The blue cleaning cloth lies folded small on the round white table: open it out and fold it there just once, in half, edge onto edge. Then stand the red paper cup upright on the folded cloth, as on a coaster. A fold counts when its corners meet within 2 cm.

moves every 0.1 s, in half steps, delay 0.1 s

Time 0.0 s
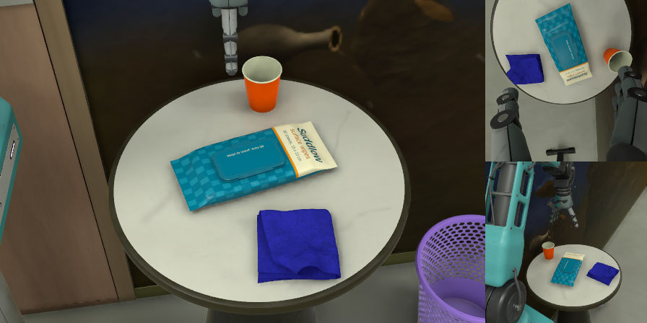C548 R490674466499600500498500600106t500436622i519562623m500562623r481562623

hold
R503510494500508500500t500503500i500496500m500496500r500496500
R505524483500518500500t500507500i500493500m500493500r500493500
R509540470501530499500t500510500i500490500m500490500r500490500
R510550463500540497500t500511500i500490500m500490500r500490500
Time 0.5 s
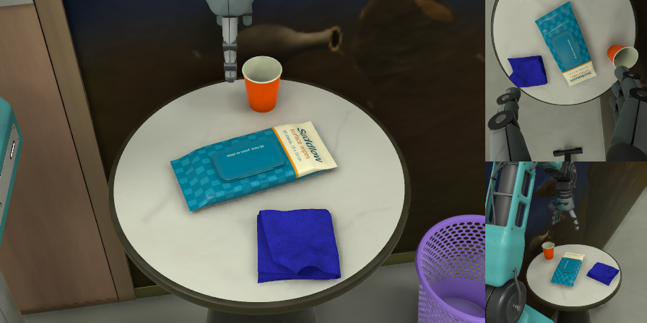C548 R491678464499600500506500600102t500440622i519557624m500557624r481557624

R514558459500544497500t500510499i500489499m500489499r500489499
R514560459501546499500t500508499i500489499m500489499r500489499
R513560457501546499500t500506500i500489500m500489500r500489500
R513558457501546499500t500506500i500489500m500489500r500489500
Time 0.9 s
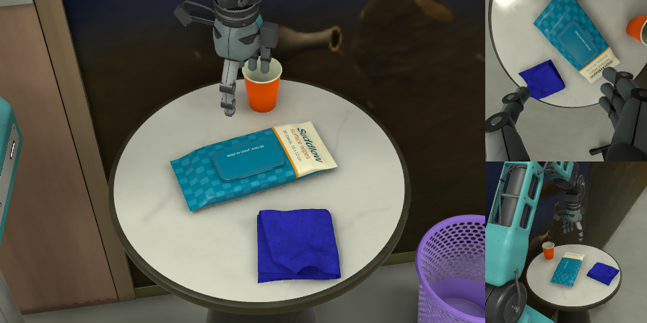C548 R494690455501600500538499592078t500451622i519544623m500544623r481544623

R513558457501546499500t500506500i500489500m500489500r500489500
R513558457501546499500t500508500i500488500m500488500r500488500
R513560457500546497500t500509499i500495500m500495500r500495500
R513560457500546497500t500510499i500495500m500495500r500495500
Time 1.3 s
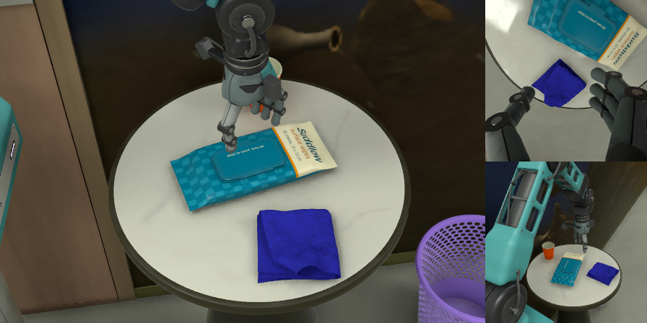C548 R497703446502600500567498574060t500457622i519532623m500532623r481532623

R513558457501546499500t500510500i500497500m500497500r500497500
R513558457501546499500t500510500
R513558457501546499500t500504500i500496500m500496500r500496500
R514560459501544499500t500513498i500491499m500491499r500491499
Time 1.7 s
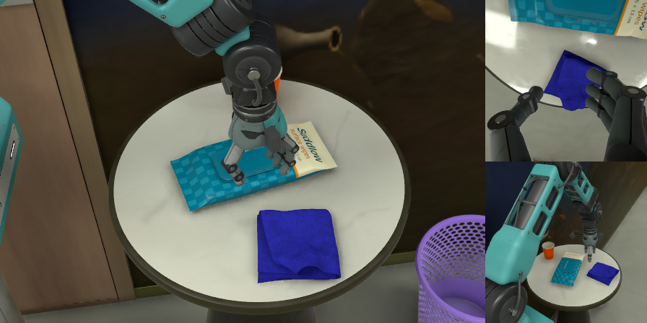C548 R500716437503600500588497547047t500467622i519529623m500529623r481529623

R514560459503544497500t500502500i500499500m500499500r500499500
R513558460503544497500t500502500i500502500m500502500r500502500
R510550463501540499500
R509540470501532499500
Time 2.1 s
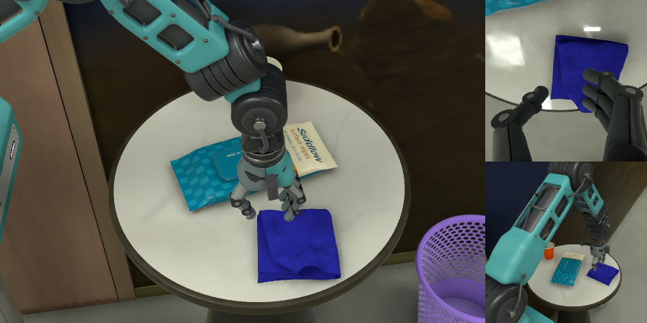C548 R503728428505600500599495516040t500472621i519526623m500526623r481526623

R507524481501520499500t500499500i500501500m500501500r500501500
hold
hold
hold
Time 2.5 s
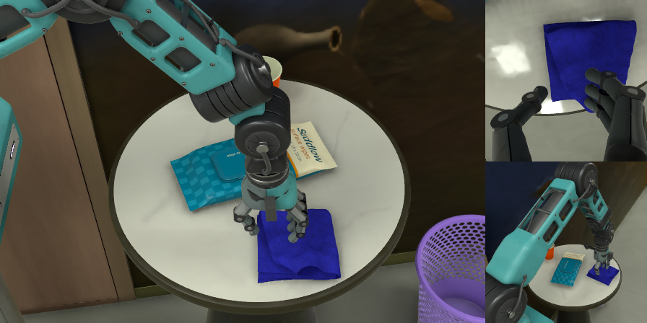C548 R504732425505600500600495503042t500471622i519528623m500528623r481528623

hold
R499516501500502500500t500501500
R496534502499504501500t500500501
R496542502500504503500t500500501
R496540502501504501500t500500501
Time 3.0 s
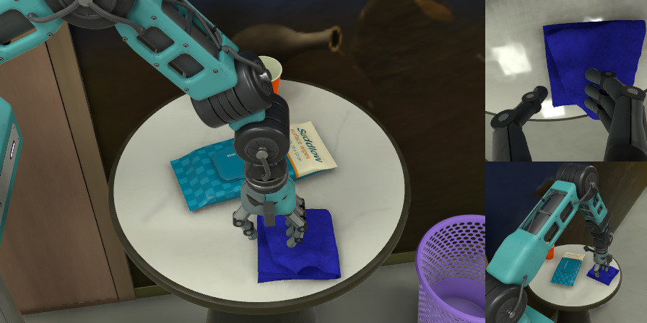C548 R503738425504600500600496501042t500471622i519528623m500528623r481528623

R497532500t500500499
R499520501t500500499
R500510500
hold
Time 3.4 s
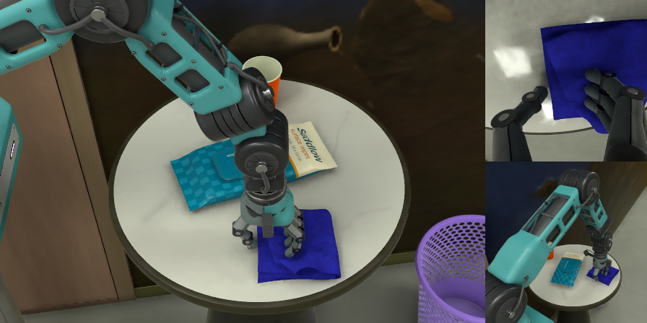C548 R503743426504600500600496500042t500471622i519528623m500528623r481528623

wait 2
R503502500t500503500i500497500m500497500r500497500
R506502500t500504500i500495500m500495500r500495500
R507502501
R507500501t500505500i500495500m500495500r500495500
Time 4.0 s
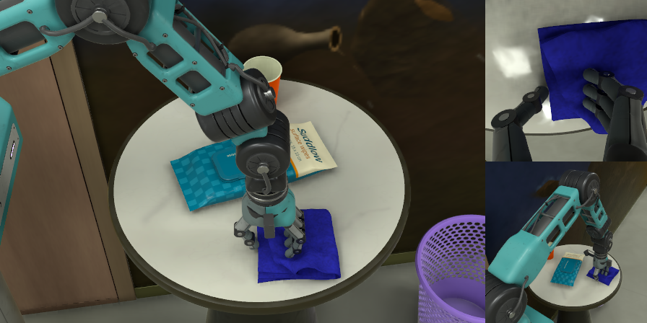C548 R504743425504600500600496500037t500473621i519525623m500525623r481525623

R507500501i500496500m500495500r500495500
R508502500t500505500i500496500
R508502500t500504500i500496500m500496500r500496500
R507502498t500504500i500496500m500496500r500496500
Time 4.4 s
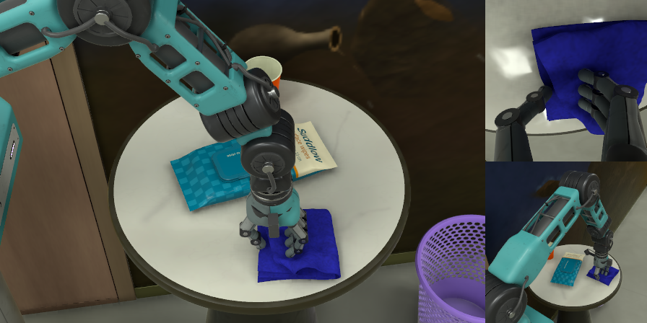C548 R505743426504600500600496500028t500477621i519520623m500520623r481520623

R506502500t500504500i500496500m500496500r500496500
R506502500t500504500i500496500m500496500r500496500
R507502501t500504501i500496501m500496501r500496501
R507500501t500504501m500496501
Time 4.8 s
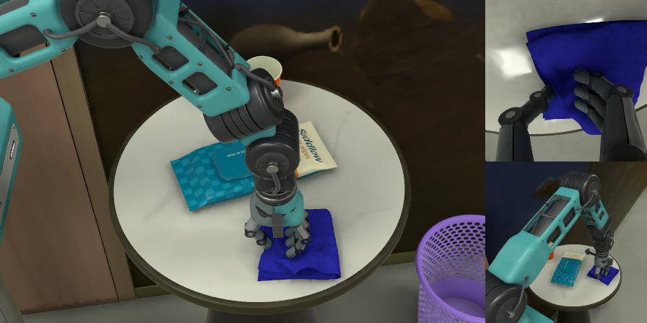C548 R507743426504600500600496500019t500481621i519515622m500515623r481515622

R506500500t500505500i500496500m500496500r500496500
Rt500506500i500495500m500495500r500495500
Rt500506499i500495500m500495500r500495500
Rt500506499m500495500
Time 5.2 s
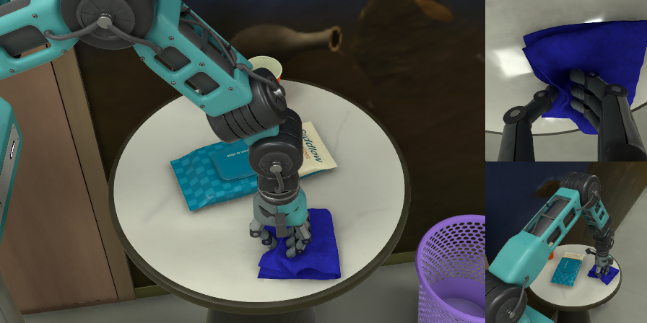C548 R507742426504600500600496500011t500485622i519511623m500511623r481510623

Rt500506499i500495500m500494499r500495500
Rt500506499i500495500m500493499r500495500
Rt500501500i500494500r500495500
R500500500i500494500m500497499r500494500
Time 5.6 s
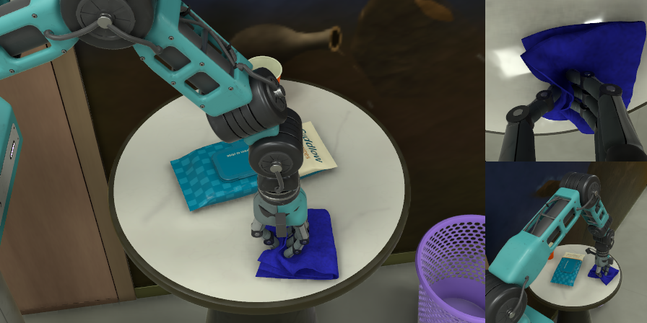C548 R508742426504600500600496500008t500487622i519507624m500510624r481507624

R506486500499500501500t500501499i500494499r500494499
R513470498500500503500i500494499r500493499
R520454499499500504500t500507497i500498498m500494498r500498498
R523448499499500504500t500510496i500497498m500492497r500498498
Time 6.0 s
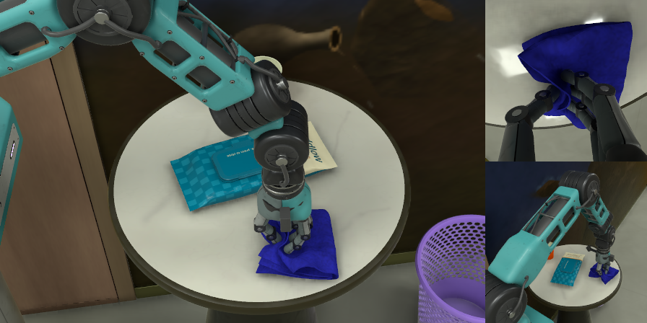C548 R509738425503600500600497500009t500485623i519502623m500509624r481502624

R520452502500500503500t500512496i500497498m500491497r500497498
R516462498502500504500t500511496
R510478498
hold
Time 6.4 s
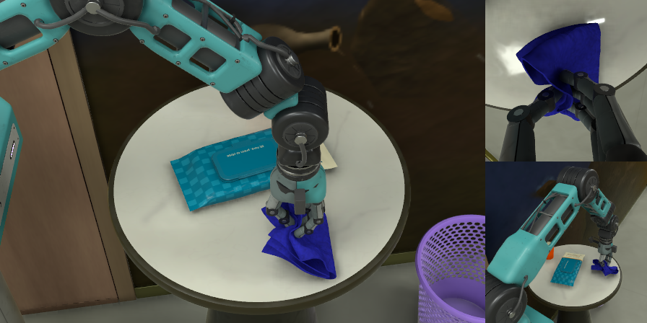C548 R513729425500600500600500500004t500489622i519500622m500508624r481501622

hold
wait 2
R489516500
R477530501
R472540501
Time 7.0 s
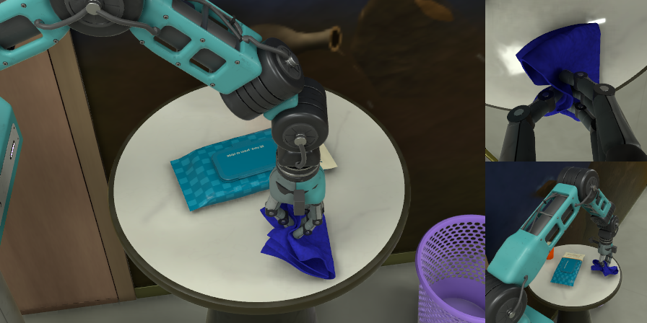C548 R512731426500600500600500500004t500489622i519500622m500508624r481501623

R470542502
R472540501
R476534499
R487520499
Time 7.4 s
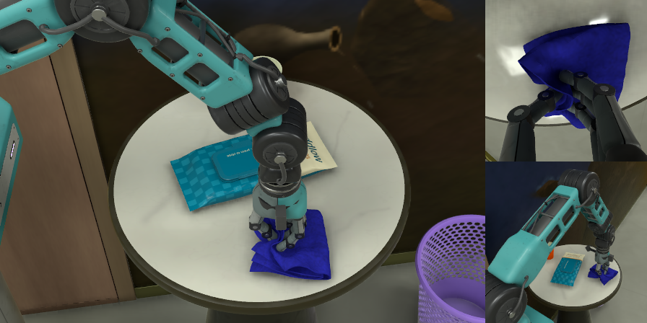C548 R506739426500600500600500500004t500489622i519500622m500508624r481501623

hold
R500500500
hold
Rm500493497
R497500500t500503498i500505500m500499498r500505500
R494500500t500491500i500518502m500511500r500517501
R493500502t500483500i500523501m500518500r500522501
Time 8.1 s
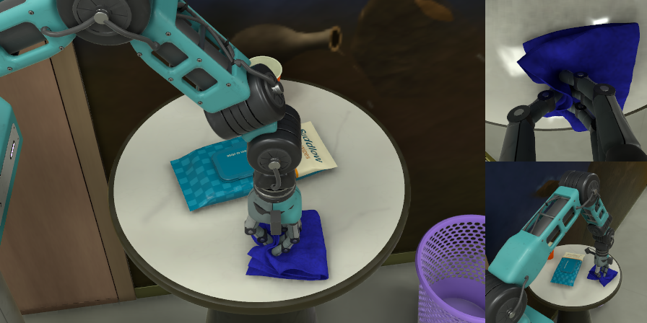C548 R504741426500600500600500500004t500489622i519501622m500508624r481502623

R493500502t500481500m500519499r500519500
R493500499t500486500i500515500m500513499r500515500
R493498499t500493500
R494498500m500502500
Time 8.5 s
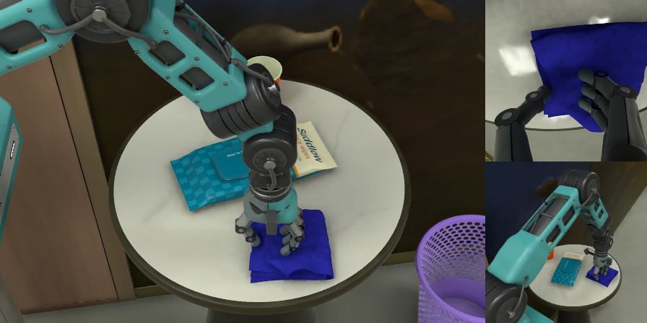C548 R503741425500600500600500500039t500473622i519524623m500527623r481524623

R493500502
R492502500
R493500499
R494500500
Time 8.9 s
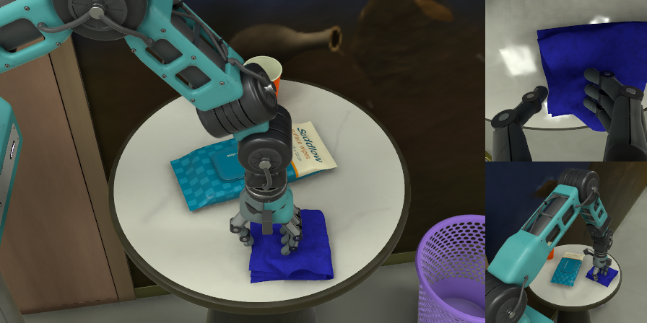C548 R501741426500600500600500500041t500471622i519527623m500528623r481527623

R494500500
R493500502
R494500500
R497500500
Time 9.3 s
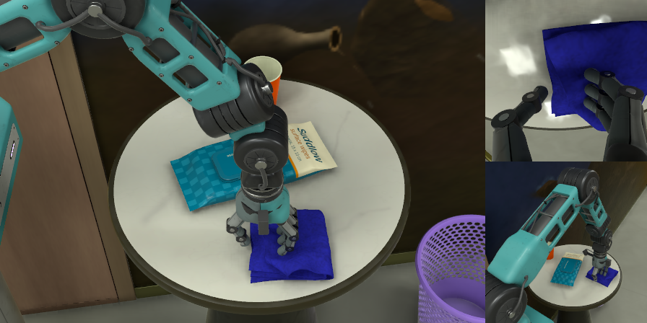C548 R500741426500600500600500500041t500471622i519527623m500528623r481527623

R499500499
hold
hold
R489488500
R476478496500498500500
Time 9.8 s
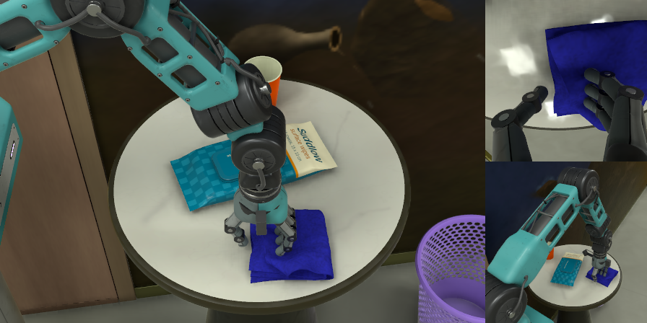C548 R499741426500600500600500500041t500471622i519527623m500528623r481527623

R459484486500488500500
R444496475500480500500
R437502471500476500500
R438504469500476500500
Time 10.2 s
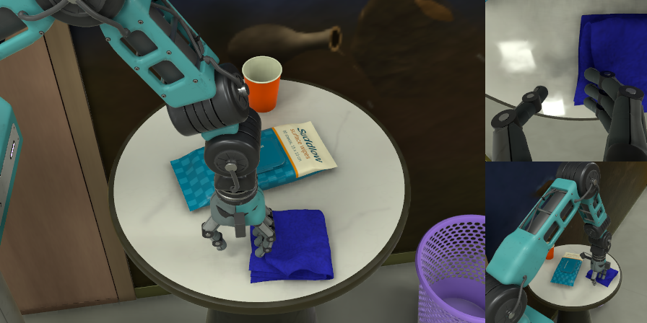C548 R490738422500600500599500510041t500471622i519527623m500528623r481527623

R450506475500480500500
R463504481499484501500
R479502491
R491500497500498500500
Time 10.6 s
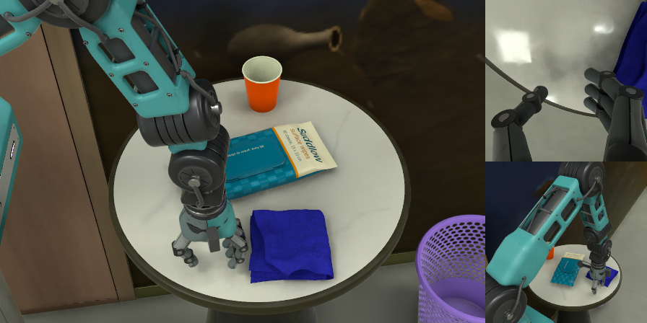C548 R480739417500600500597500524041t500471622i519527623m500528623r481527623

hold
hold
R521490506500508500500
R541480512500518500500
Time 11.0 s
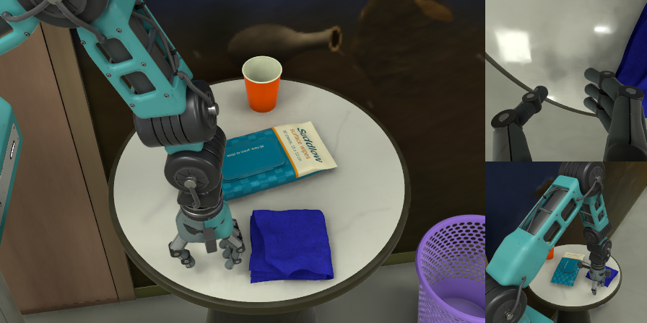C548 R480739417500600500597500524041t500471622i519527623m500528623r481527623

R556478517500524500500
R563484518500524500500
R567494516500520497500
R565506512501518496500
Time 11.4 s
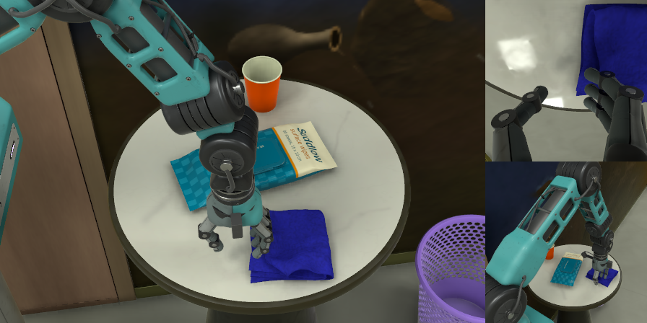C548 R492735420500600500600500507041t500471622i519527623m500528623r481527623

R544524509500512497500
R521536504
R507534501
R503524500
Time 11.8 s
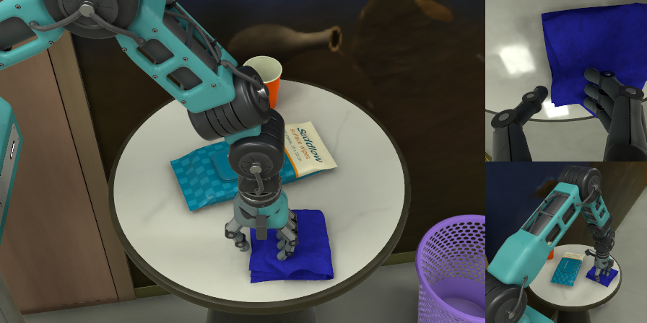C548 R500740422502600500600498500041t500471622i519527623m500528623r481527623

R500512500
hold
hold
R500502500r500501500
Rt500502500i500498500m500498500r500498500
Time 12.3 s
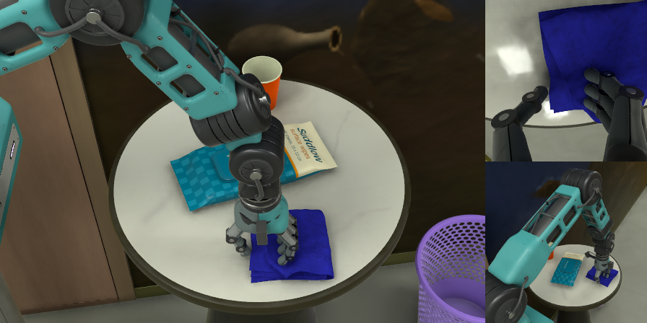C548 R500742422502600500600498500041t500471622i519527623m500528623r481527623

R503502500t500505500i500494500m500495500r500495500
R506500500
R506500500t500505500i500494500m500495500r500495500
R506502500t500505500i500494500m500495500r500495500
R507502501t500505500i500494500m500495500r500495500
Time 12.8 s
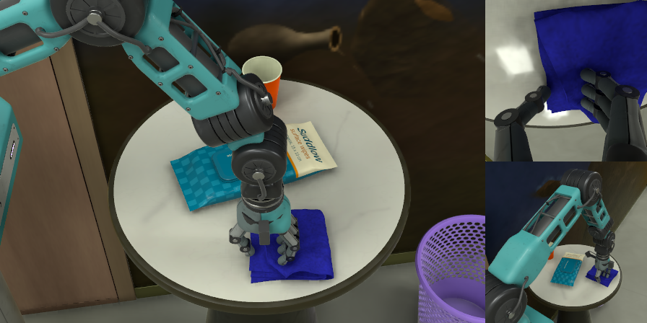C548 R501742422502600500600498500033t500475622i519522623m500523623r481523623

R508502500t500505500i500494500m500495500r500495500
R508500500t500505500i500494500m500495500r500495500
R506500500t500505500i500494500m500496500r500495500
R506502500t500505500i500494500m500496500r500496500
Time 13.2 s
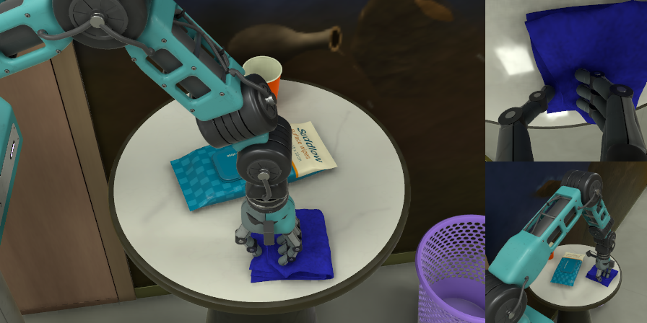C548 R503742422502600500600498500022t500480622i519516624m500518623r481517623

R507502498t500505500i500494499m500496500r500496500
R508500500t500505500i500494499m500496500r500496500
R507500501t500505500i500494500m500496501r500496501
Rt500506500i500495500m500496501r500496501
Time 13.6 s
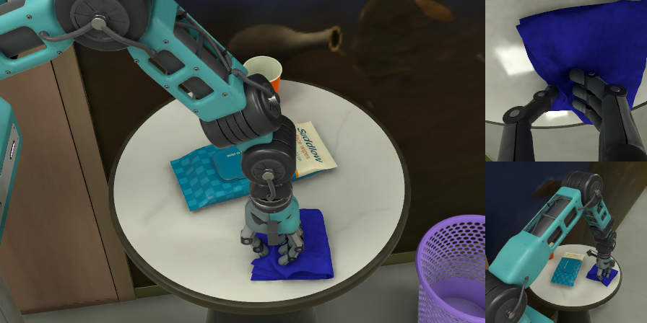C548 R504742422502600500600498500013t500485622i519510623m500513623r481512623

Rt500506500i500495500m500495500r500496500
R500502500t500506500i500494500m500494500r500494500
Rt500506499i500494499m500493499r500494499
Rt500507499i500494499m500493499r500494499
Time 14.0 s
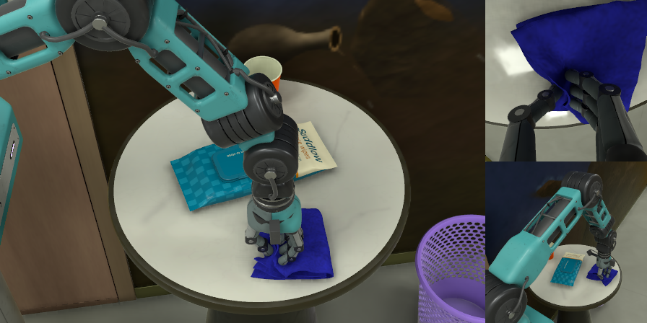C548 R505742422502600500600498500007t500489623i519506624m500510624r481509624

Rt500503499i500494499m500492499r500494500
Rm500497499r500494500
R500500500
R503492500t500507497m500494497r500498498
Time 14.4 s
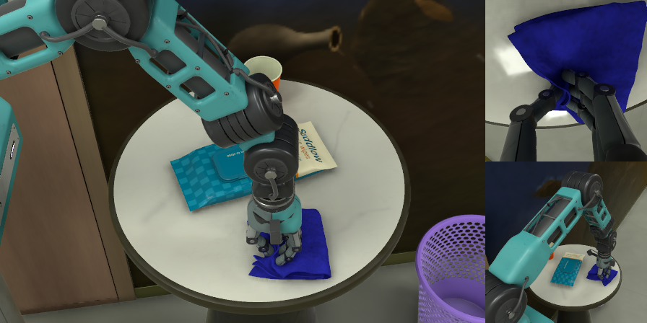C548 R505742422502600500600498500005t500488623i519502624m500508625r481504624

R506482500t500511496i500496498m500492497r500497498
Rt500514494i500495497m500491496r500496497
R503494500t500514494i500495497
hold
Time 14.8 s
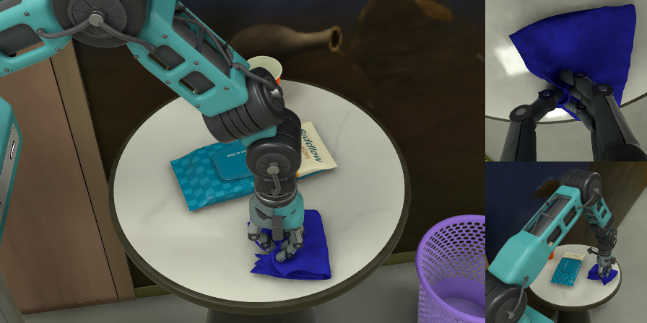C548 R506740422502600500600498500004t500489623i519501623m500508625r481502623

hold
R499500499502500504500
R496502499500500508500t500506497i500503500m500495498r500503500
R494502500499500513500t500495499i500514501m500505499r500513501
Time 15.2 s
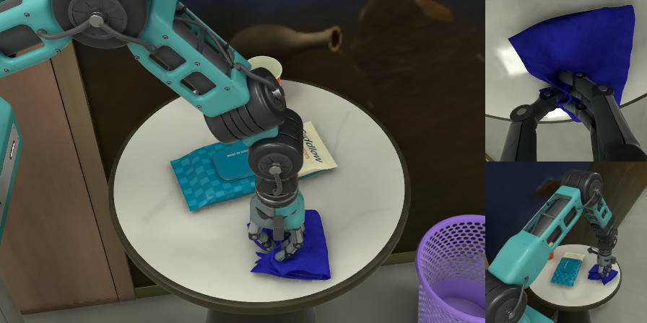C548 R506740422500600500600500500004t500490623i519500623m500509624r481501622

R493502502500500514500t500488499i500519501m500512499r500517501
R494502500502500513500t500486499i500520500m500513499r500518501
R493504499500500511500t500488499
R494504500499500513500t500494500i500507500m500505500r500507500
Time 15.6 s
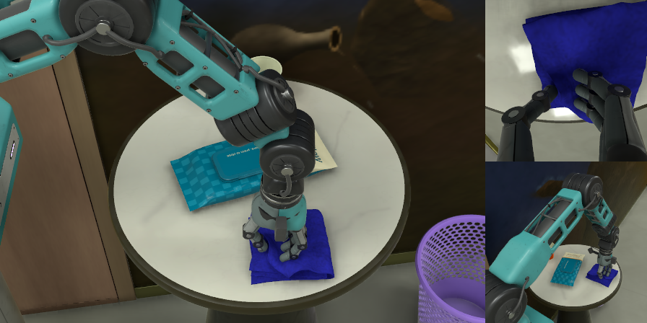C548 R504740422491600500600509500023t500481622i519517623m500519624r481517623

R494502500499500513500
R494502500500500511500
R494502500500500511500
hold
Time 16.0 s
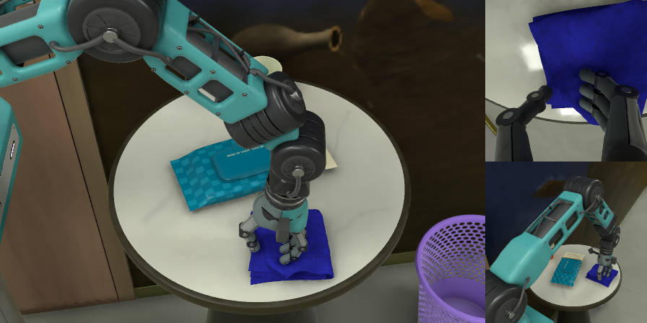C548 R503741422482598500598518500030t500477622i519522623m500522623r481522623

R500500500500500503500
hold
hold
R494492497500500486500t500499500i500501500m500501500r500501500
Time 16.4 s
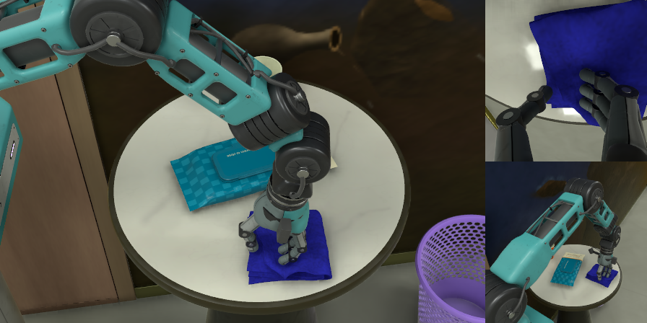C548 R502740422480598500598520500030t500477622i519522623m500522624r481522623

R487484493499500472500t500495500i500505500m500505500r500505500
R483486486499500466500t500494500i500506500m500506500r500506500
R481498482500500467500
R485510486501500476500
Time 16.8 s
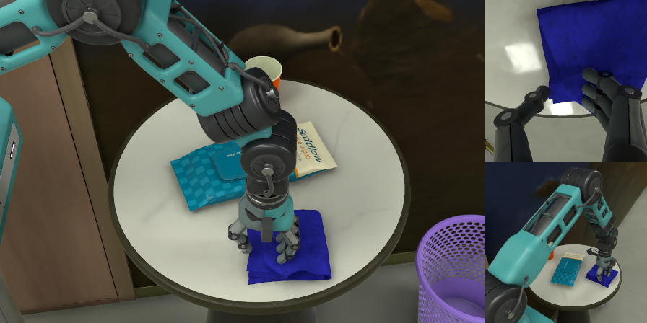C548 R500739420499600500600501500038t500473622i519526623m500526624r481526623

R491516492500500486500
R496520496498500493500
R499518499
R500512500501500499500
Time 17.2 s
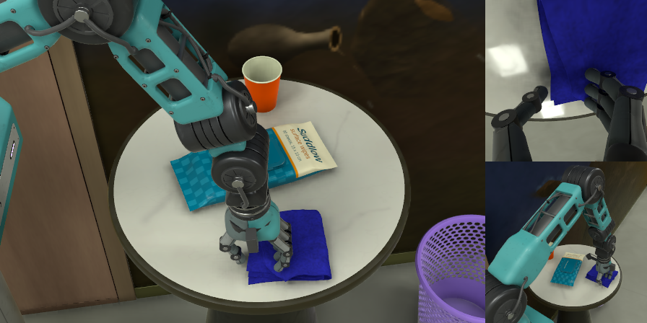C548 R498742418509600500600491500042t500471622i519528623m500528624r481528623

hold
hold
hold
R503500500499500501500t500502500i500498500m500498500r500498500
R507500501500500506500t500505500i500495500m500495500r500495500
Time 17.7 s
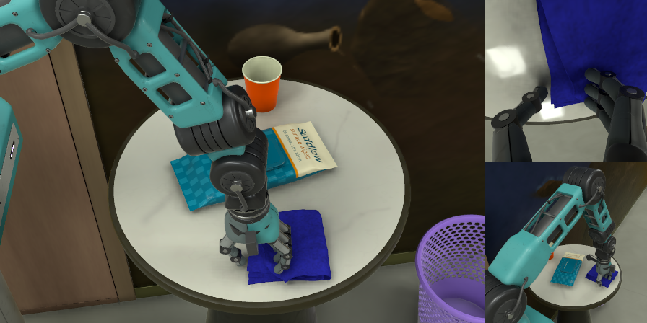C548 R498743418509600500600491500042t500471622i519528623m500528623r481528623

R510498501500500514500i500495500m500495500
R510496498501500523500t500505500i500495500m500495500r500495500
R508496500501500525500i500498500m500498500r500499500
R508498500499500524500t500507498i500496499m500496499r500497499
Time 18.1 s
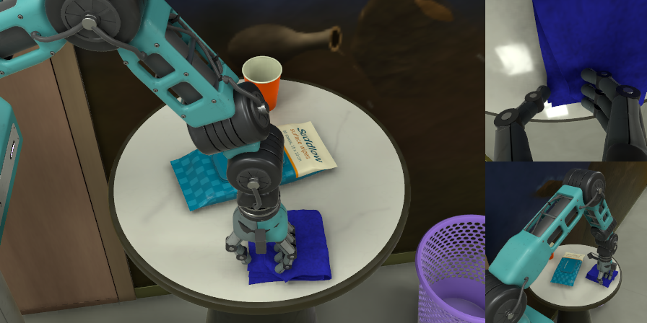C548 R500742418500600500600500500033t500475622i519523623m500523623r481523623

R506498500500500514500t500510497i500495499m500494499r500495499
R501500501500500506500t500501500i500499500m500499500r500500501
Rr500500501
R500502500
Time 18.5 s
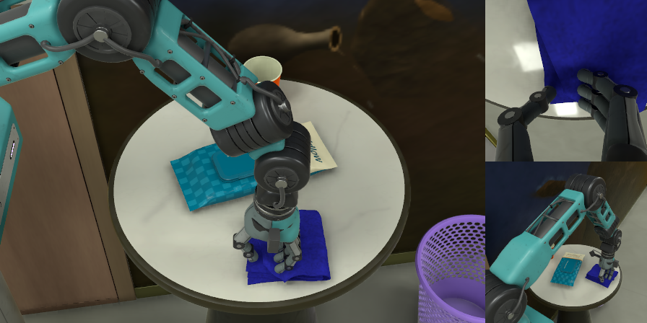C548 R501741418488599500599512500023t500481621i519519623m500519623r481520623

hold
hold
R497500500500500497500t500496500i500505500m500505500r500504500
R494500500t500493500i500509500m500509500r500509500
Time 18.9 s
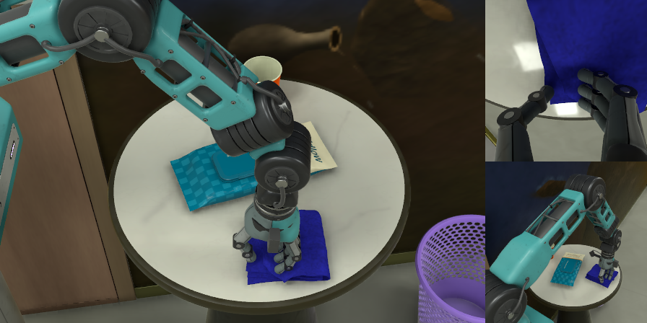C548 R501741418489599500599511500027t500478622i519520623m500520623r481520623

R492502500500500494500t500492500i500512500m500512500r500512500
R492504500500500489500i500508500r500511500
R492504500501500484500i500506500m500507500r500508500
R492504500499500480500
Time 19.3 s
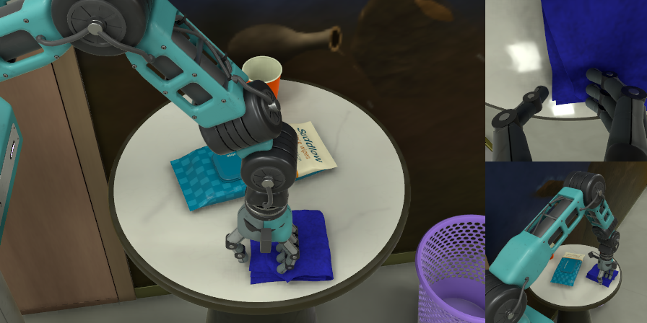C548 R499742418495600500600505500043t500472622i519530623m500530623r481530623

R493506499499500480500
R496506499499500480500i500500501m500501500
Ri500499500m500497500r500500501
R500502500501500496500i500498500r500499501
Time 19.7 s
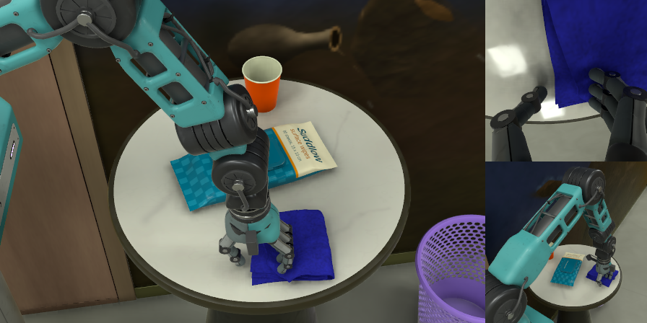C548 R498743418509600500600491500047t500470622i519532623m500532623r481533623

Ri500497500m500496500r500498501
Rr500497500
Rr500497500
Rm500498500r500497500
Rt500503500i500497500m500497500r500497500
R503502500499500499500t500504500i500495500m500495500r500495500
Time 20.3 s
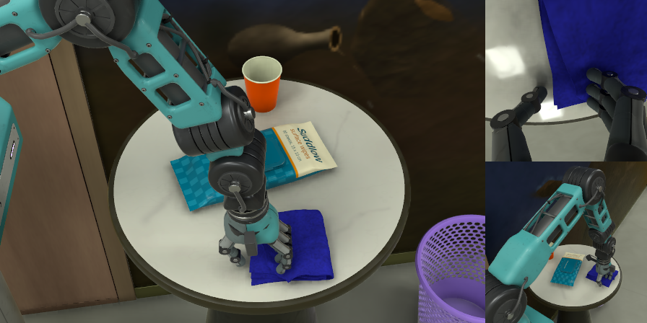C548 R498743418510599500599490500044t500470622i519529623m500529623r481530624

R504502501r500495500
R504500501t500501500i500499500m500499500r500499500
R503500500501500499500t500505499i500498499m500498499r500497499
Rt500501500i500498500m500499500
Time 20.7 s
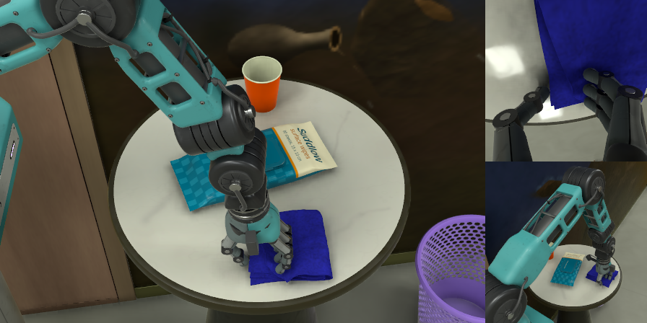C548 R499743418511599500599489500037t500473622i519526623m500526623r481527624

Rt500502500
Rt500505499i500497500m500497500r500497500
Rt500508498i500495499m500495499r500495499
R503500500500500503500t500509498i500495499
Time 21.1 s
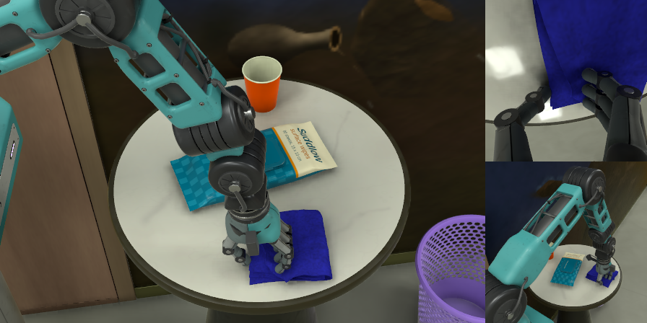C548 R499743418512599500599488500033t500476621i519524623m500524623r481525623

R506500500499500507500t500507498i500495499m500495499r500495499
R506500500500500508500t500506499i500496500m500496500r500496500
R506498500500500508500i500496499m500496500r500496500
R506498500500500506500t500504499i500496499r500496500
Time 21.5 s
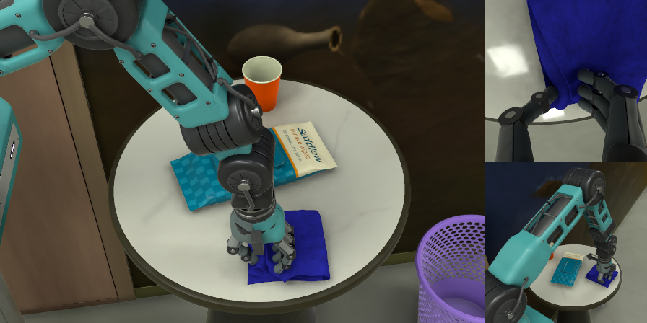C548 R500743418507600500600493500020t500484619i519519622m500519622r481520622

R503500500500500503500t500502500i500497500m500497500
Rt500500501m500499501
Rt500498502i500500501r500500501
hold
R500500500500500503500t500502500i500498500m500498500r500498500
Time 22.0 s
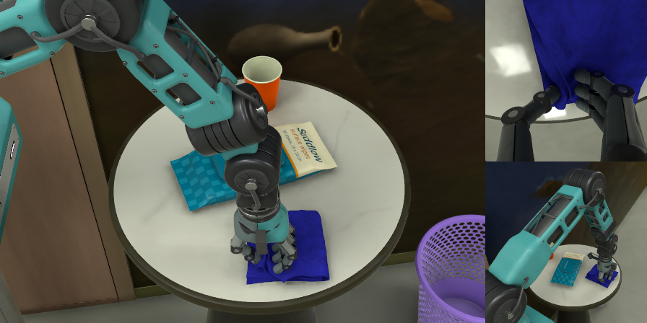C548 R501742418505600500600495500017t500485621i519517623m500516623r481517622

R504500501500500506500t500506498i500496499m500496499r500496499
R507500501500500506500
R508500500500500506500t500506498i500496499m500496499r500496499
R506500500500500506500i500497500r500497500
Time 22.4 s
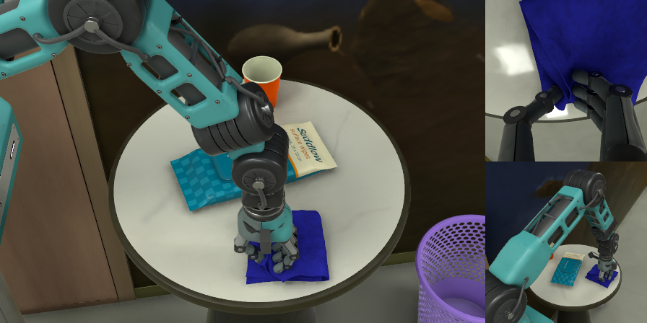C548 R502742418502600500600498500010t500489619i519514622m500513622r481514622

hold
Rt500502500i500498500m500498500r500498500
Rt500502500i500498500r500498500
Rt500502500m500498500
Rt500503500i500498500m500498500r500498500
R504492498m500497499r500498500
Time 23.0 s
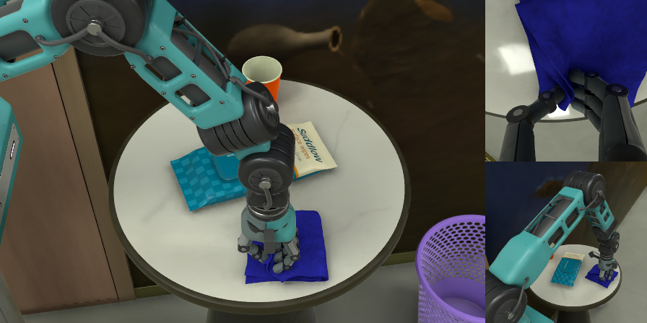C548 R502742418500600500600500500004t500492619i519510622m500511622r481511622

R510478498t500503499i500498499r500498500
R517464499t500503499i500497499r500498500
R520454499t500503499m500496499r500498500
R518454501i500498500
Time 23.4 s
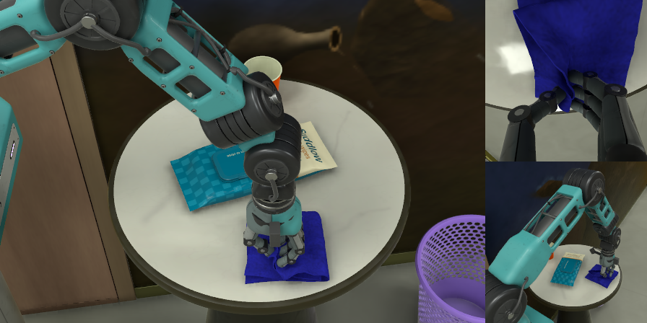C548 R505737418500600500600500500003t500493619i519508621m500511622r481509622

R517460499t500503499
R511474500r500499500
R506488500t500504499i500499500
Rr500499500
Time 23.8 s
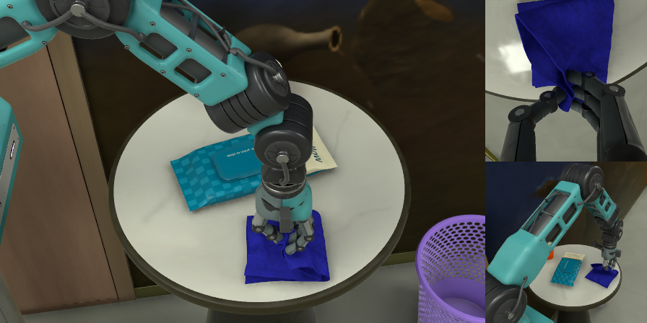C548 R508729418500600500600500500003t500493619i519507622m500511622r481508622

Rm500495499
Ri500499500r500499500
R506488505500498500500i500498500
R516470515500492500500r500499500
R528450526500486500500t500505498
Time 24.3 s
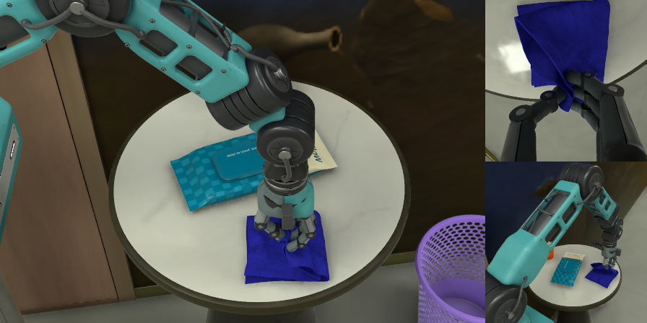C548 R509728419500600500600500501003t500493620i519507622m500511623r481507622

R536436534500482500500m500494499r500499500
R539426537500480500500r500499500
R542424537500478500500m500494498
R542426537500478500500i500499500r500499500
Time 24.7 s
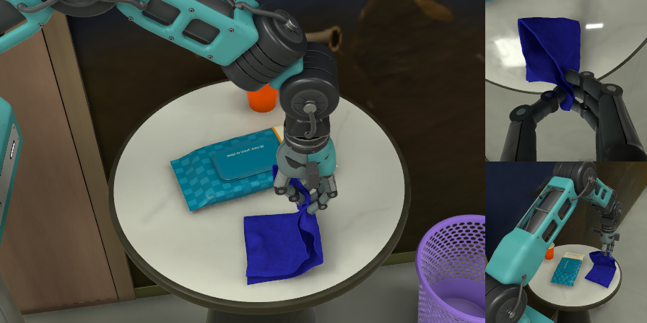C548 R516714426500600500599500515002t500493620i519506622m500511623r481507622

R542426540500480500500t500505498m500494498
R541426538500480500500
R541430536500480500500r500499500
R541438533500484500500i500499500m500493498
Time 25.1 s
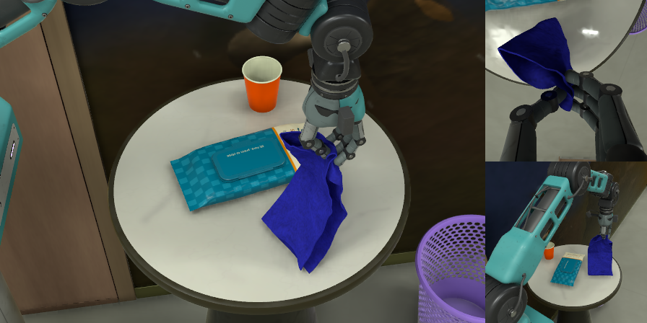C548 R526696436500600500595500532002t500494620i519505622m500511623r481506622

R539448529500492500500
R536456526500496500500
R532466522t500506498
R523478513
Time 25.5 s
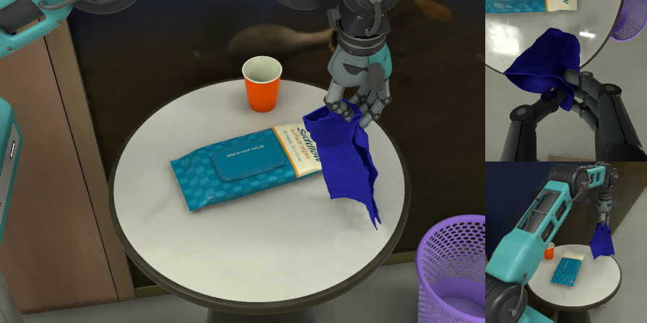C548 R533687441500600500593500536002t500493620i519505622m500511624r481506622

R511490505i500498500r500499500
Ri500498499
Rm500492497
Rt500506497r500498499
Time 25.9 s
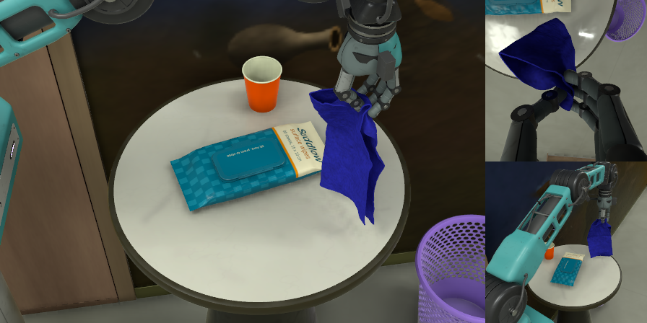C548 R535685442500600500593500536002t500494621i519504622m500511624r481505622

hold
hold
hold
hold
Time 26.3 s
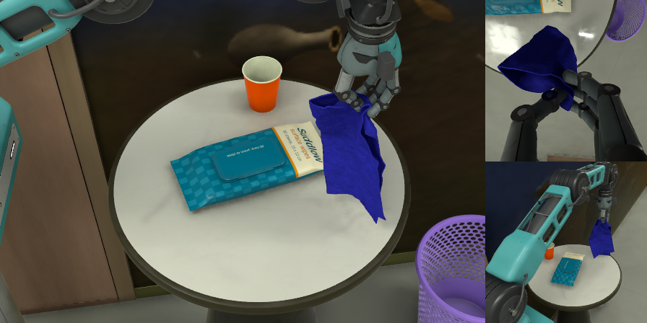C548 R535685442500600500593500536002t500494620i519504621m500511624r481504621

hold
hold
hold
hold
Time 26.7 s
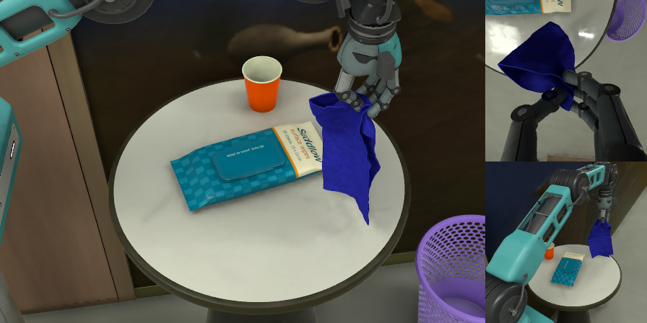C548 R535685442500600500593500536002t500494620i519504621m500511624r481504621

hold
hold
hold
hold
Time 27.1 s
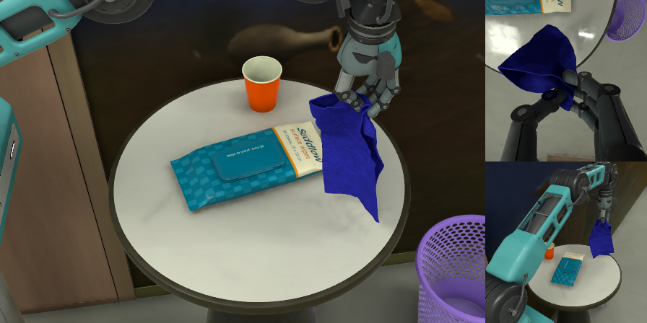C548 R535685442500600500593500536002t500494620i519504621m500511624r481504621

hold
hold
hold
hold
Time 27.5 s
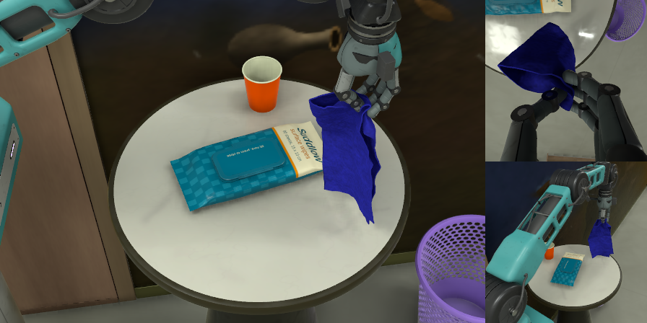C548 R535685442500600500593500536002t500494620i519504621m500511624r481504621

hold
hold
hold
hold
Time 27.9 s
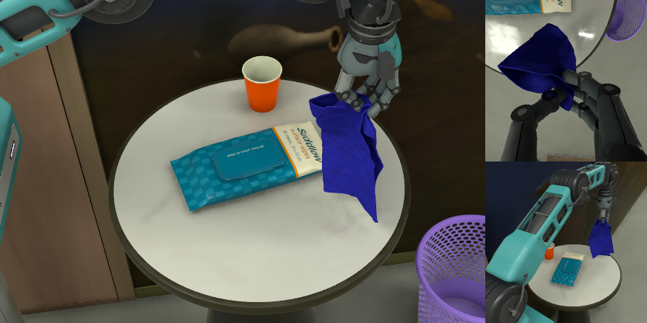C548 R535685442500600500593500536002t500494620i519504621m500511624r481504621

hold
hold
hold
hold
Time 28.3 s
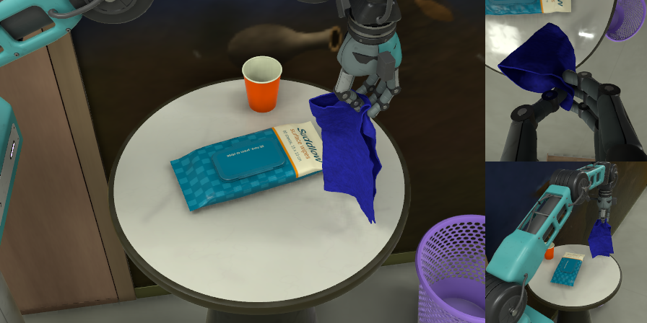C548 R535685442500600500593500536002t500494620i519504621m500511624r481504621

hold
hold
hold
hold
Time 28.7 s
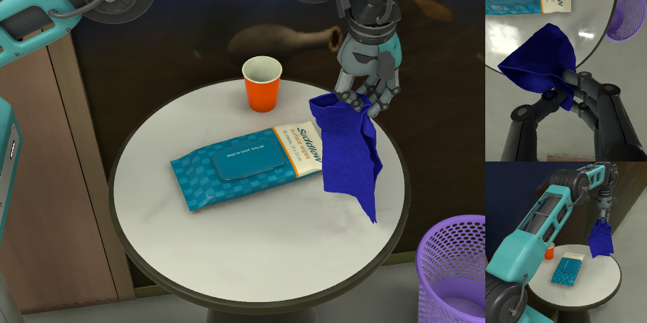C548 R535685442500600500593500536002t500494620i519504621m500511624r481504621

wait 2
R497508503500514500500
R492518503500528500500
R476528494500526500500
R460534481500516500500
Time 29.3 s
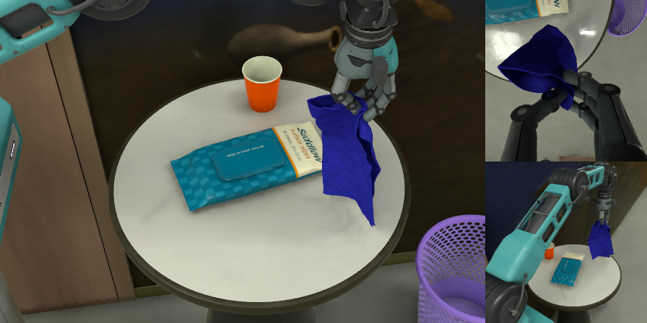C548 R534687442500600500597500524002t500494620i519504621m500511624r481504621

R450538475500510500500
R447542475500506500500
R447550475500500500500
R448558473500494500500
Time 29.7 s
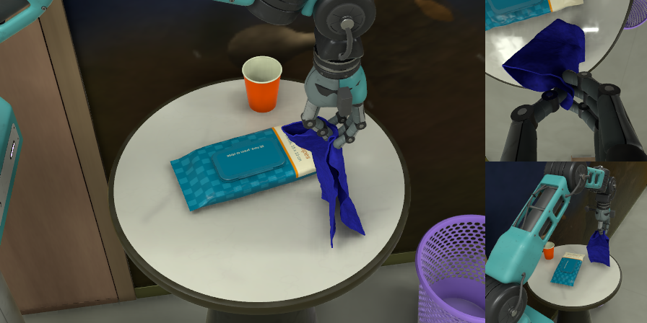C548 R523696437500600500598500517002t500494620i519503621m500511624r481504621

R447564472500490500500
R447564472500490500500
R447566472500490500500
R447568472499488501500
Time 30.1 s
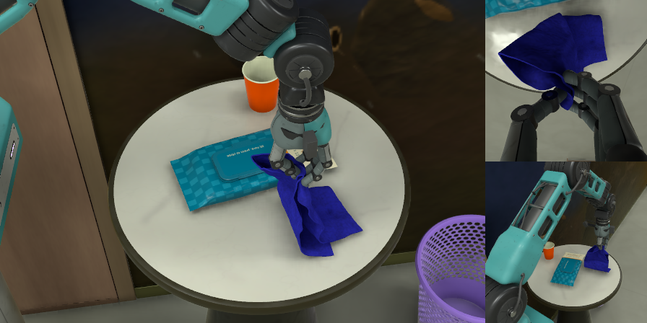C548 R511712430501600500597499525002t500494620i519503621m500511624r481504621

R445568468499488501500
R445570468500490500500
R447568469500492500500
R448566470500492500500
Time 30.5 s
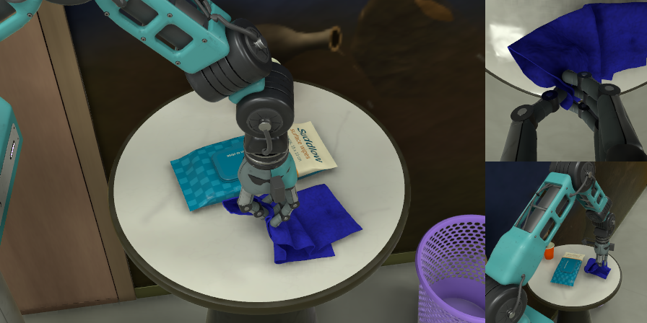C548 R499726423500600500595500532002t500494620i519503621m500511624r481504621

R453558475500494500500
R460550479500496500500
R471540484
R478532488
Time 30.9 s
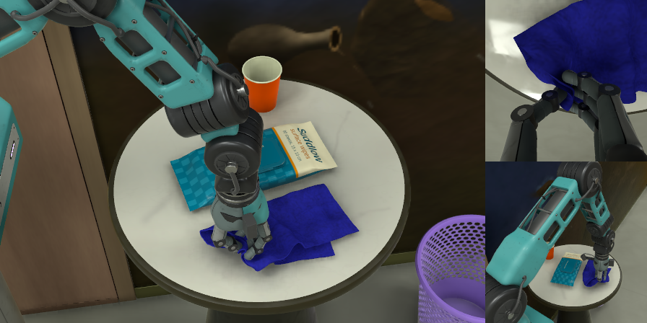C548 R491736419500600500593500536002t500494620i519503621m500511624r481504621

R487518493
R494506497
hold
hold
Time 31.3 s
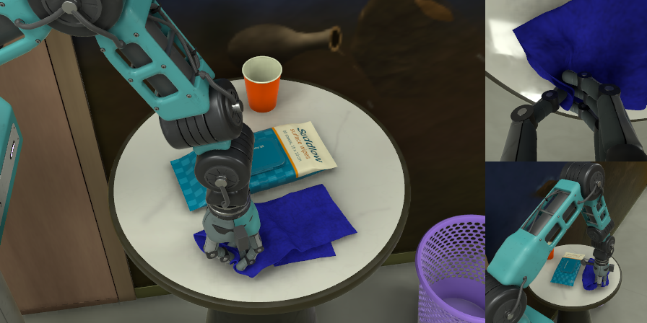C548 R489740417500600500593500535002t500494620i519503621m500511624r481504621

hold
R491500497
R481502496
R479504496
R480504498
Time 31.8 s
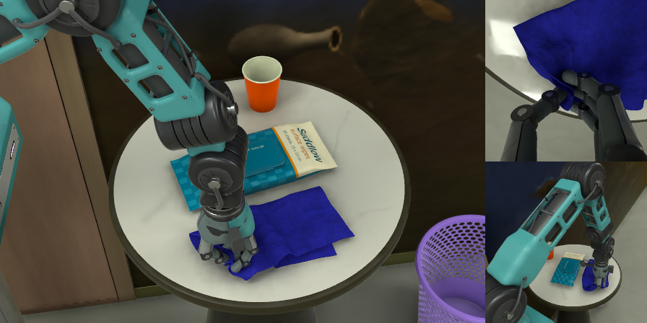C548 R486740417500600500593500535002t500494620i519503621m500511624r481504621

R489502498
R496500499
hold
hold
R494500497t500504498i500501501m500494498r500502501
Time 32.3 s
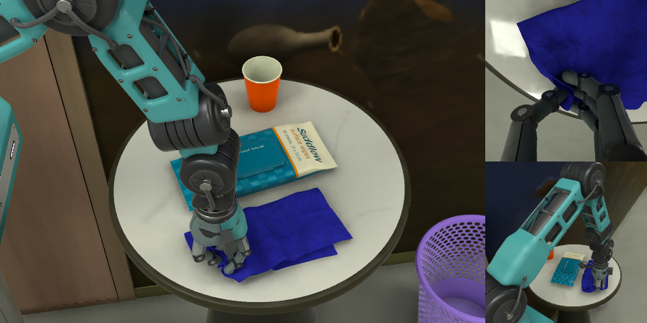C548 R484740417500600500593500536002t500494620i519503621m500511624r481504621

R490498496t500493501i500510502m500503500r500511502
R489496495t500481502i500520502m500513500r500520502
R490498496t500478501i500522501m500516499r500520501
R487498496t500481500i500517500m500514499r500516500
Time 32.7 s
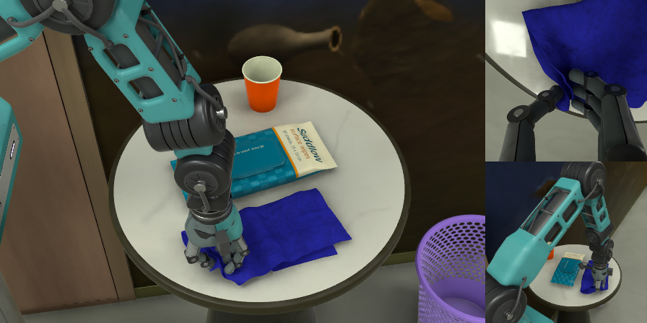C548 R482740416500600500593500536022t500482622i519518623m500519624r481518623

R487492496500498500500r500509500
R490472496500492500500t500494500
R496450496500482500500
R510442495500464500500t500499500
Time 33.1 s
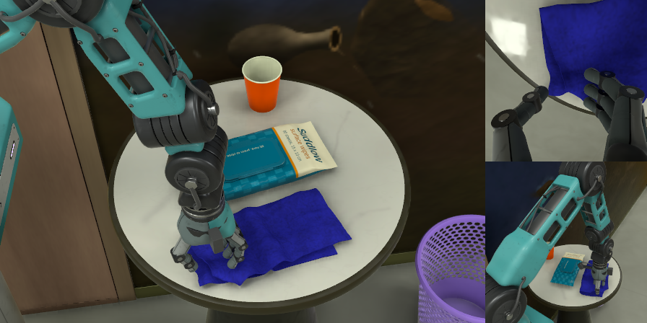C548 R480736415500600500592500539041t500472622i519527623m500527623r481527623

R525448494500446500500
R537468490499436501500
R545486487499432501500
R548498487500430500500
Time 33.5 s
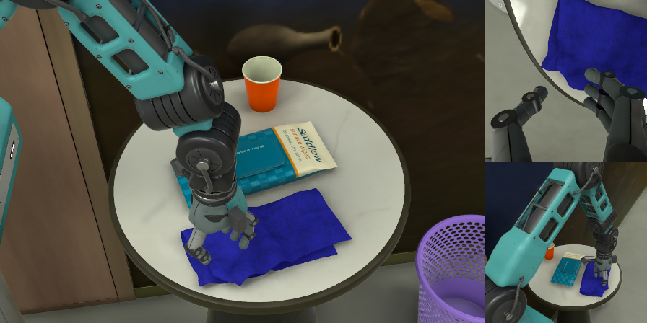C548 R487727413500600500564500577041t500471622i519527623m500528623r481527623

R548502487499430499500
R548502487499432499500
R548502487500432500500
R546502486500432500500
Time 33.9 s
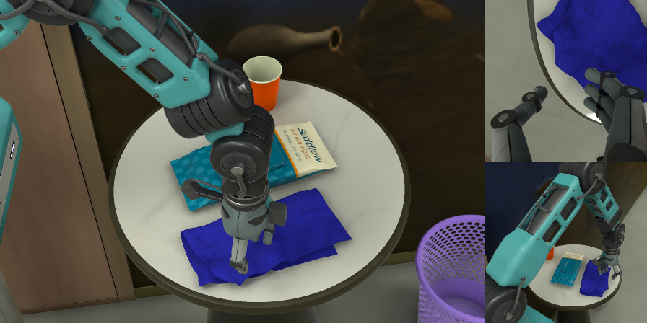C548 R496727411500600500525500597042t500471622i519527623m500528623r481527623

R545502487499430499500
R541508489499430499500
R535514492500432500500
R521524495500438500500
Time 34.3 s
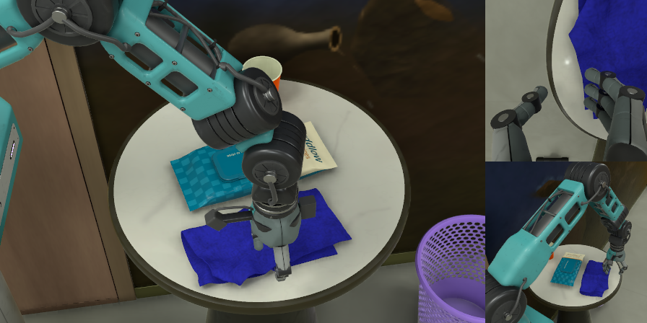C548 R506729408500600500468500595042t500471622i519527623m500528623r481527623

R508530497499448499500
R501522499499468499500
R500508500500488500500
hold
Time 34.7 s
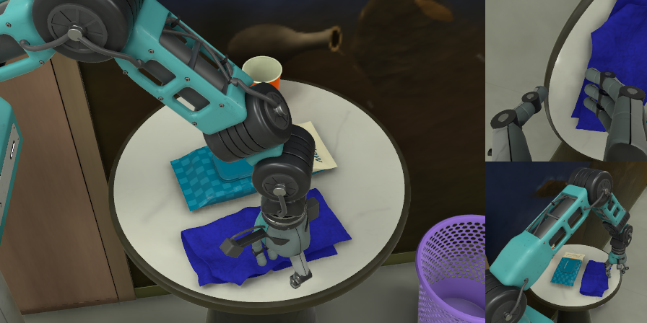C548 R507733408500600500445500584042t500471622i519527623m500528623r481527623

hold
R499504516500508500500
R497510533500516500500
R497512544500520500500
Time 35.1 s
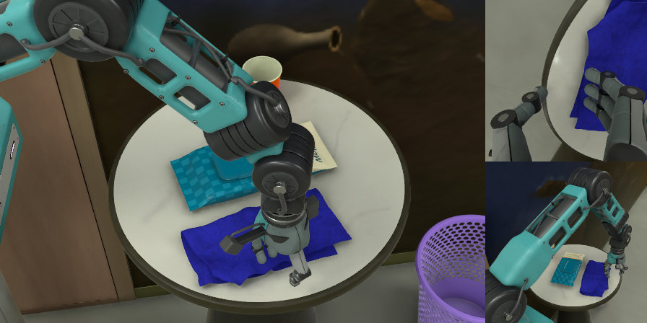C548 R507733410500600500449500586042t500471622i519527623m500528623r481527623

R497512544500522500500
R497512541500520500500
R498510534500516500500
R499506518
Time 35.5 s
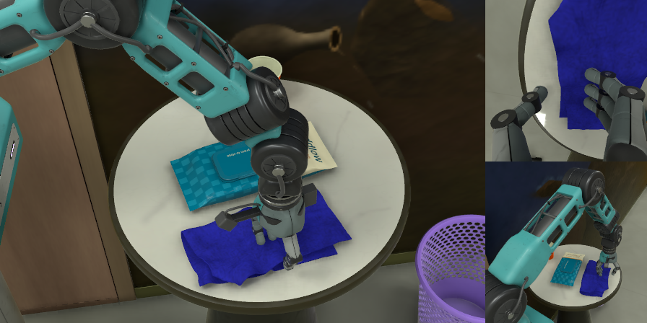C548 R506736420500600500463500593042t500471622i519527623m500528623r481527623

hold
R500500500
hold
R500502500500502500500
R496516496494502497500
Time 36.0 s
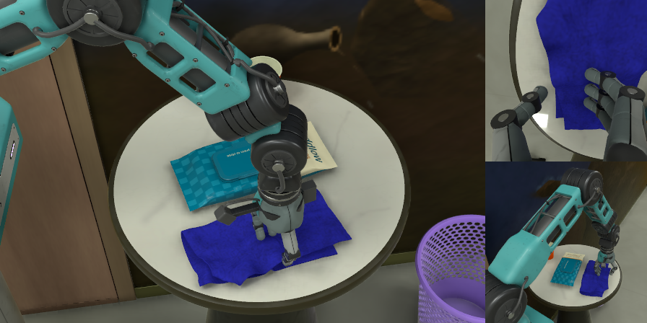C548 R506736420500600500464500593042t500471622i519527623m500528623r481527623

R491532492490500496500
R493532496491500497500
R497524497496500499500
R500514500
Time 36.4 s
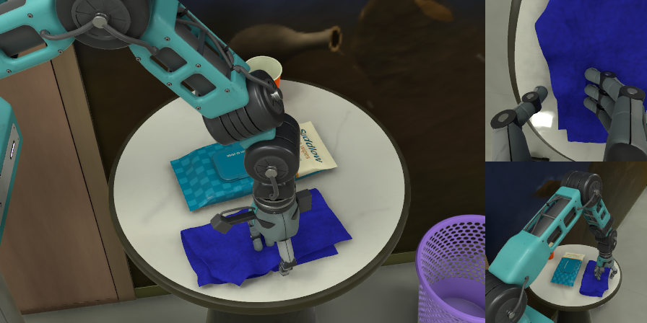C548 R505742419502600495465506593042t500471622i519527623m500528623r481527623

hold
hold
R499500501t500502500i500499500m500499500r500498500
R497502506t500505500i500495500m500496500r500495500
R499502507
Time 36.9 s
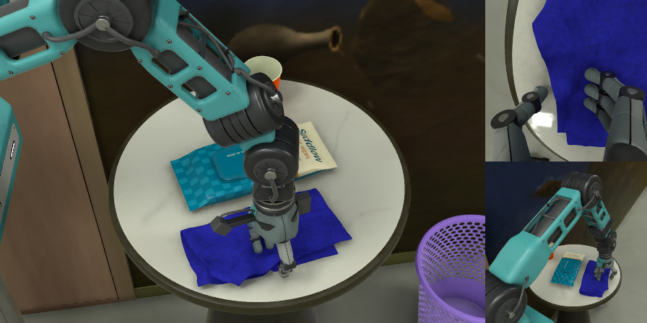C548 R505743419502600494465506593041t500471622i519527623m500527623r481526623

R499502507t500505500i500496500m500496500r500495500
R497500506t500505500i500496500m500496500r500495500
R497500506t500505500i500496500m500496500r500495500
R497502506t500505500i500496500m500496500r500495500
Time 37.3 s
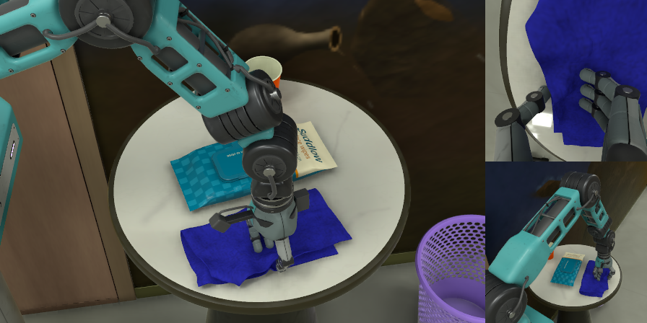C548 R504743421502600494464506593030t500477622i519521623m500522623r481520623

R497502506t500505500i500496500m500496500r500495500
R497500506t500505500i500496500m500496500r500495500
R497500506t500505500i500496501m500497501r500495500
R497500506t500505500m500497501r500495500
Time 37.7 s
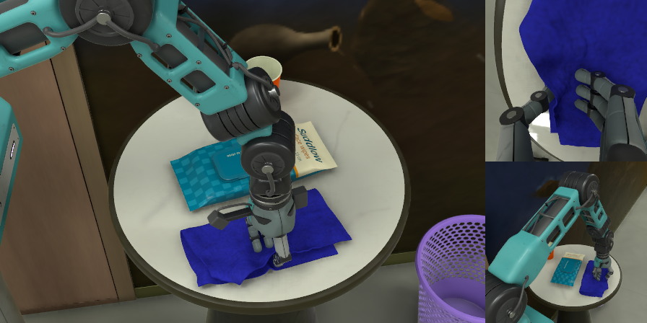C548 R504743422502600494465506593020t500482622i519517623m500517622r481515623

R499500504t500505500i500496500m500496500r500495500
R499500504t500505500i500495500m500495500r500495500
Rt500505500i500495500m500495500
Rt500504500i500495500m500496500
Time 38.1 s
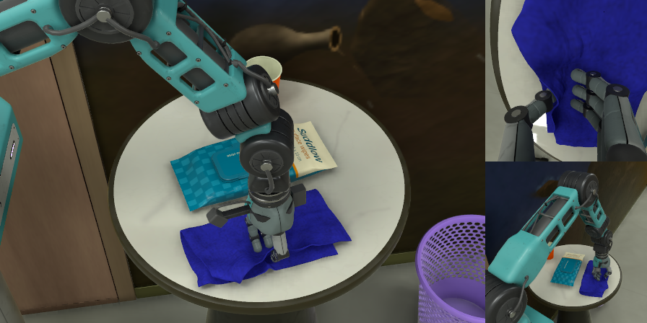C548 R503743423502600494465506593011t500487622i519512623m500513623r481510623

Rt500501500i500499500m500501500r500499500
Rt500504498i500498499m500498499r500497499
Rt500508497i500497499m500497499r500495499
Rt500509496i500496498m500495498r500495498
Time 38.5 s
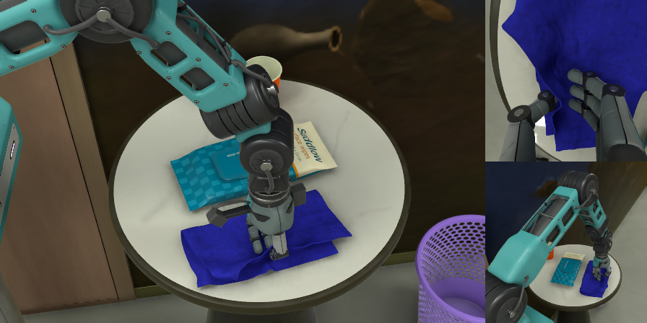C548 R503743423502600494465506593006t500490621i519509623m500511623r481508623

R500500503497500500500m500496499
R495496514481500493500t500505498i500497499r500497499
R491490527467500488500r500499500
R488486533460500484500i500499500
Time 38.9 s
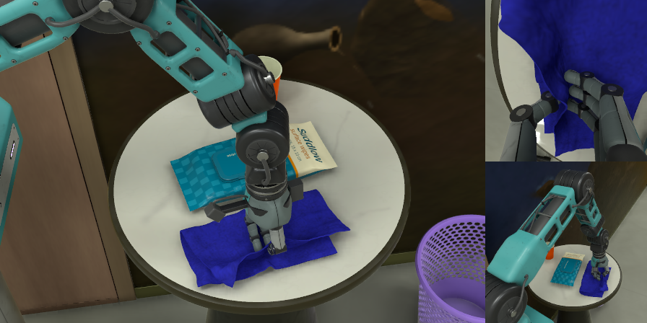C548 R503742425505599486465515592001t500494620i519505621m500510622r481503621

R490488529461500486500
R493492519476500491500t500503499
Rt500502499
Ri500501501
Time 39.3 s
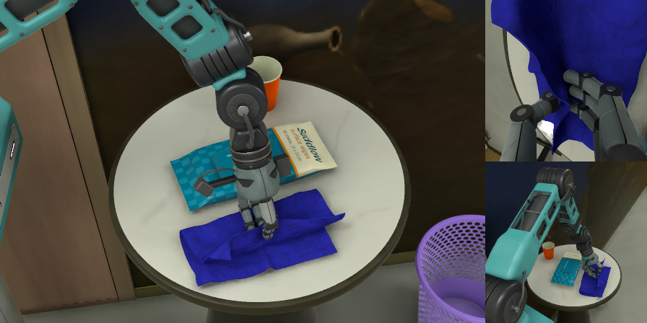C548 R501740429514593465467538587001t500494620i519505621m500510623r481503622

Rt500501500m500497500r500501501
hold
hold
Rm500497499r500499500
R499500504496500499500t500501500
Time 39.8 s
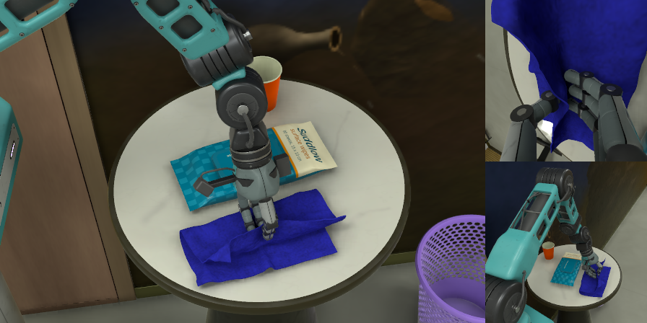C548 R501740429514593465467538587001t500493621i519506622m500510623r481504622

R493498519481500493500m500498499r500501500
R487494534471500490500t500500501i500501500r500501500
R482482551477500492500
R478472559494500497500i500501501
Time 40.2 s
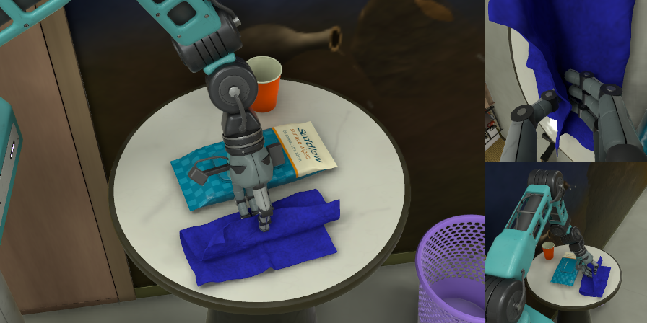C548 R499739434518586453469551581001t500493621i519506622m500509623r481504622

R475468559519500507500m500499500
R473470557539500514500r500500501
R472480559544500517500
R468490563540500516500m500498500
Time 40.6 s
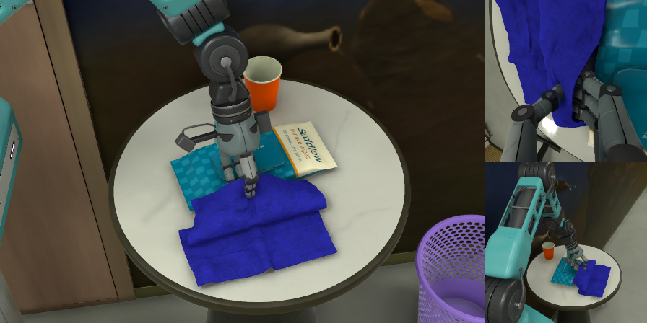C548 R493733448511595471466531589002t500493622i519507623m500510623r481505623

R465498566532500513500i500499500
R465504563524500509500
R471506557519500507500r500499500
R477504545513500504500m500498499
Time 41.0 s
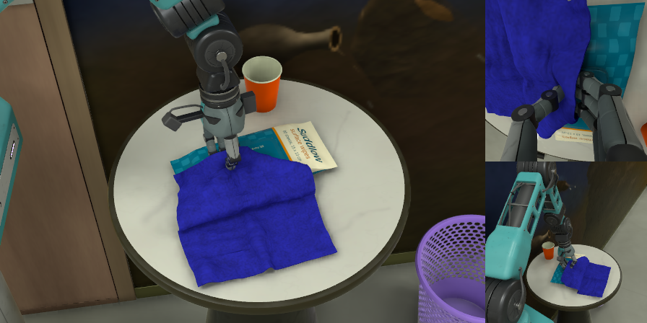C548 R486733461505599488465513593001t500493622i519507623m500509624r481505623

R488502524
hold
R500500500501500501500
hold
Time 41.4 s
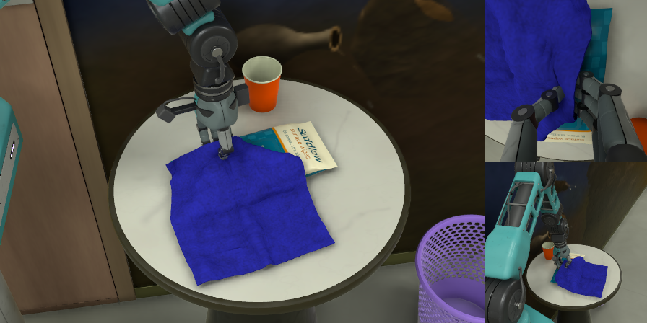C548 R484733465504600492464509593001t500493622i519506623m500509624r481504623

hold
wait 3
R501500496
R505500477504500501500
R511498456507500501500
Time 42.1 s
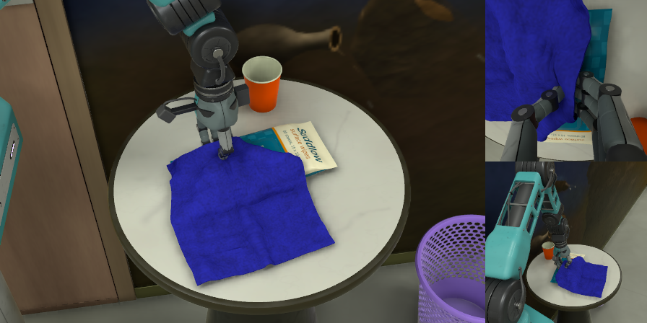C548 R484733465503600492464509593001t500493622i519506623m500509624r481504623

R517496439509502503500
R519496430509502503500
R520498426507500504500
R520502426506500503500
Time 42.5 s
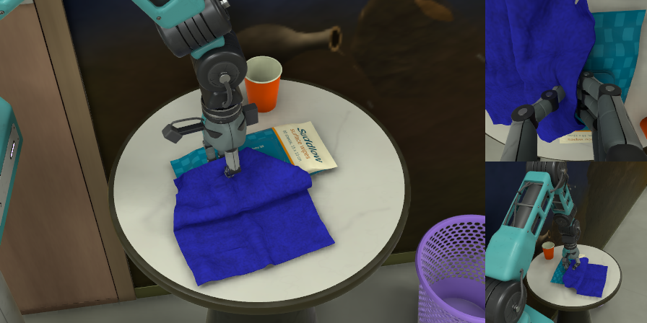C548 R487733453501600498465502594001t500493622i519506623m500509624r481504623

R521506429
R519508430
R518510432
R516512433
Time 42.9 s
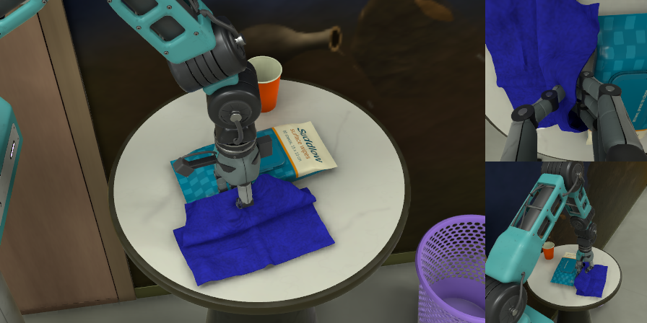C548 R492734438500600501465499594001t500493622i519506623m500509624r481504623

R515518440
R513524449
R512528461
R508528474
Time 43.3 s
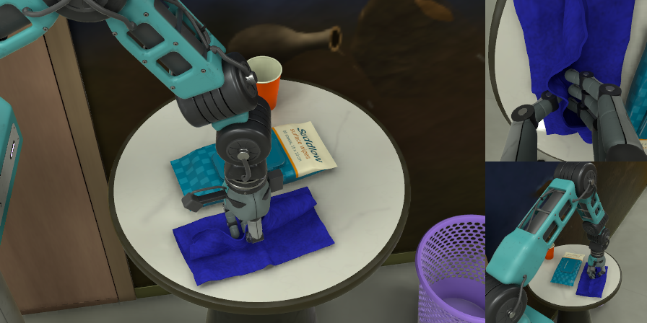C548 R495737425500600501465499594001t500493622i519506623m500509624r481504623

R505518489499500499500
hold
R500502500
hold
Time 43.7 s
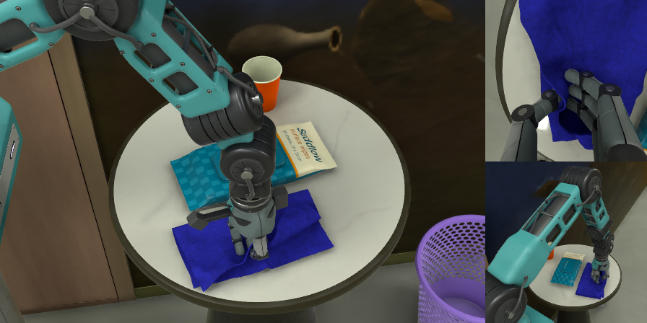C548 R496741422500600500465500594001t500493622i519506623m500509624r481504623

hold
R496498499
R491498497
R491500497
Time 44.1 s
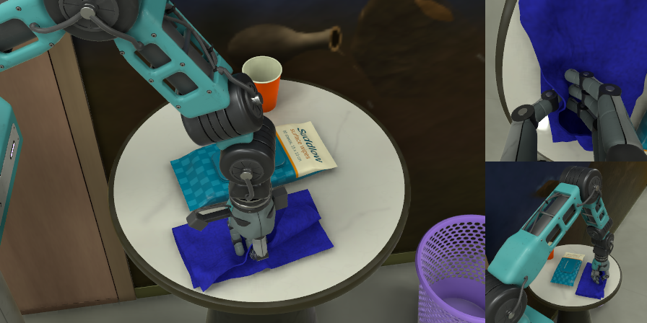C548 R496741422500600500465500594001t500493622i519506623m500509624r481504623

hold
R500500500
hold
hold
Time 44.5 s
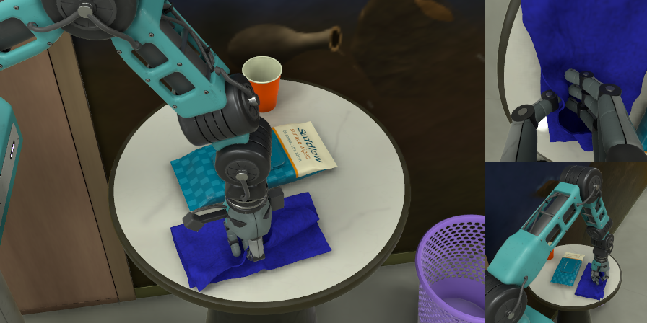C548 R495741421500600500465500594001t500493622i519506623m500509624r481504623

Rt500489503i500512503m500510502r500512503
Rt500466504i500533504m500530503r500531504
Rt500454501i500541502m500539502r500547501
Rt500458498i500540498m500539498r500539499
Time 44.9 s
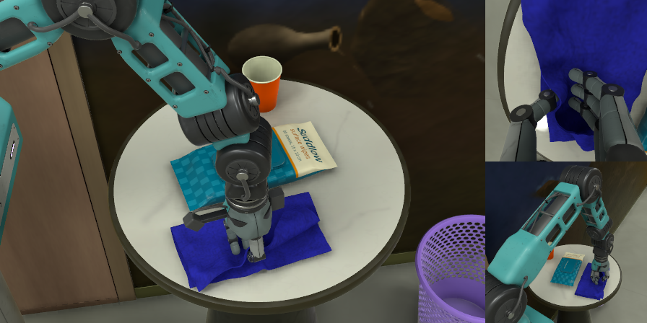C548 R495741421500600500465500594017t500485624i519516626m500517625r481513626

Rt500471496i500526496r500528496
Rt500484496i500514496r500515496
hold
hold
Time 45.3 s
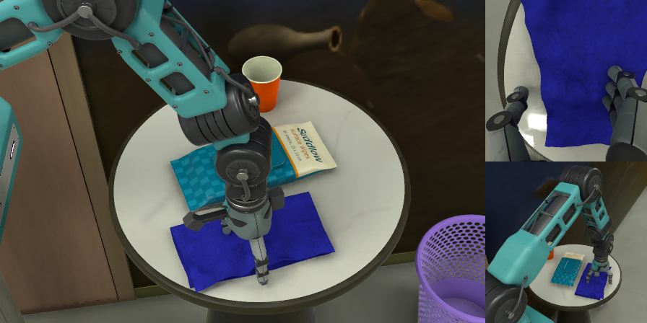C548 R495741421500600500465500594092t500446623i519554624m500554624r481552625

hold
hold
hold
hold
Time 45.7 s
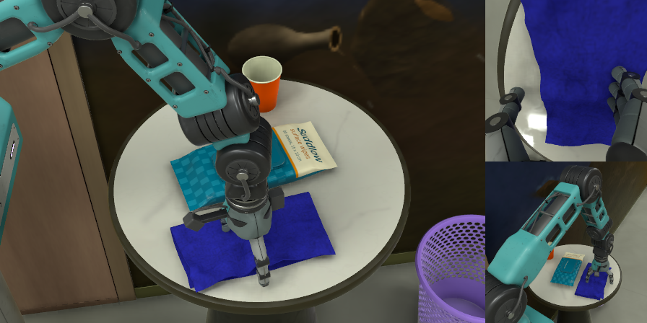C548 R495741421500600500465500594097t500443622i519556623m500555624r481556623

hold
R503500500
R516500501
R530500501
R537500502
R538500500
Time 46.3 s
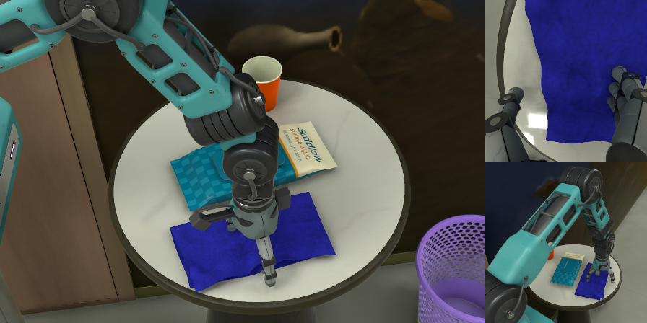C548 R498741421500600500465500594098t500443622i519556623m500556624r481556623

R538500500
R537496502
R526472502
R511448502
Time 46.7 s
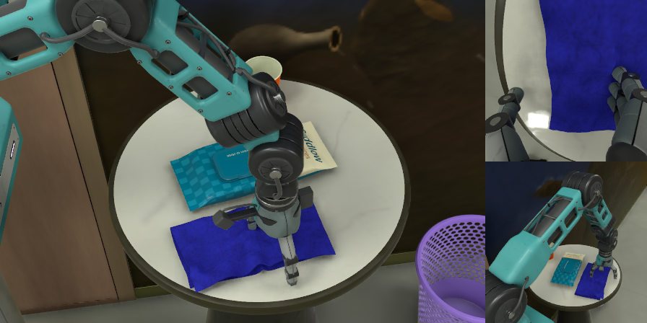C548 R506741422500600500465500594098t500443622i519556623m500556624r481556623

R492432503
R469430507
R441440510
R418454514
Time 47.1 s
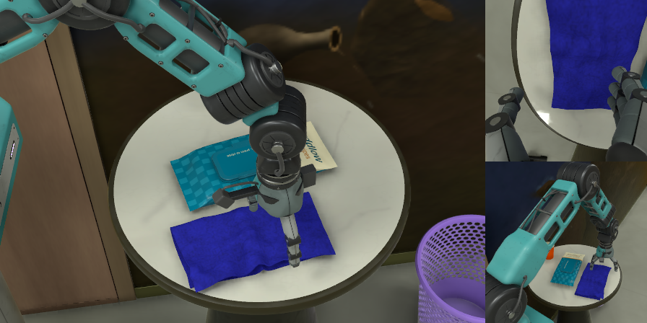C548 R503726423501600500465500594098t500443622i519556623m500556624r481556623

R408462515
R408464515
R424472511
R444480507
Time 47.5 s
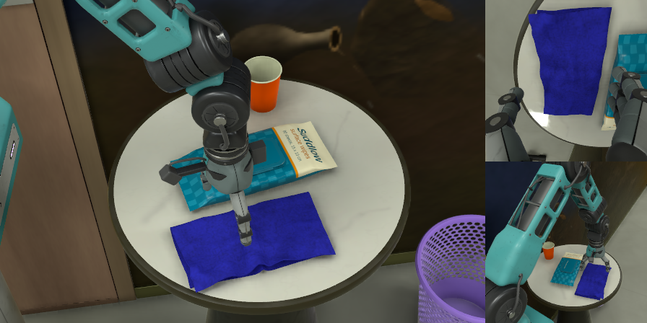C548 R486719425501600500465500594098t500443622i519556623m500556624r481556623

R470490505
hold
R500500500
hold
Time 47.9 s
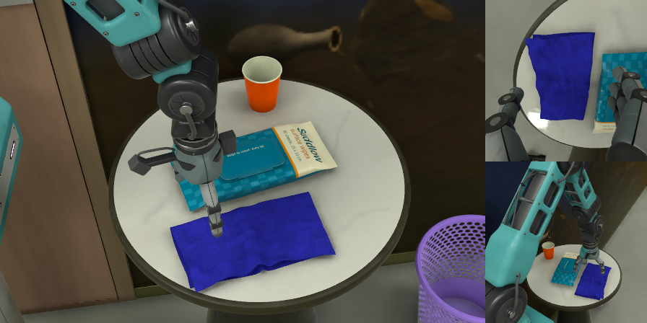C548 R479716426500600500465500594098t500443622i519556623m500556624r481556623

R502500504
R509500525
R514500552
R521500580
R527498597
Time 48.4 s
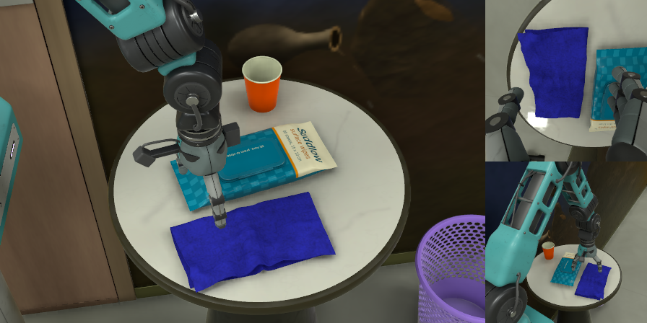C548 R481716434500600500465500594098t500443622i519556623m500556624r481556623

R530498605
R527500605
R527502605501502501500
R530502605
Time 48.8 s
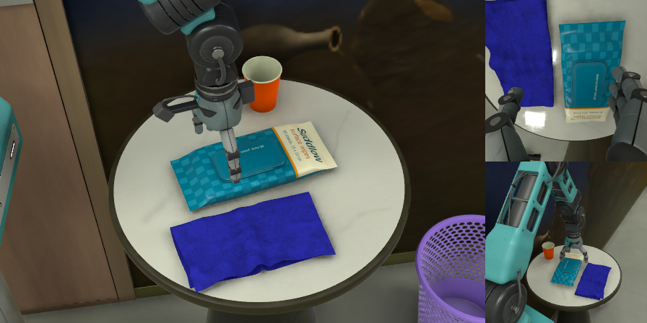C548 R486716456500600500465500594098t500443622i519556623m500556624r481556623

R530502605
R529502604
R529502604
R529502604
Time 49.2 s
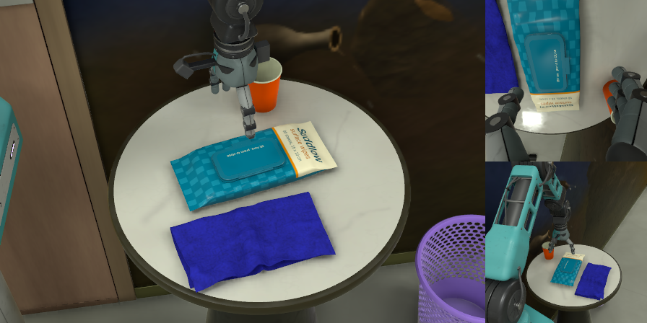C548 R492717476500600500466500594098t500443622i519556623m500556624r481556623

R527504605
R527504600
R522502581
R516500559
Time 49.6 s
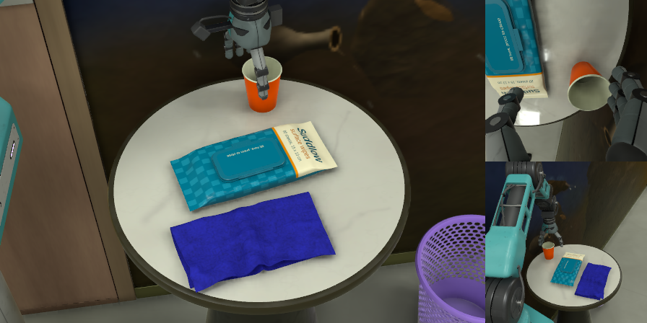C548 R498717500500600500466500594098t500443622i519556623m500556624r481556623

R508500532
hold
hold
R500500500
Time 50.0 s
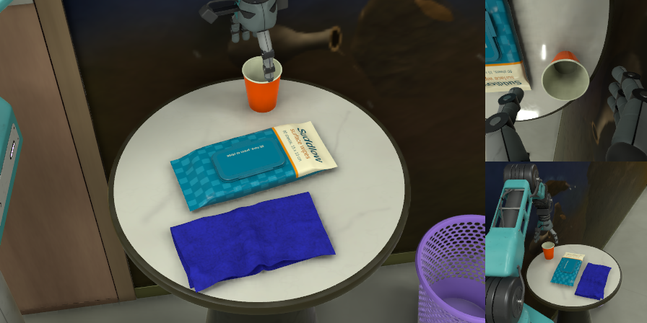C548 R499717506500600500466500594098t500443622i519556623m500556624r481556623

R501504501t500503500i500498500m500499500r500498500
R506518503t500506500i500495500m500496500r500495500
R509534503t500505500i500495500
R507546501m500496500r500496500
R503552500t500500501i500499500m500501499r500499500
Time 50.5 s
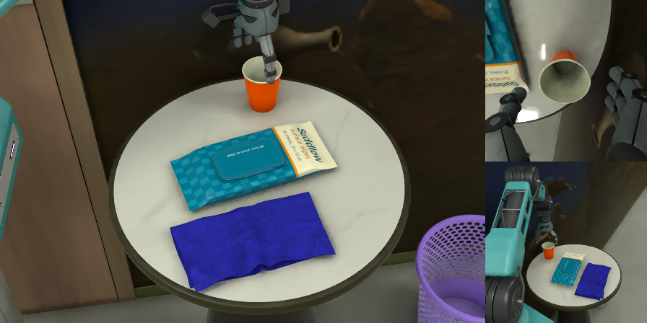C548 R501722507500600500466500594089t500448622i519551623m500552624r481552623

R500548500t500504501i500497500m500499500r500498500
R500540500t500500499i500499500r500499500
R500524500t500501500i500498500
Rt500504500i500497500m500496500r500496500
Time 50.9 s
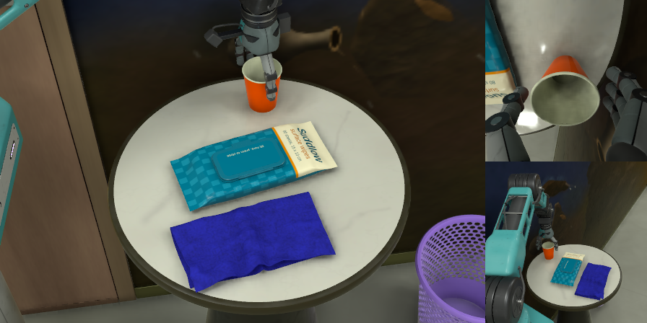C548 R501732507500600500466500594087t500449622i519549623m500551623r481550623

Rt500499500i500501500m500499500r500500499
Rr500501500
Rt500500499i500498500m500499500r500499500
Rt500504499i500495500m500496499r500494500
Rt500505500m500496500r500494500
Ri500495500m500496500r500494500
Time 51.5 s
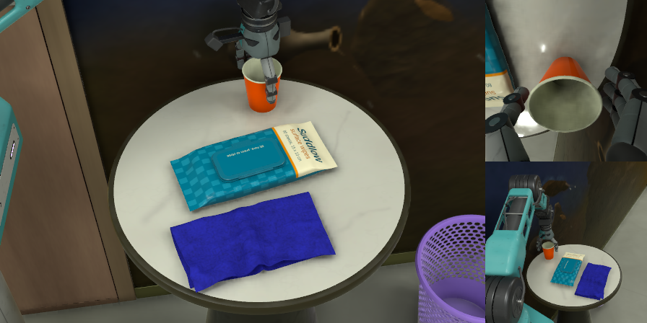C548 R501732507500600500466500594084t500450622i519547623m500548623r481548623

Rt500503500i500495500m500495500r500494500
Ri500495500m500495500r500494500
Rt500503500i500495500m500495500r500494500
Rt500503500i500495500m500495500r500494500
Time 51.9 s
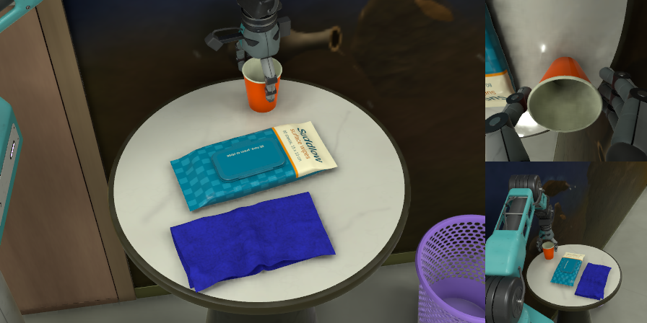C548 R501732507500600500466500594074t500454622i519542623m500543623r481541623

Rt500504500i500495500m500495500r500495500
Rt500504500i500495500m500495500r500495500
Rt500505500i500495500m500495500r500495500
Rt500505500i500495500m500495500r500495500
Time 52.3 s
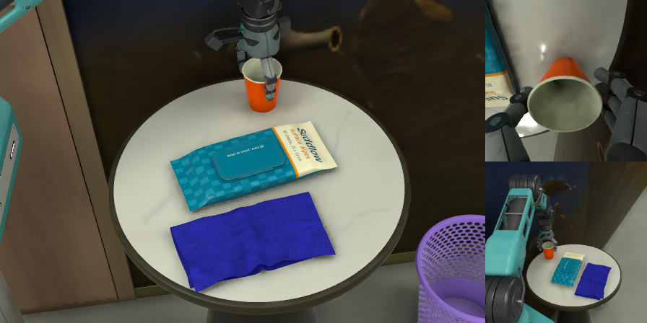C548 R501732507500600500466500594066t500457622i519536623m500538623r481535623

Rt500505500i500495500m500495500r500495500
Rt500504500i500495500m500495500r500495500
Rt500499500i500495500m500500499r500495500
Ri500495500m500501500r500501500
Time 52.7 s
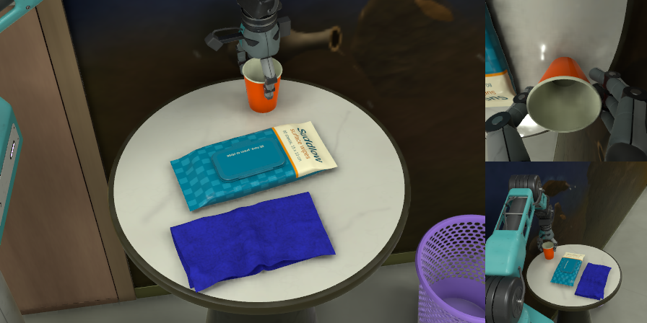C548 R501732507500600500466500594059t500460622i519531623m500534623r481530623

Ri500495500m500501500r500501500
Ri500495500
Ri500495500
Ri500498500
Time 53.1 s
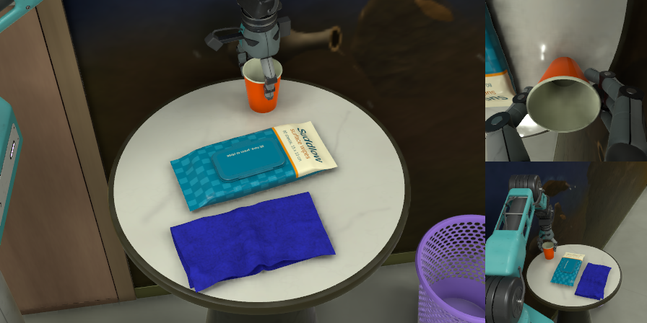C548 R501732507500600500466500594061t500459622i519526623m500535623r481531623

Rt500505500m500498500r500498500
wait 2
Rt500504500i500498500m500498500r500497500
hold
Ri500497499
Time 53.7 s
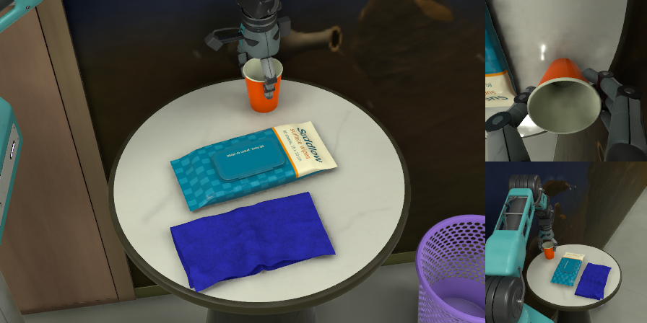C548 R501732507500600500466500594058t500461622i519525623m500534623r481530623

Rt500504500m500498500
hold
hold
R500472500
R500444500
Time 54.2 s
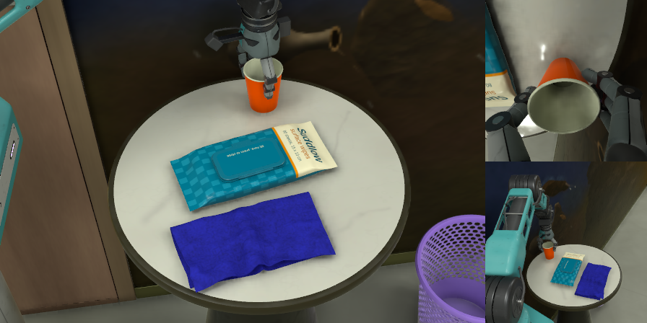C548 R501732507500600500466500594057t500461622i519524623m500533623r481529623

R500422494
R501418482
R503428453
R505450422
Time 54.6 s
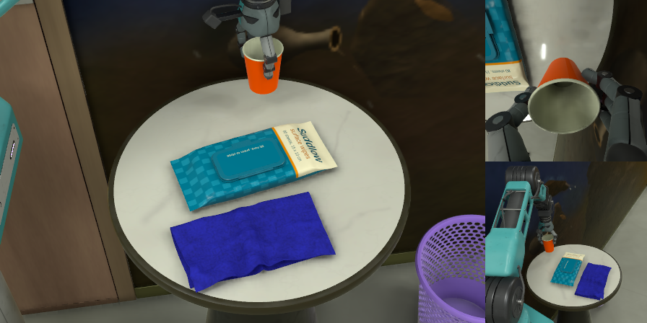C548 R501715504500600500466500594056t500462622i519524623m500533623r481529623

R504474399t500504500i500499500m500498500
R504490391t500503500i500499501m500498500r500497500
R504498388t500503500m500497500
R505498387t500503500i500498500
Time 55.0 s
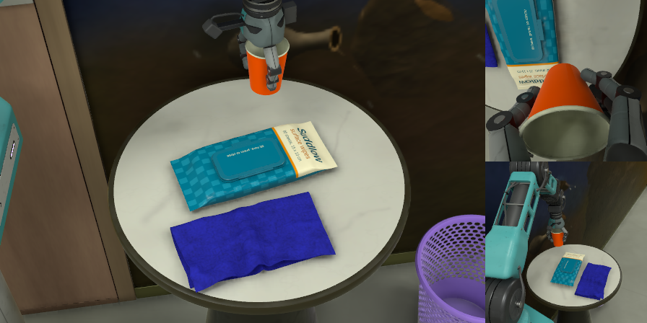C548 R502710486500600500466500594053t500464622i519523623m500532623r481528623

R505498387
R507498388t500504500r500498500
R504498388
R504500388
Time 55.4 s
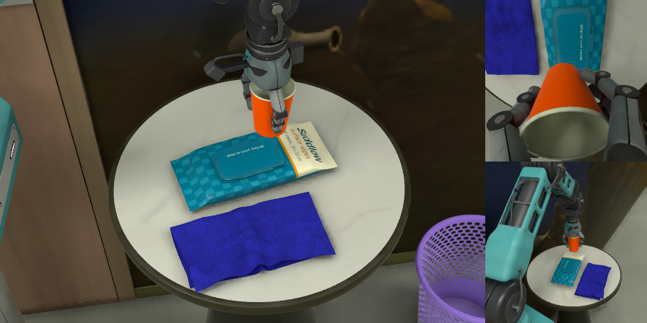C548 R503710462500600501466499594052t500465622i519522623m500531623r481527623

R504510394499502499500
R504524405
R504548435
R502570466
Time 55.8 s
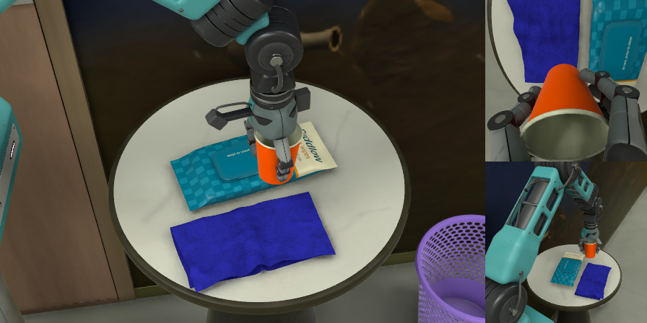C548 R505712439500600500467500594051t500465622i519522623m500531623r481528623

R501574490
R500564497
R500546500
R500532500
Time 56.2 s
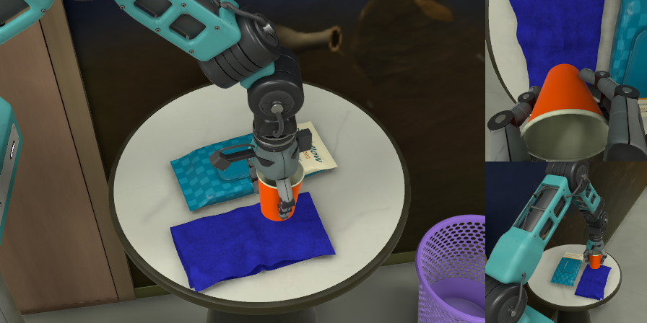C548 R505728435500600500467500594050t500465622i519522623m500531623r481527623

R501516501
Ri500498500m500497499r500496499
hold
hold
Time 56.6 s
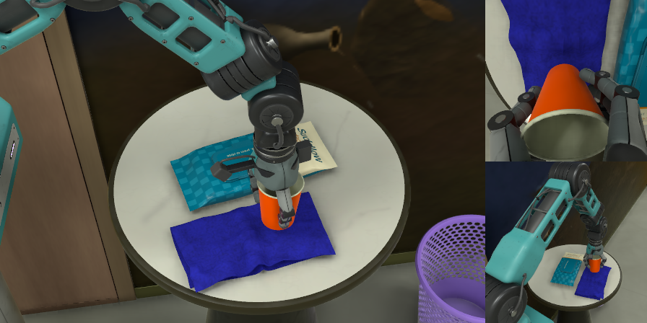C548 R505731435500600500467500594050t500466622i519521623m500530623r481527623

R499508499
R499516499
R500520497
R500520497
R500520497
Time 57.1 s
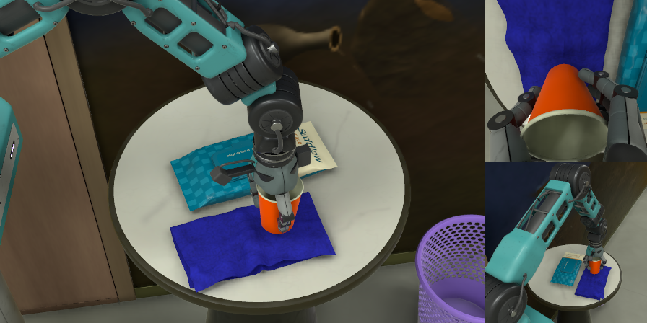C548 R505733435500600500467500594049t500466622i519520623m500530623r481526623

R500518497
R501512499
hold
hold
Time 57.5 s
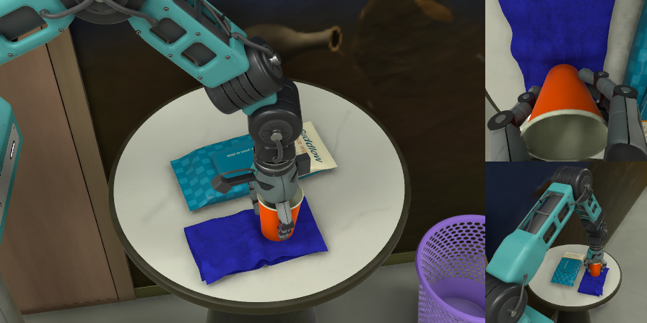C548 R505737434500600500467500594049t500466622i519520623m500530623r481526623

hold
Rt500502500m500499500r500499500
Rt500499500i500501500m500501500r500501500
hold
Rm500501500r500501500
Rt500499500i500502500m500501500r500501500
Rt500498500m500502500r500502500
Rt500494500i500506500m500505500r500506500
Rt500489500i500512500m500508500r500511500
Rt500488499i500518500m500511500r500513500
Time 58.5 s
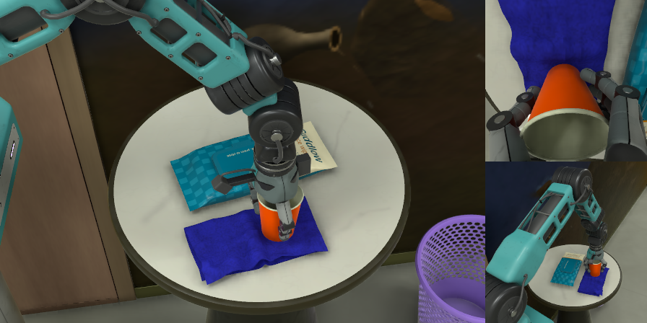C548 R505737434500600500467500594054t500463622i519523623m500532623r481529623

Rt500488499i500520500m500512500r500514500
Rt500488500i500518500m500513500r500513500
Rt500487500i500516500m500513500r500513500
Rt500490501i500514500m500513500r500513500
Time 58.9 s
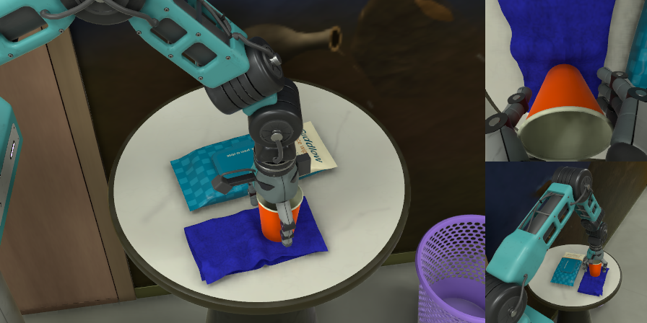C548 R505737434500600500467500594083t500449622i519545623m500547623r481546623

Rt500493500m500508500
Rt500496500
Rt500499500
hold
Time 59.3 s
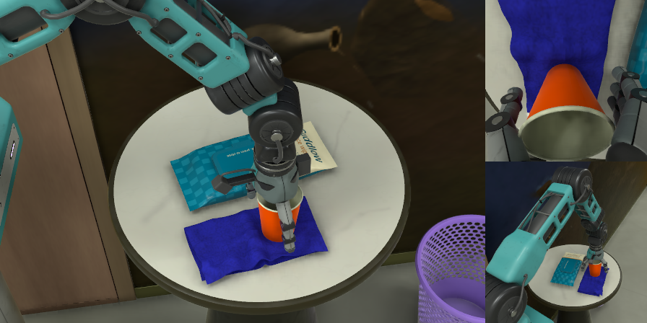C548 R505737434500600500467500594101t500441622i519557623m500557623r481557623

Rt500501500
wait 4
R500496500
R500492500
R500488500
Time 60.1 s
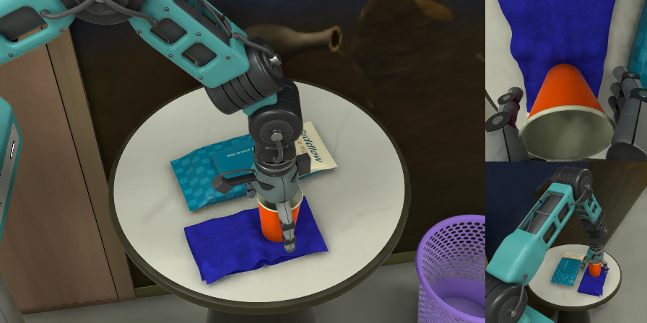C548 R505737434500600500467500594100t500442622i519557623m500557623r481557623

R499488501
R499488501
R499490501
R500488500
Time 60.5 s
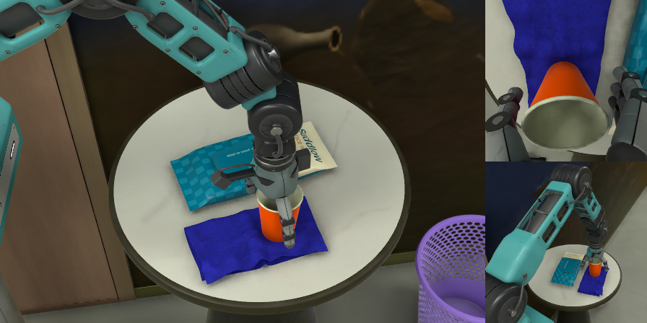C548 R505734434500600500467500594100t500442622i519557623m500557623r481557623

R500488500
R500486500
R499480501
R499468501
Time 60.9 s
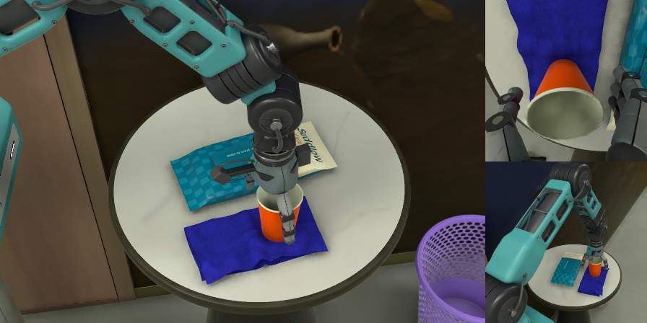C548 R505732434500600500467500594100t500442622i519557623m500557623r481557623

R500450500
R500436500
R497432500
R481438493
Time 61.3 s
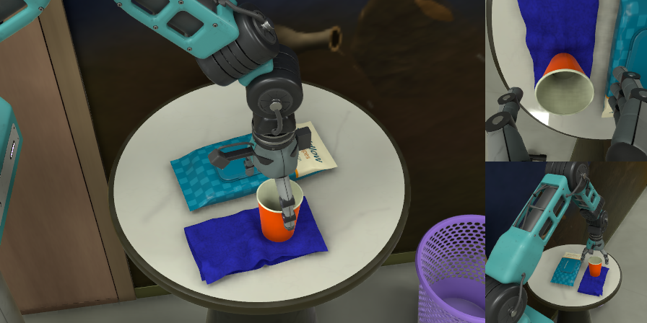C548 R505722434500600500467500594100t500442622i519557623m500557623r481557623

R457448487
R434460479
R421470475
R424480478
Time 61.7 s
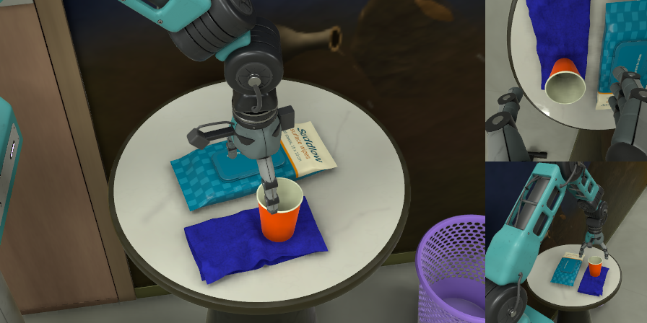C548 R496710432500600500467500594100t500442622i519557623m500557623r481557623

R437486482
R460490487
R481496493
hold
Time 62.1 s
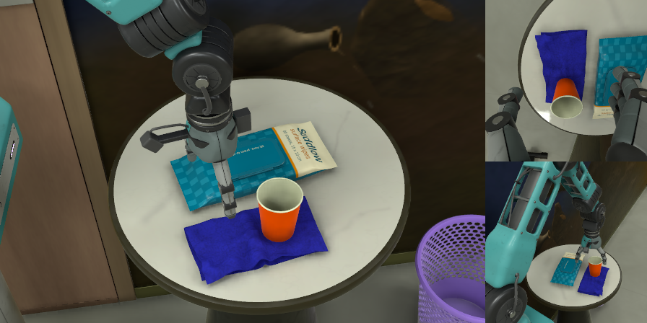C548 R483707428501600500467500594100t500442622i519557623m500557623r481557623

hold
R501500501
hold
hold
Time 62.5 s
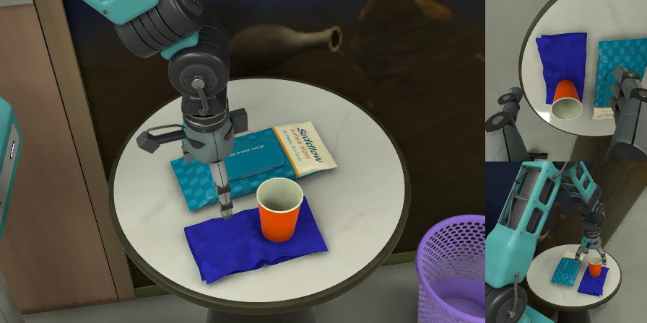C548 R483707427500600500467500594100t500442622i519557623m500557623r481557623

hold
hold
hold
hold
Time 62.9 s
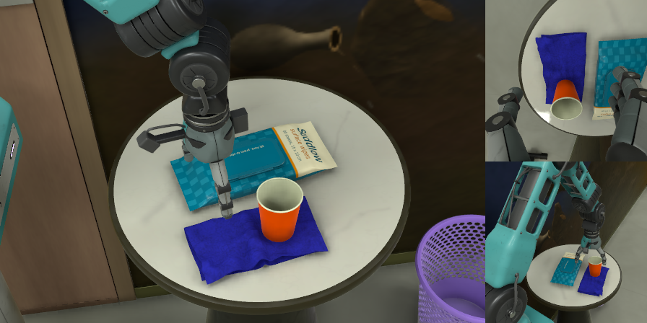C548 R483707428500600500467500594100t500442622i519557623m500557623r481557623

done
